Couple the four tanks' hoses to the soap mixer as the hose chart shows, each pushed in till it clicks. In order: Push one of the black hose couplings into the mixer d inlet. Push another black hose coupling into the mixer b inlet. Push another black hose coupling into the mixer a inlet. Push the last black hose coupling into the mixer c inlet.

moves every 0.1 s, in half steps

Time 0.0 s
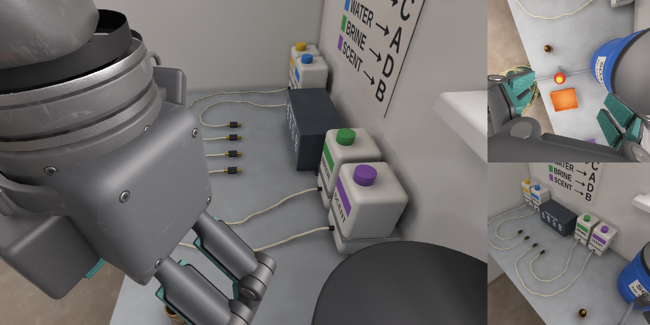C542 R487551273500600500588499453112e377457235

hold
B504500504
B514500515
B527501528
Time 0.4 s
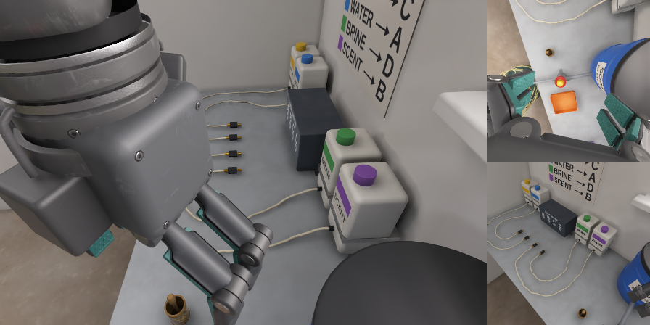C542 R487551281501600500589500455112e378457239

R501504512 B539501541
R499502510 B549502551
B556503560
B560504564
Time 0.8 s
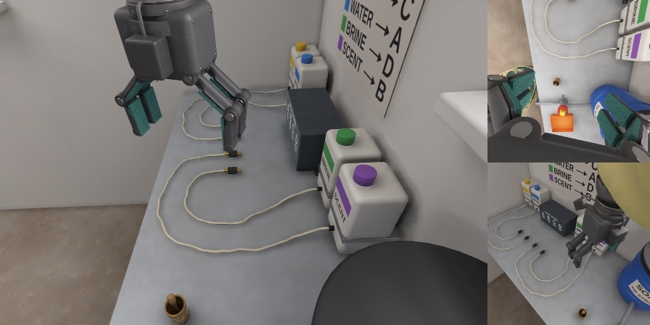C542 R483551330500600500596500470112e382457267

B562504564
B560503561
R498498498 B554503556
B545502547
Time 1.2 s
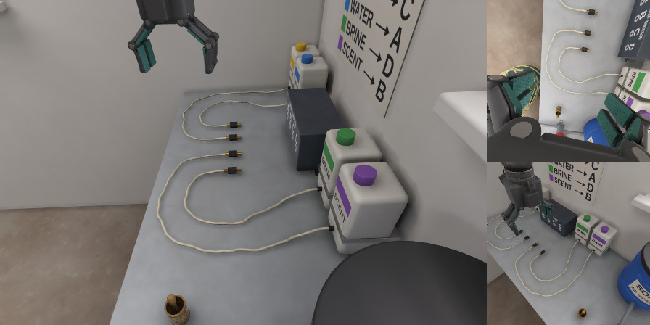C542 R469552382500600499599499488112e382457303

B534501534
R501496492 B521501521
hold
R501496492
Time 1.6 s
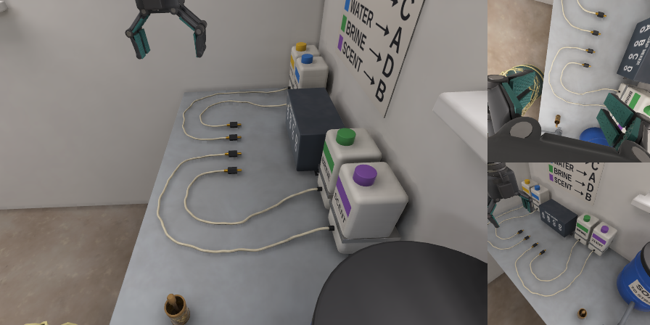C542 R464551396501600499600499493112e380457317

hold
R500500500
hold
hold
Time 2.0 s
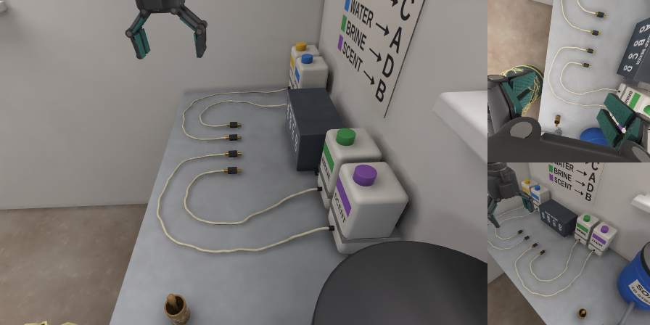C542 R464551396501600500600499493112e380457316

hold
hold
hold
R502508500500508500500e490504517
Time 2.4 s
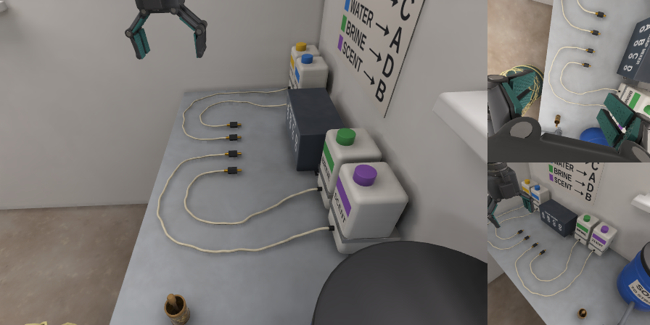C542 R464551395501600500600499492112e380457316

R506516501500516500500e479510536
R507526505500522500500e471516553
R511532505500528500500e477518552
R513536505500532500500
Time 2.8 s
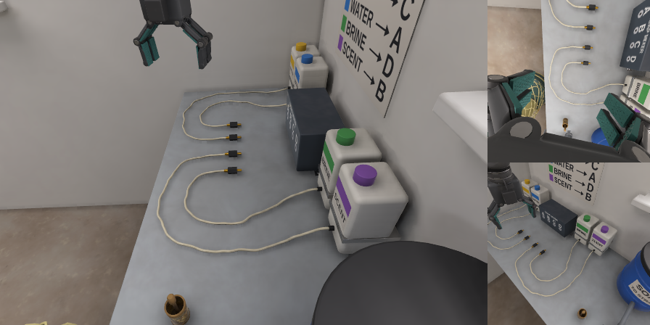C542 R466557396500600500597500474112e375460326

R515536505500534500500
R515538507500536500500
R513538507500536500500
R513538505500534498500
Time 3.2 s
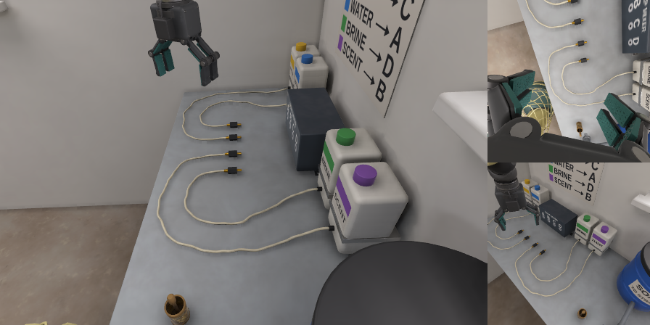C542 R470566398500600500586500449112e375464335

R513538505500534498500
R513538505500534500500
R513538505500536500500e497524549
R515538505500536500500
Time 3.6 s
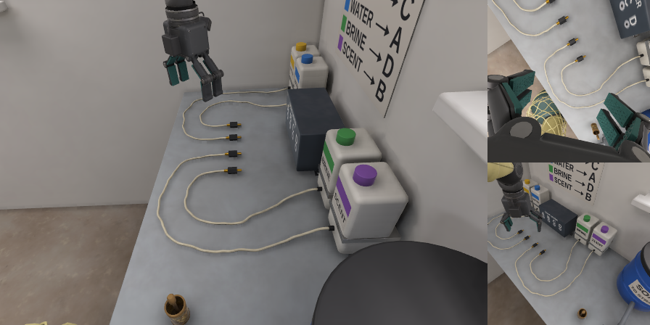C542 R473574399500600500570500428112e375468345

R511538507500534500500
R513538507500534500500
R513538505500534500500
R513536505500536500500e509516529
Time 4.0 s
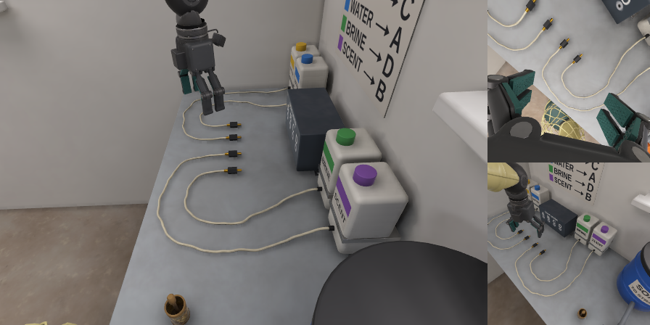C542 R475583400500600500549500413112e376473354

R511534505500536498500e509516527
R510530503500534498500e503520530
R508530503500534500500e499524534
R509528505500534500500
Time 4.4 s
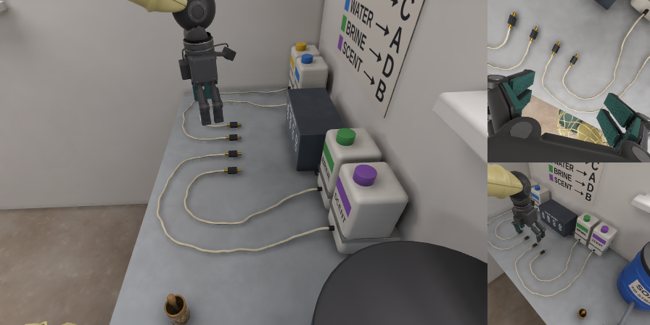C542 R478590401500600500524500403112e377478361

R508530503500534500497
R508534503500532500500
R511544505500528500485
R515568507500516500500
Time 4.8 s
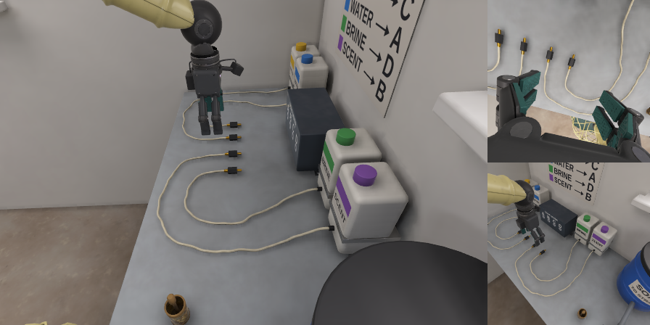C542 R480599402500600499501500400096e378483368

R517588508502504500485e540532538
R517586506502500498500e538532535
R510570503500500498494
R502546502
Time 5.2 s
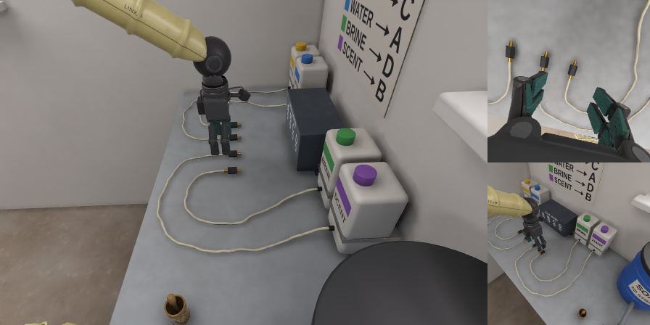C542 R483616403500600500501500400081e387490375

R502524500
R500512500
R500506500
R498502500
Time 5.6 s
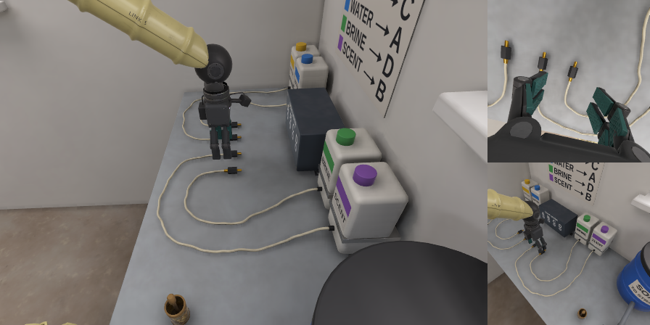C542 R484619404500600500501500400081e389491376

hold
hold
hold
hold
R502518498500500500484
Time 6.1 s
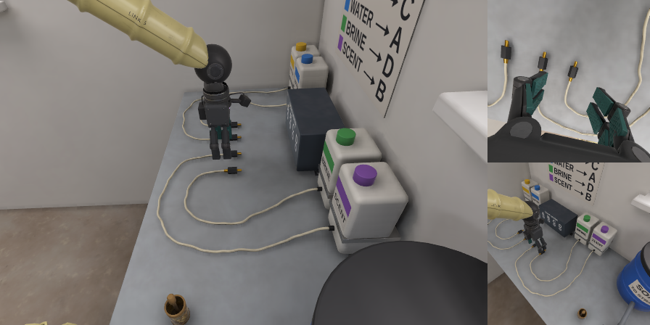C542 R484619404500600500501500400080e389491376

R504538496500500500461
R505554493
R503560494500498500485e530522519
R502558496e526522520
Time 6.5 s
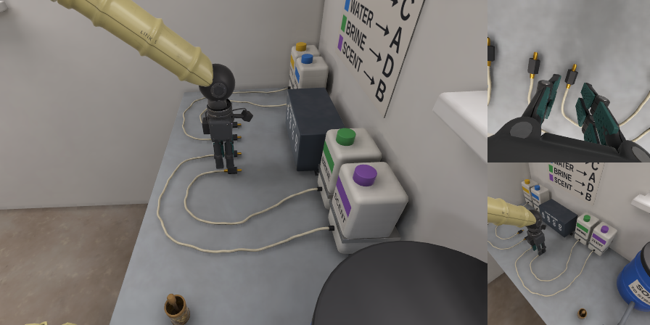C542 R484631402500600500502500400039e394494379

R500550498e524520516
R500540498
R500530500
R498516500
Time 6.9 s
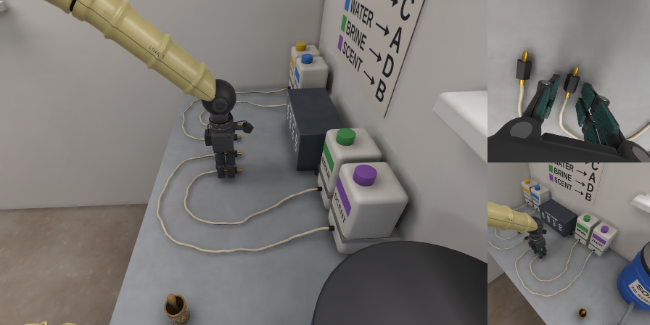C542 R485640402500600500502500400040e399498382

hold
hold
R500498500500500500461
hold
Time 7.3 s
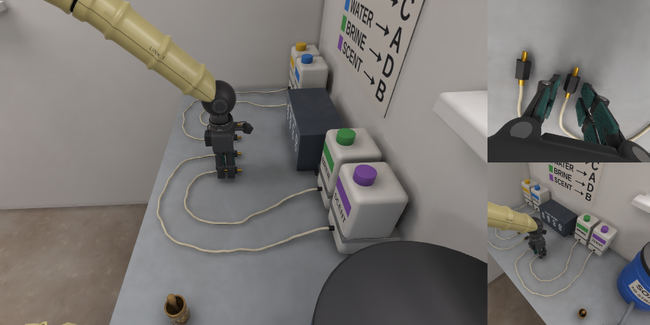C542 R485640402500600500502500400033e399498382

hold
hold
hold
hold
R508480503
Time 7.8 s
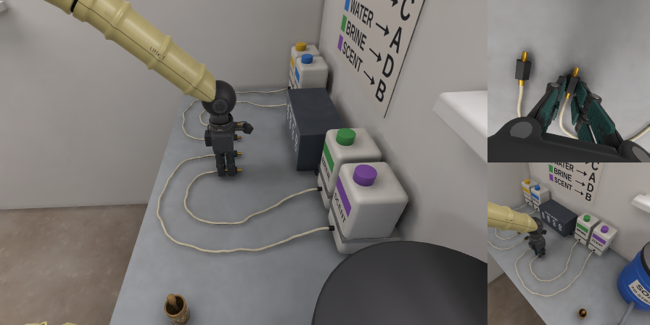C542 R485639402500600500502500400021e399498382

R523460506
R546450514
R566454522e526508501
R583466530e545520510
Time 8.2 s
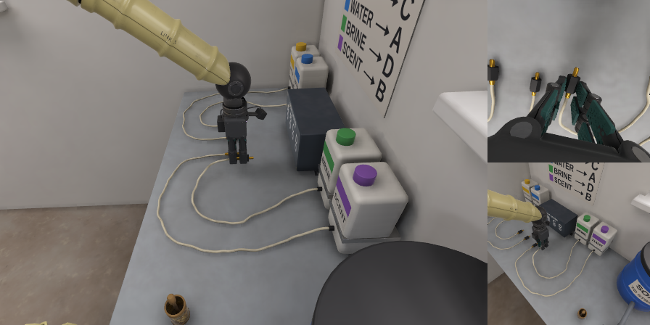C542 R496629406500600500502500400021e402498381

R590478533e557526510
R583486528502500500500e559526508
R572492519e553524505
R563494510e548520501
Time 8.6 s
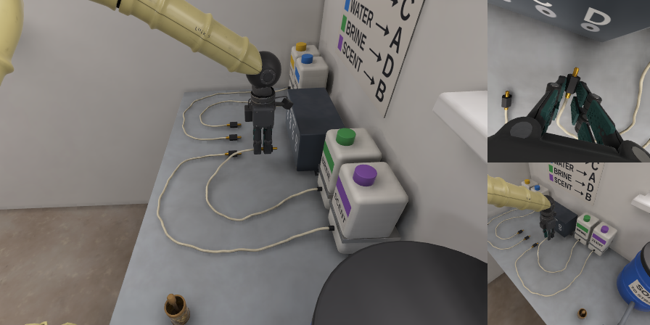C542 R514627411499600500502500400021e414504383

R555498505e544520502
R542500502
R526500501
R514500501
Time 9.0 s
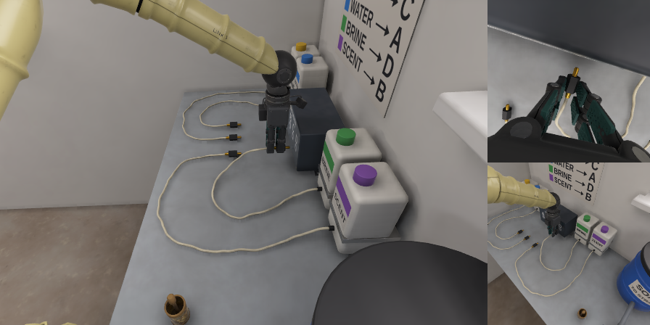C542 R522627412499600500502500400021e422507383

R506498499
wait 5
R498498500
hold
hold
hold
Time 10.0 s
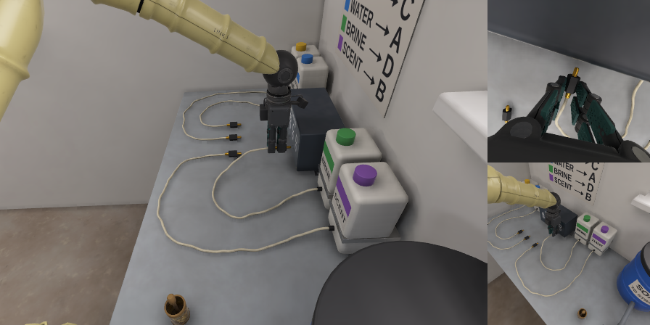C542 R522627412500600500502500400021e422507383

R502498500
R506498497
R508500497
R510500499
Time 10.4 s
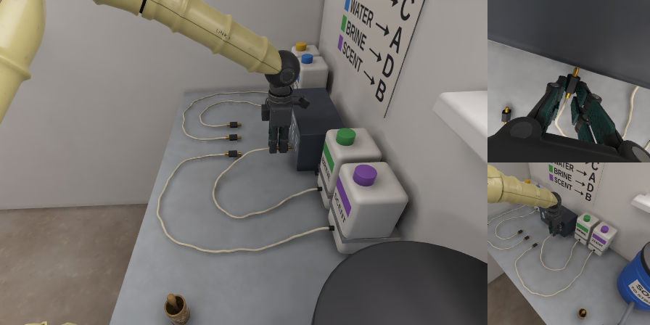C542 R524627411500600500502500400021e423507383

R510500499
R510500499
R508500499
R508498499
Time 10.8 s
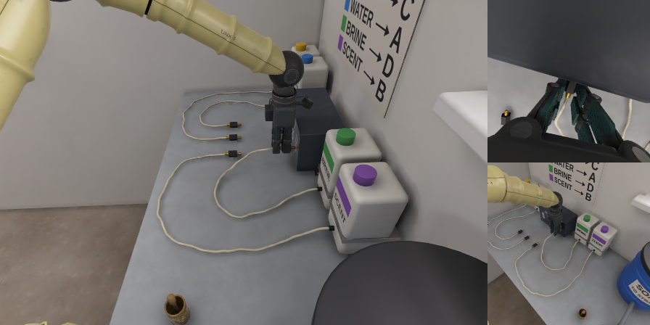C542 R526627411500600500502500400021e425508383

R508498499
R510498499
R510498501
R512498501
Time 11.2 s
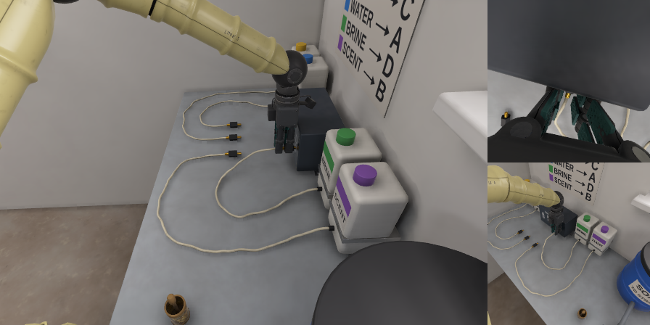C542 R528627411499600500502500400021e427509383

R512498501
R514500501
R516500502
R518500502
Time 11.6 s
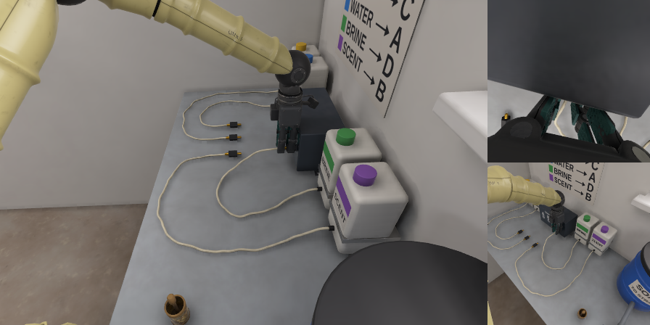C542 R529627411498600500502500400021e429510383

R514500503
R514500503
hold
hold
hold
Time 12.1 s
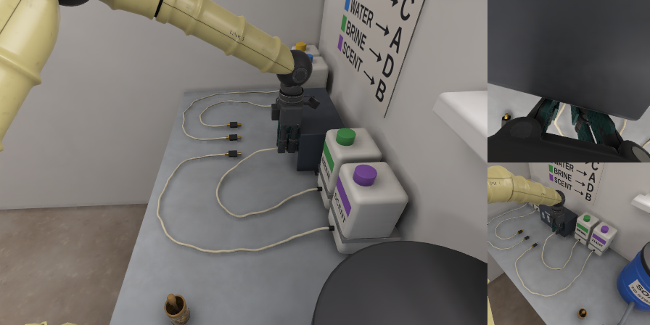C542 R530627411498600499502499400021e430510383

R504500502
R498500502
R496500500
R496498500
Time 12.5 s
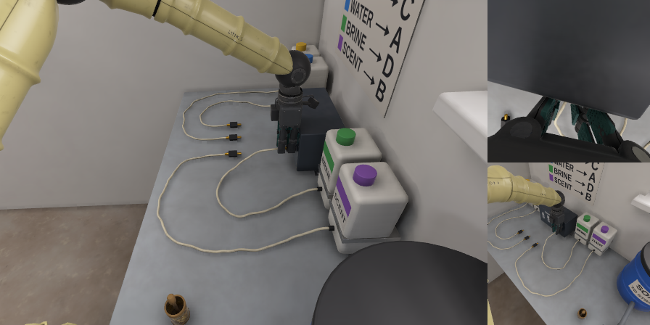C542 R530627411500600500502500400021e429509382

R496498500
hold
hold
R498498498500500500516
hold
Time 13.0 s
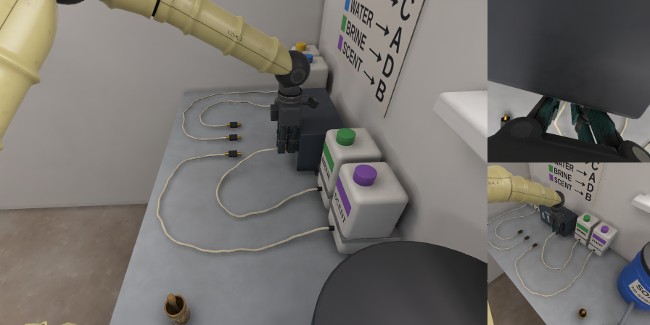C542 R530627411500600500502500400023e428509382

hold
R500498500
hold
hold
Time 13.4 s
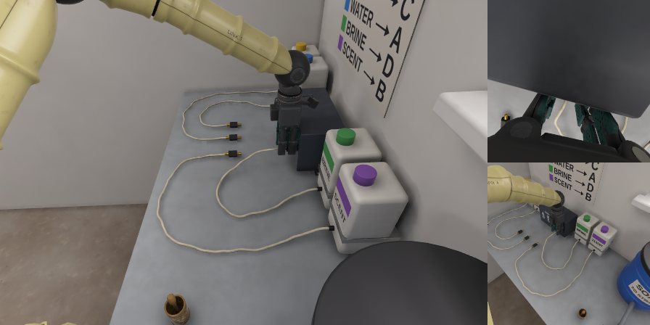C542 R530627411500600500502500400037e429509382

hold
hold
R496478500e488494501
R490460501
R468452505
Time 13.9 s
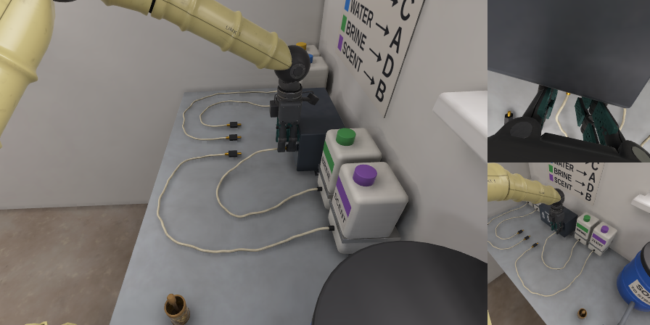C542 R529623412500600500502500400037e426508382

R446460507
R427488515
R414516520500500500503e431492515
R406530523
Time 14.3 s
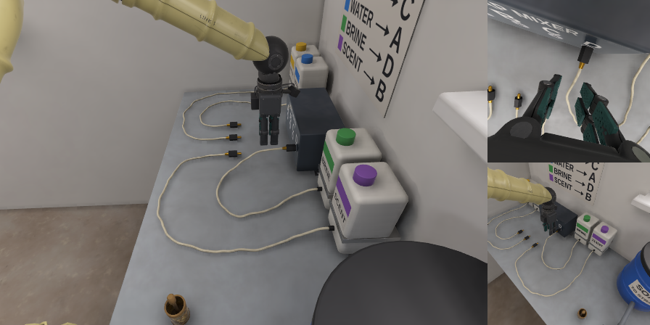C542 R514620415500600501502501400039e414503383

R404530521498500500500
R407526519
R411526519e435500512
R426524519
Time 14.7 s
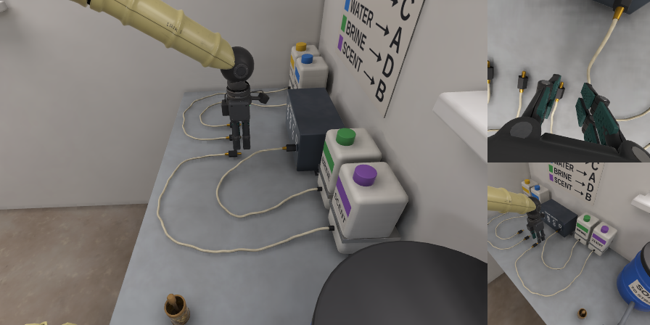C542 R494626419500600500502500400040e399502386

R441518514
R461510508
R476506504
R488504503
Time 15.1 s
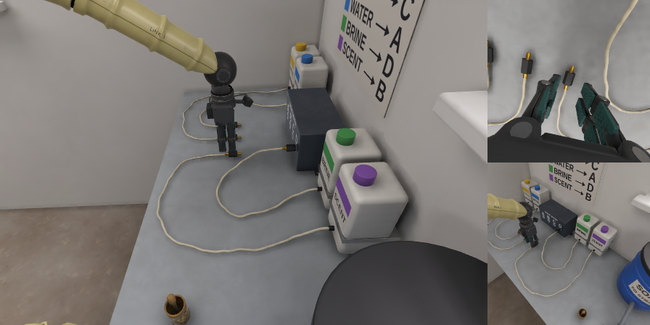C542 R485630422500600500502500400040e392502386

R494502503
R496500500
hold
hold
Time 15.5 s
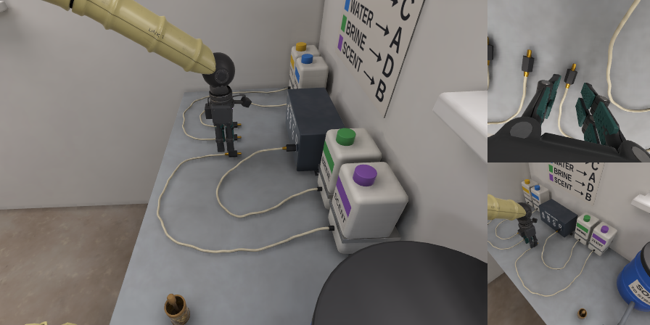C542 R484630422500600500502500400040e392502387

hold
R500512500
R500524500
R500534502
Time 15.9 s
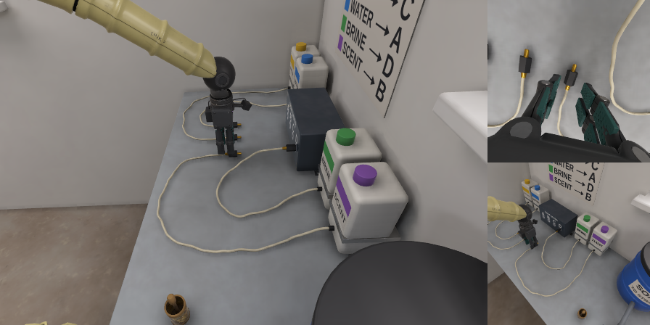C542 R484634422500600500502500400040e393503387

R500534502e505518514
R498528500
R498520500
R498510500
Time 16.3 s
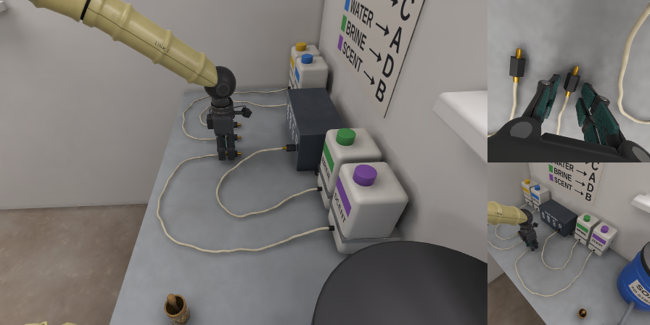C542 R484639422500600500502500400040e395506390

hold
hold
R500498500500500500460
hold
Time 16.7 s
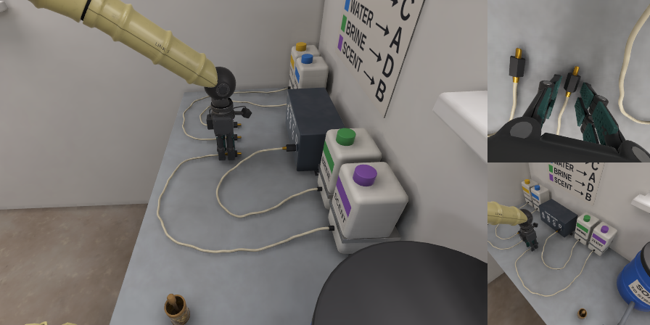C542 R484639422500600500502500400028e395507390

hold
hold
hold
hold
R506484503
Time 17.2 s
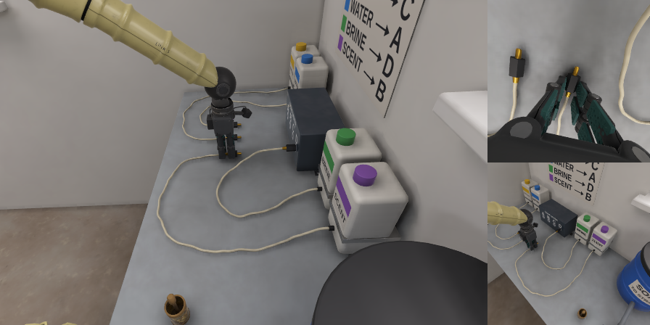C542 R484639422500600500502500400021e395507390

R517466508
R532454521
R549454533
R565464546
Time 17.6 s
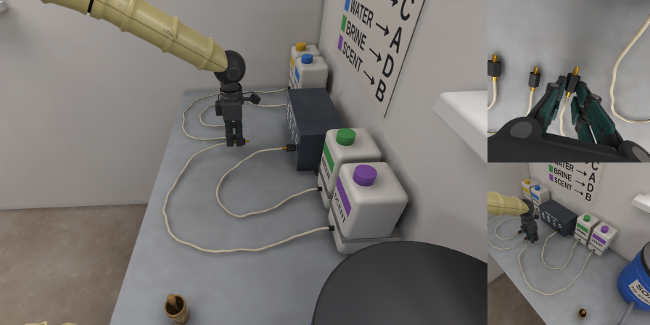C542 R493630428500600499502500400021e398506389

R574478553e550534517
R574484553e554540519
R569488550502500500500e555536513
R564490536e553530507
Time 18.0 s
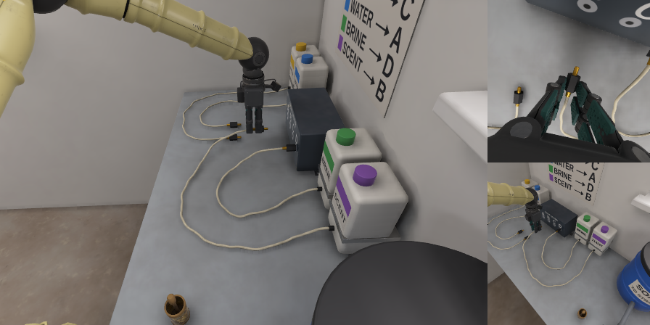C542 R508627439499600499502499400021e409514393

R558494522e549526503
R551498511
R545502506
R532500503
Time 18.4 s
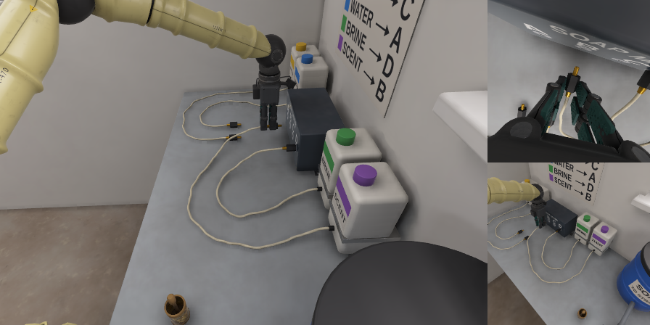C542 R519627441499600499502500400021e419519393

R520500500
R510498499
R506498499
hold
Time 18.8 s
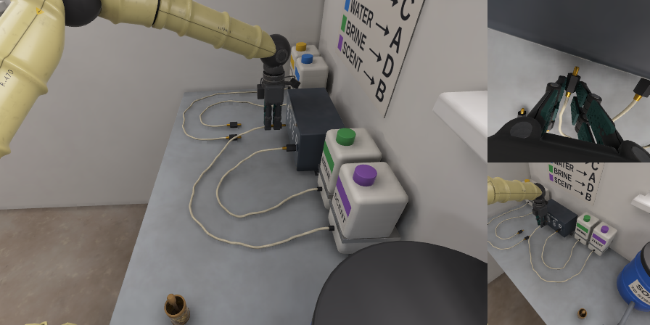C542 R522627441500600500502500400021e422520393

hold
hold
hold
R500498500
R506500499
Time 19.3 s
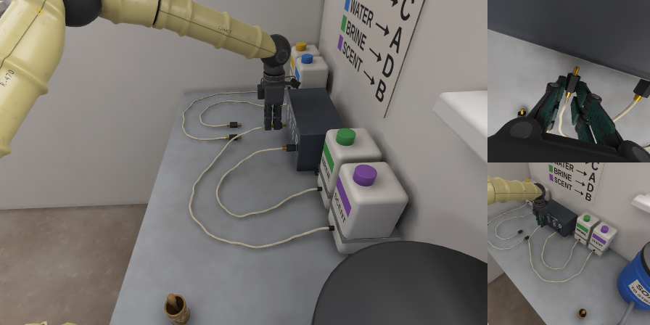C542 R522627441500600500502500400021e422520393

R508500499
R510500501
R510500501
R510500499
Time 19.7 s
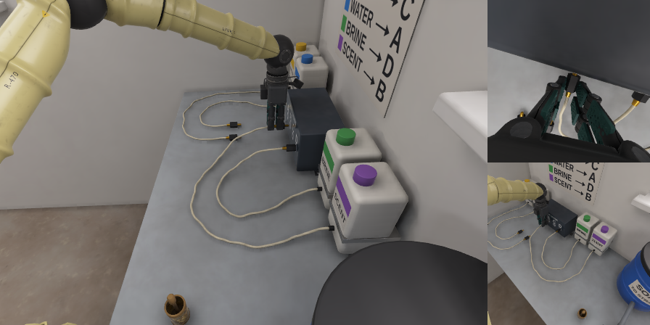C542 R524627441500600500502500400021e424522392

R510498499
R510498499
R508498499
R510500499
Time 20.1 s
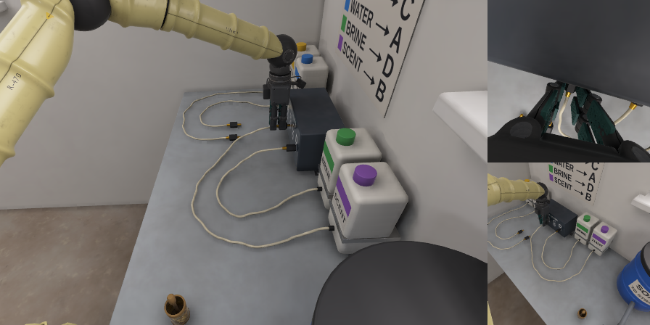C542 R526627441499600500502500400021e426522392

R512500501
R512500501
R512500501
R514500501
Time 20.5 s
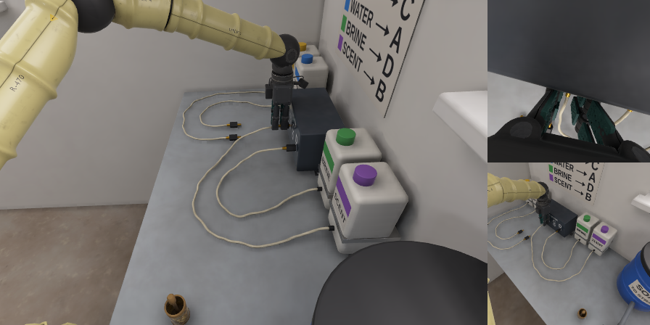C542 R528627441499600499501499400021e428523392

R518500500
R518500502
R516500502
hold
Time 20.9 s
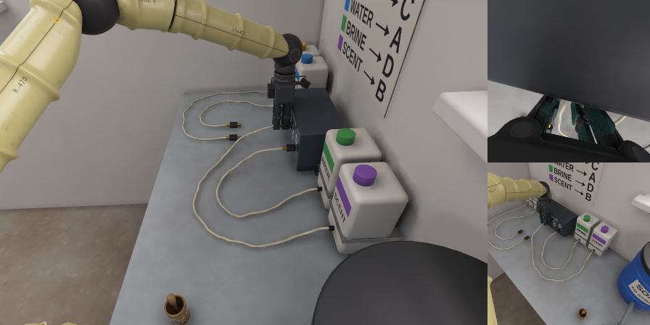C542 R529627441497600499501499400021e430524392

hold
hold
hold
R504502502e490500505
R498502500e484498506
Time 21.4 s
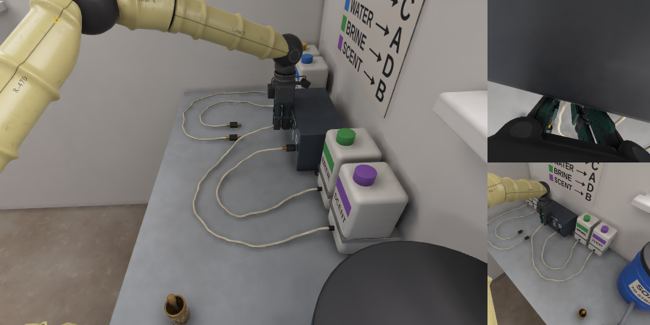C542 R529627441498600500502500400021e430524392

R496502500
R496500500
hold
R496500498
hold
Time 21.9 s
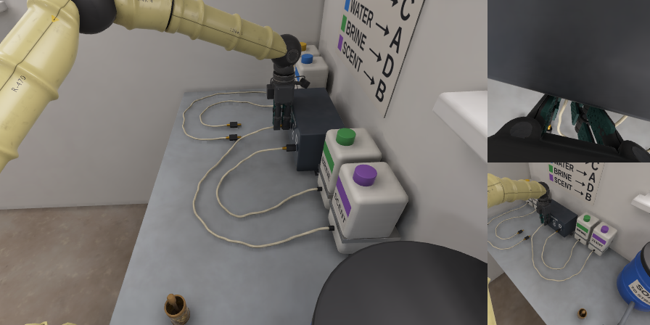C542 R529627441500600500502500400021e428524392

hold
R498498500500500502516
hold
hold
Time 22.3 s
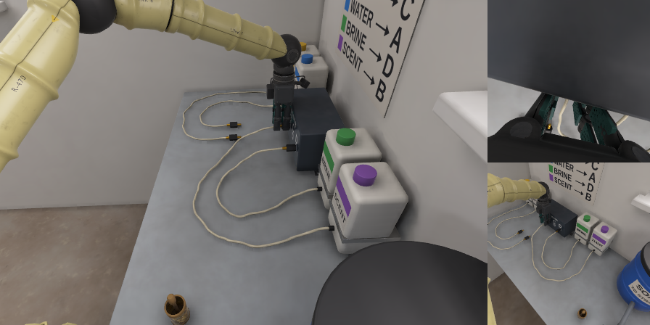C542 R529627441499600500502500400035e428524392

R500496498
hold
R500498498
hold
hold
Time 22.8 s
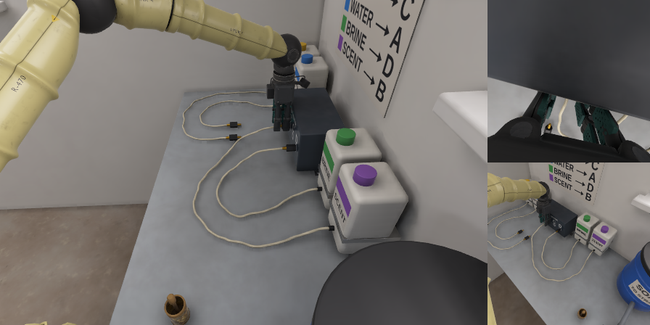C542 R529627441499600500502500400037e428524392

hold
R496478500
R490458501
R467452511
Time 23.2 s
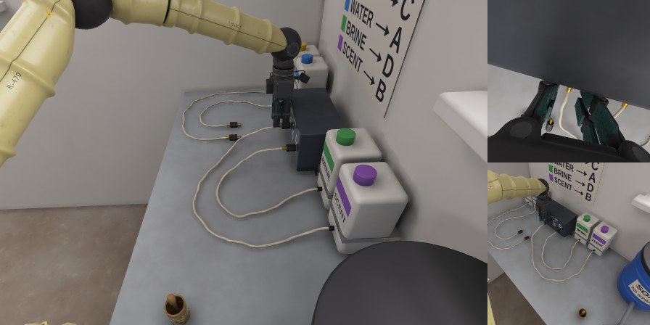C542 R527621441499600500502500400037e427521391

R444462524
R425490537e435490516
R416514544500502498503
R410528547
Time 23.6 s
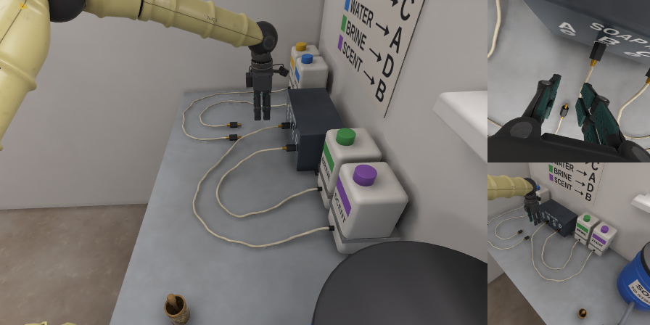C542 R511621450500600500501500400040e415518394

R410528547
R410528545e438512520
R414528543e438516520
R423524540
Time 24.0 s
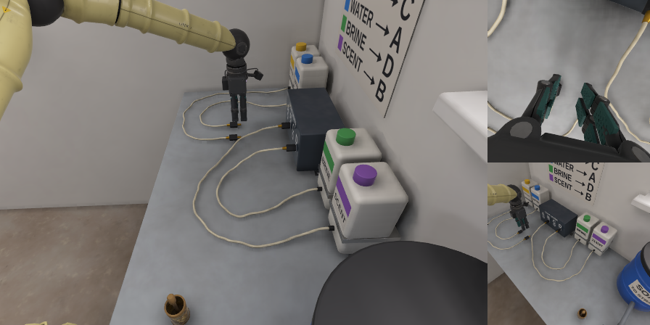C542 R492627460500600500501500400040e401521398

R439518532
R458510520
R475508512
R487504507
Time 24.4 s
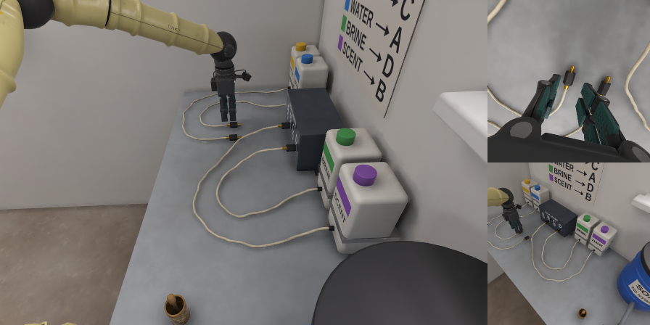C542 R484630464500600500501500400040e395522400

hold
R496498500
hold
hold
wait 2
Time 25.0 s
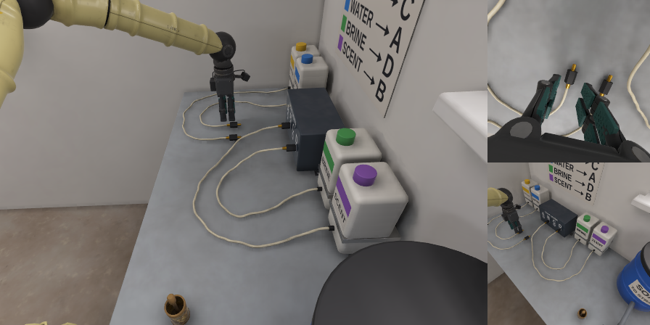C542 R483630464500600500501500400040e394522400

R500512500
R500526500
R500536500
R500536500
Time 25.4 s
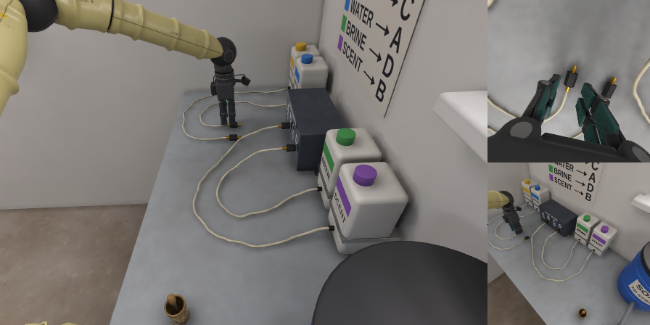C542 R484635465500600500501500400040e395524401

R498528500e499520510
R498520500500498500500e497516508
R498512500e500508504
Re502500500
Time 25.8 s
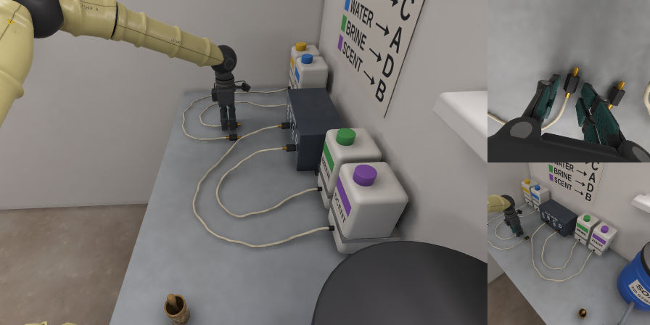C542 R483640465500600500502500400040e395527402

hold
R500498500500500500460
hold
hold
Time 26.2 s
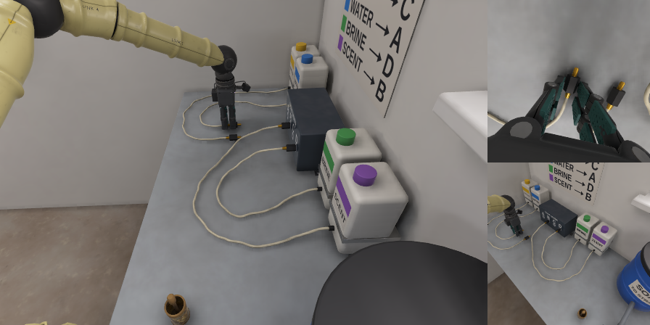C542 R484640465500600500502500400021e396527402

hold
hold
hold
R508480497
R522460494
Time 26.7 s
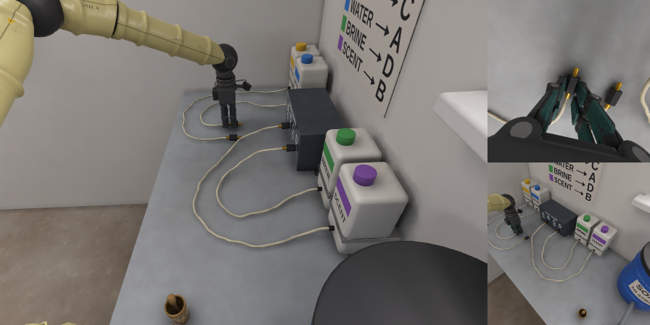C542 R485637464500600500502500400021e396527402

R545450486
R568454479
R586464474e559496488
R592476471e565506490
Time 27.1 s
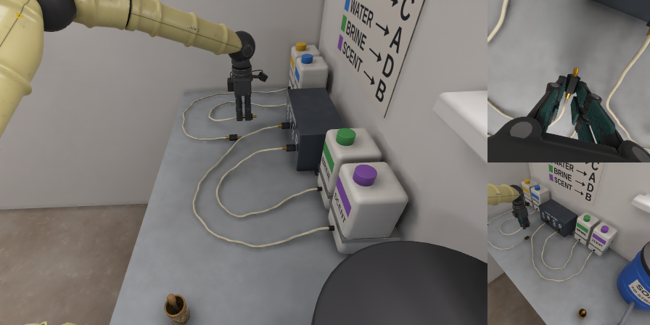C542 R500628459499600500502500400021e405524399

R584486476e564510492
R573492483e558512492
R564496492e552518495
R556498497
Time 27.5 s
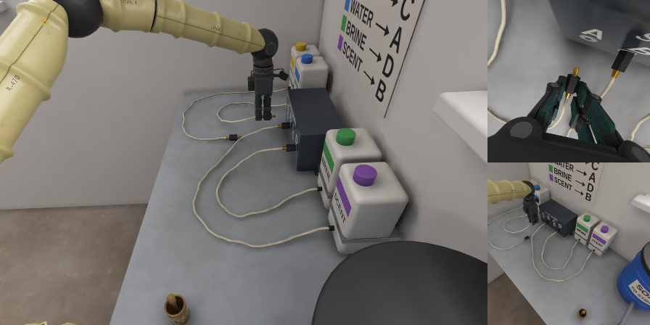C542 R516627456499600500502500400021e418527397

R542500498
R526500497
R512498501
R506498501
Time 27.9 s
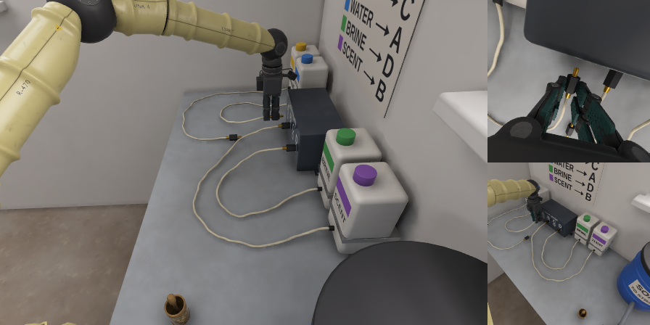C542 R522627456500600500502500400021e424529397

hold
hold
hold
hold
R500498498
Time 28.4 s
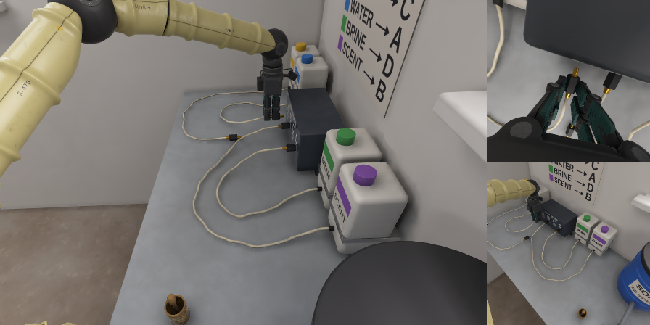C542 R522627456500600500502500400021e425530396

R506498499
R508498499
R510498499
R508498499
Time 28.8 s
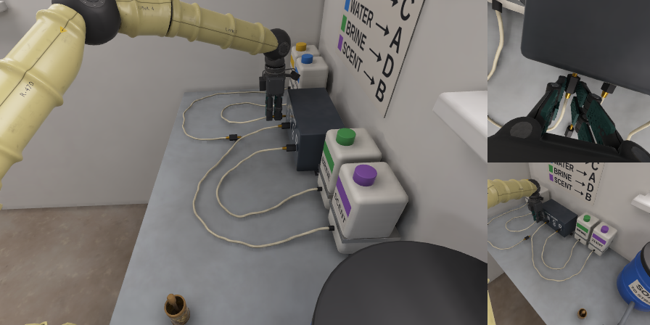C542 R524627456500600500502500400021e426530396

R508498499
R508498499
R510498501
R510498501
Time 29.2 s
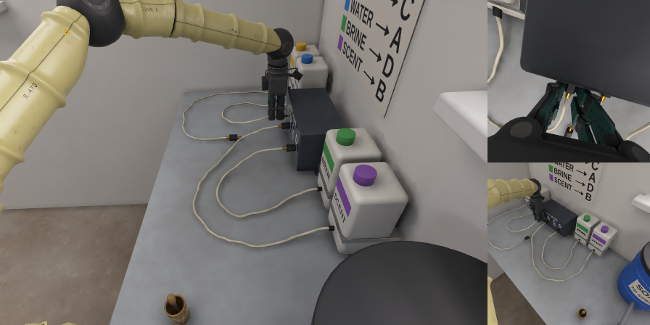C542 R526627456500600500502500400021e428531396

R510498499
R510500499
R512500501
R512500501
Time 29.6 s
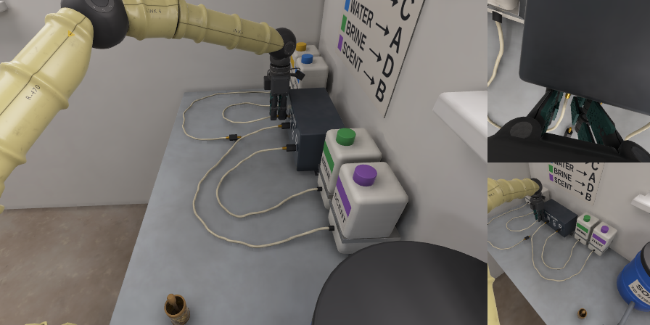C542 R527627456499600500502500400021e430532396

R514500501
R516500500
R518500500502500498500
R514500501
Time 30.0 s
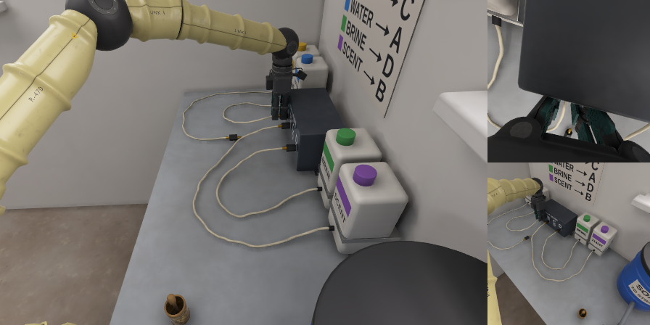C542 R529627456498600500501500400021e432533395

R514500501
hold
R514500499
hold
R510500499
R502500500
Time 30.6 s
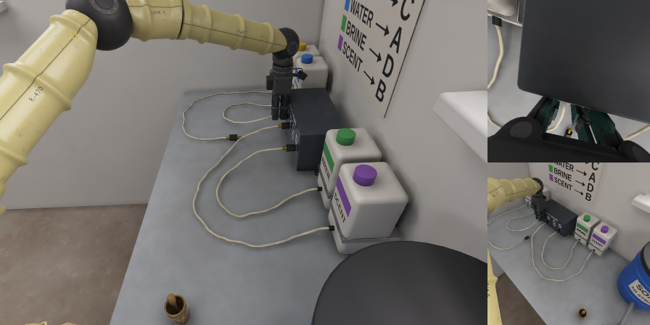C542 R529627456498600500502500400021e433533395

R496500500
R496500500500500498500
R496500498
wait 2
R496498500498500500516
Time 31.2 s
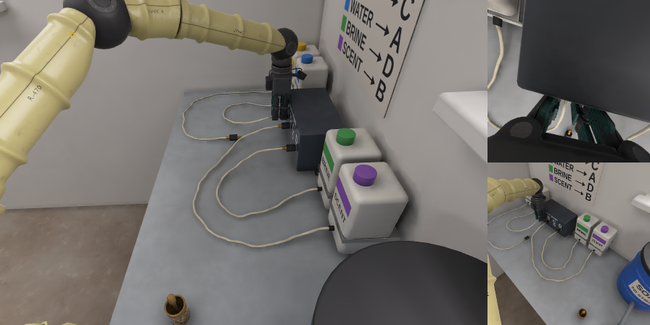C542 R529627456500600500502500400021e431532395

R500498498e496508504
hold
hold
R498498500
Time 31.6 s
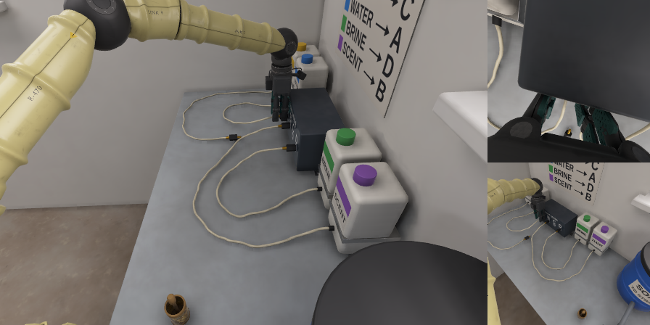C542 R529627456500600500502500400037e431533396

hold
hold
hold
R496478498
R490460499
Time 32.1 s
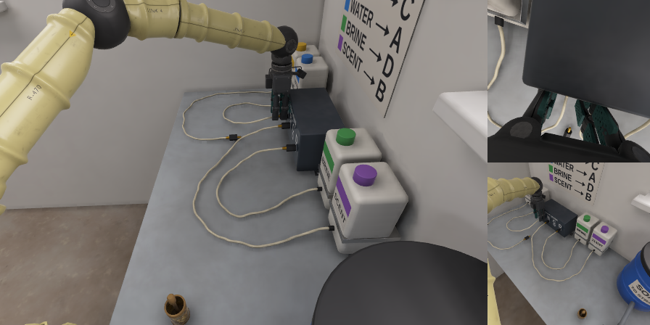C542 R528625456499600500502500400037e430532395

R469452493
R448460487
R428486481
R413512476500502500503e418462506
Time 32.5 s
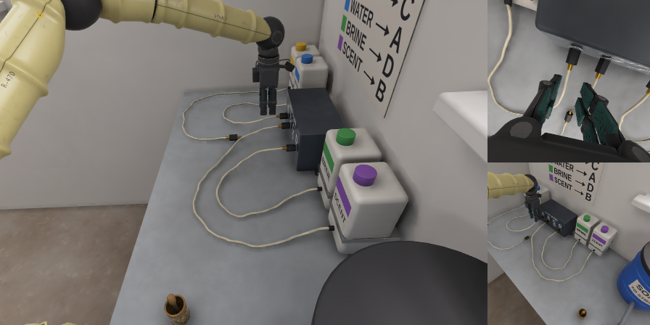C542 R516619453500600500502500400037e421522394

R405528473500502500503e412468507
R405528475e418472502
R409528473
R413526474498500500500
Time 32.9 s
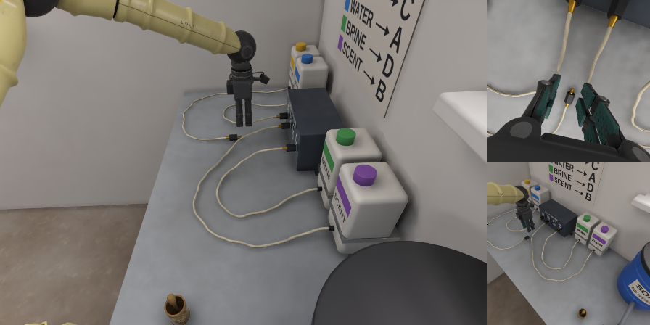C542 R496626447500600501501501400040e403516395

R426524479
R440518484
R461510490
R477506494
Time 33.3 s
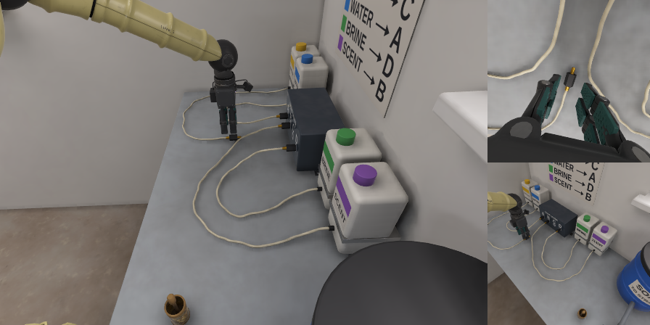C542 R485629445500600500501500400040e393512394

R488504497e486504503
R494502499e490504505
hold
hold
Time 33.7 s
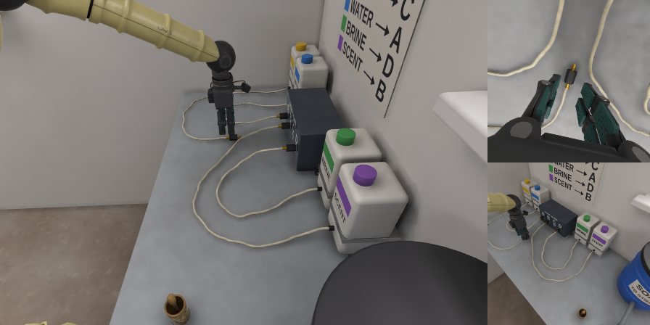C542 R484630444500600500501500400040e391513394

R500500498
hold
R498500500
R498512500
R500524500
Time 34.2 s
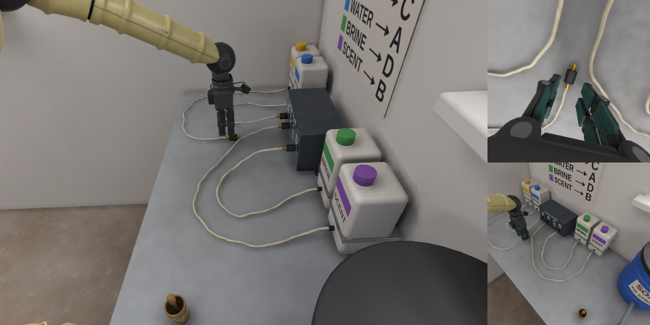C542 R483632444500600500501500400040e391513395

R500534500
R500534500
R498528500500498498500
R498522500
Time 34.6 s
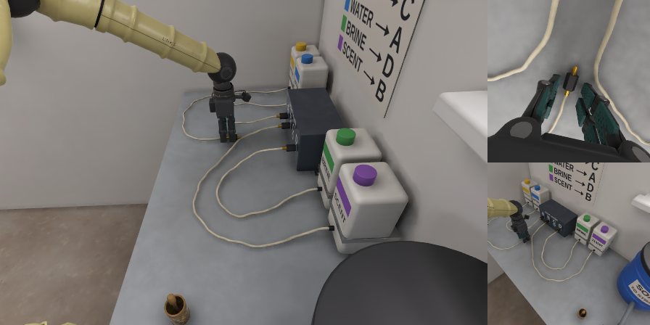C542 R484639444500600500502500400040e393516396

R498512500500500500500
hold
hold
R498498500500500500460
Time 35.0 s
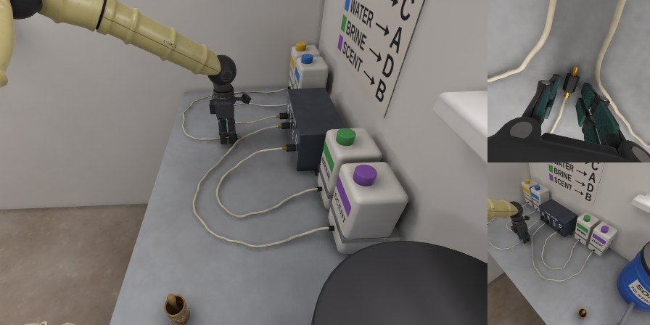C542 R484640444500600500502500400039e394517397

hold
hold
hold
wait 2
R506480497
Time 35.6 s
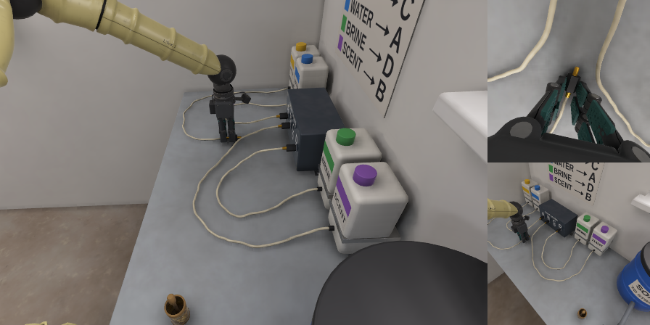C542 R484640444500600500502500400021e393517397

R513458493
R527440483e504474483
R539438472e514474481
R560450460e536476478
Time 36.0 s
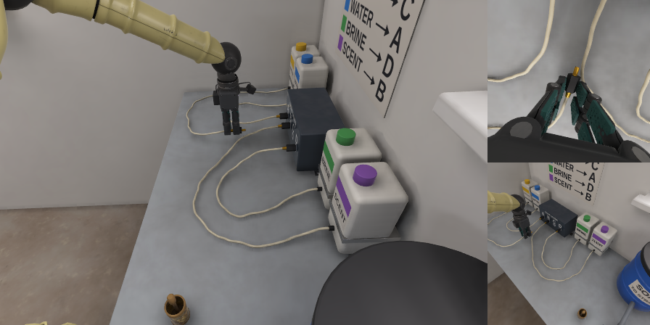C542 R489629441500600500502500400021e395512393

R575470448500498500500e554482481
R581482444e563486482
R575488448e559492482
R567494461500500500500e555502489
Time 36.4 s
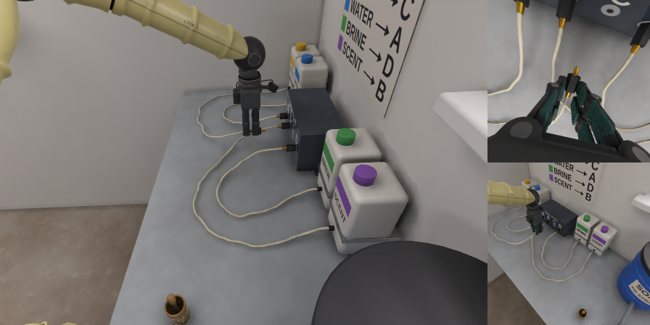C542 R506624430500600500502500400021e408508389

R558502476e550512495
R555510487e546518500
R550516495e544522502
R536512500e532518503
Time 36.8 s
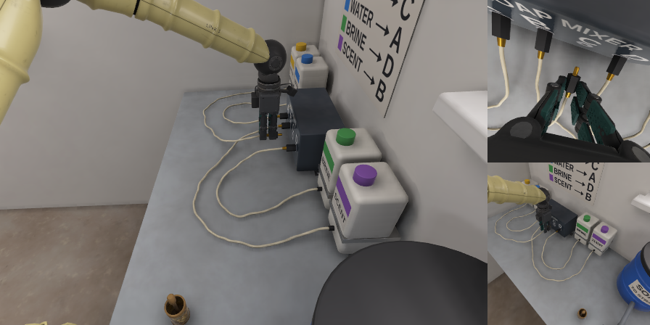C542 R518626426499600500503500400021e418512388

R522508500e520512502
R510502501e510506501
R504500500e506504499
Re502502500
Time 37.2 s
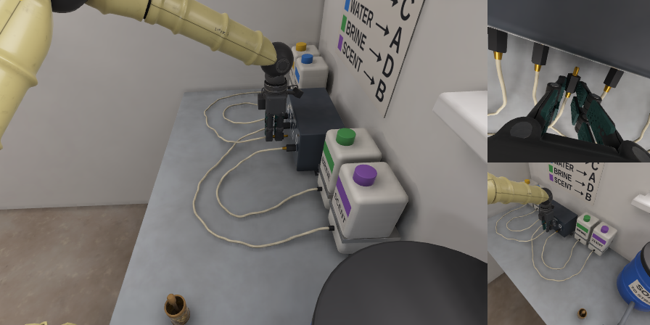C542 R522627426500600500503500400021e421514388

hold
hold
R502498500
R506500499
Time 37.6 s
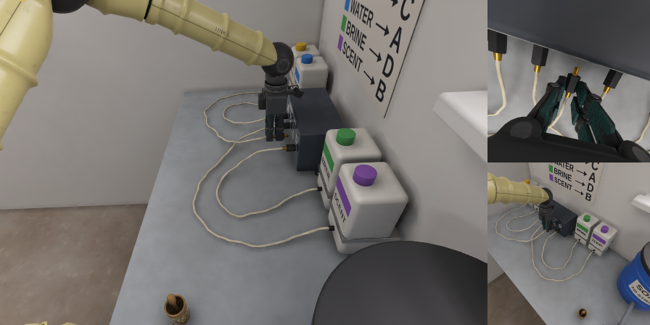C542 R522627426500600500502500400021e421514388

R510500499
R510500499
R510498501
R510498501
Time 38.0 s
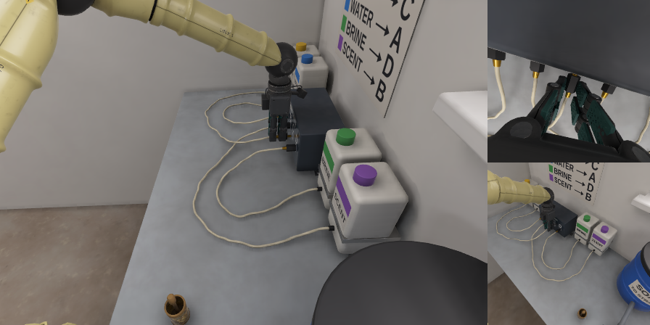C542 R525627426500600500503500400021e423515388

R510498499
R508498499
R508498499
R510500501
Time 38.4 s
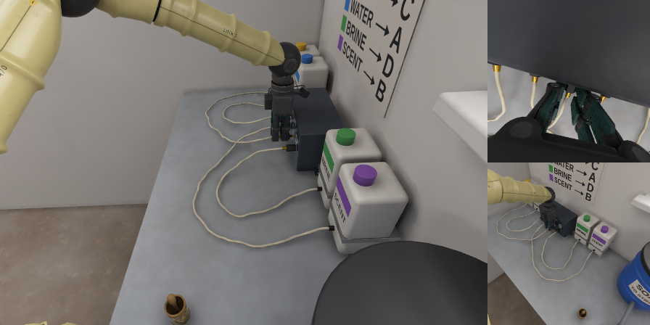C542 R526627426499600500502500400021e425515388

R512498501
R514500501
R514500501
R514500501
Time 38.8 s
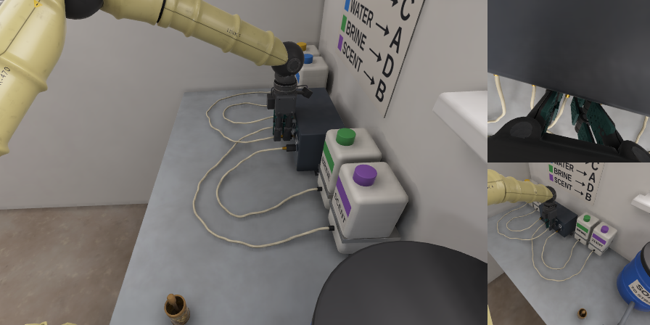C542 R528627426499600499502499400021e427516388

R518500500
R518500500
R516500500
R516500502
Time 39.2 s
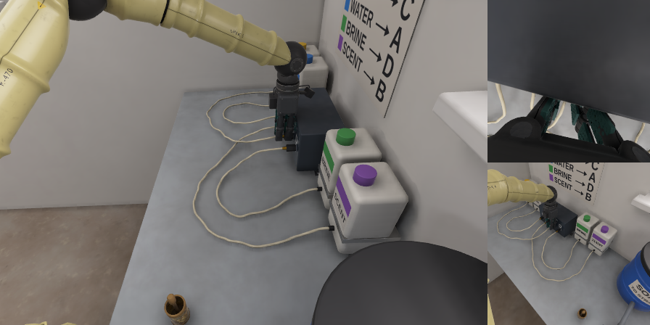C542 R529627426498600499502499400021e429517388

hold
R514500501
R512500501502498496500
hold
R508500501
R500500500
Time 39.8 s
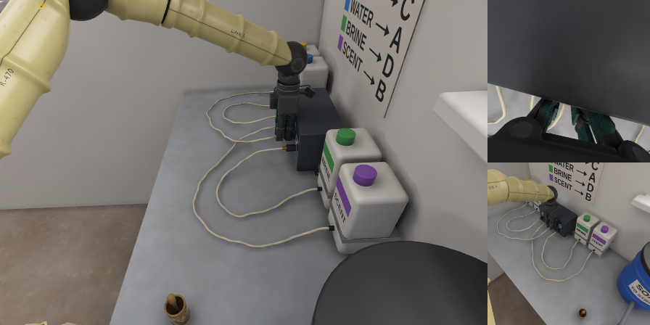C542 R530627426498600500502500400021e429517387

R496500500
R494500501
hold
hold
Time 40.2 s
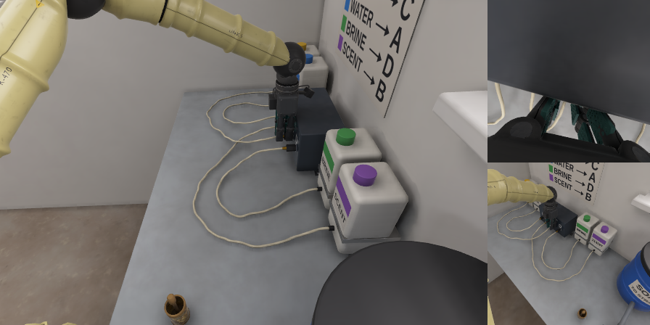C542 R530627426500600500503500400021e428516387

R498498500 B500500500
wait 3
R498498500500500500516
hold
hold
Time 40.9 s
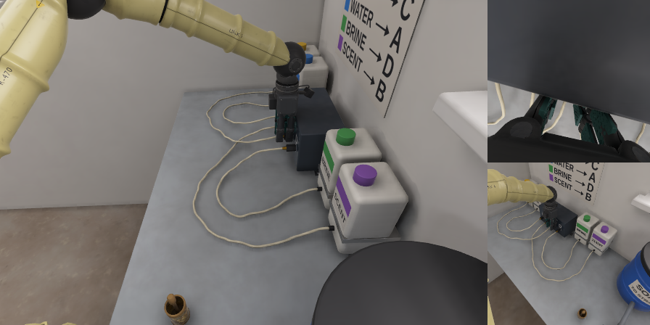C542 R529627426500600500503500400036e428516387

R500498498
R498492498
R494474501
R484452502500500500508
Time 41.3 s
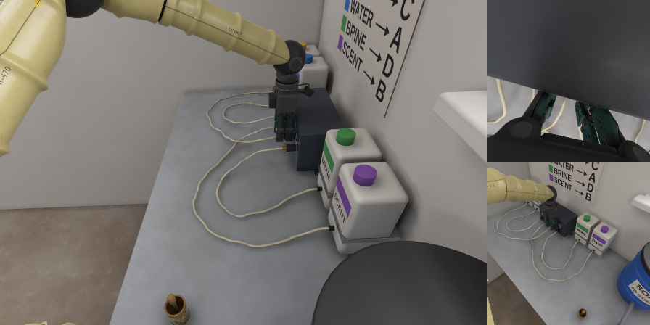C542 R529625426499600500503500400037e427515387

R470432499
R454424498500500500532
R438428498e433454488
R423436497500500500536e421456490
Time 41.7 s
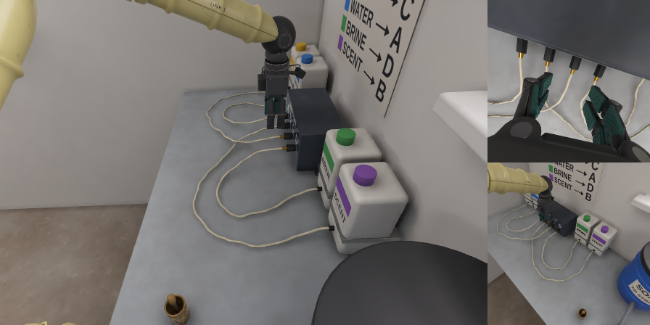C542 R520610426500600500503500400069e417505384

R417440498e418456486
R423442497498500500525e424460485
R436450498e438470486
R452464499498500502509e455480488
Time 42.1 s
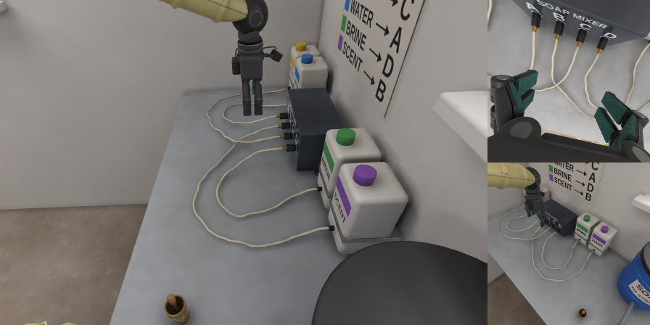C542 R504598426500600500502500400106e400497381

R470478499
R484488500
R490494501
R494496501
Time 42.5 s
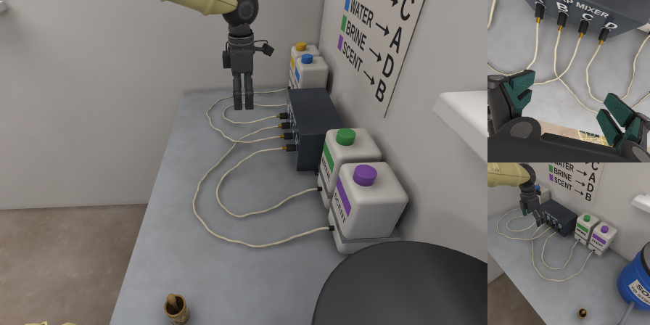C542 R499595426500600500502500400111e396495379

hold
hold
hold
hold
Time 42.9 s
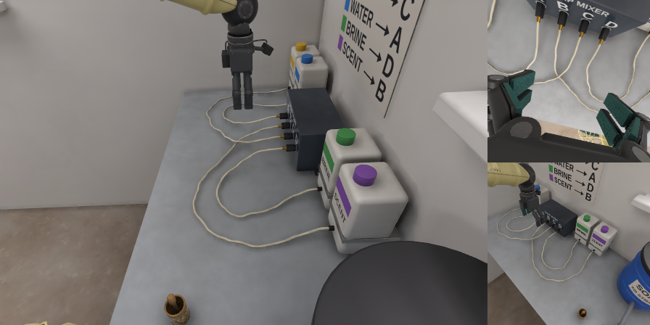C542 R499594426499600500502500400111e396495379

hold
hold
hold
hold
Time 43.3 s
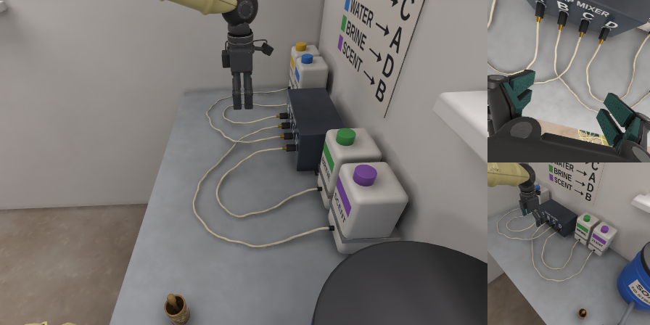C542 R499594426499600500502500400111e396495379

done
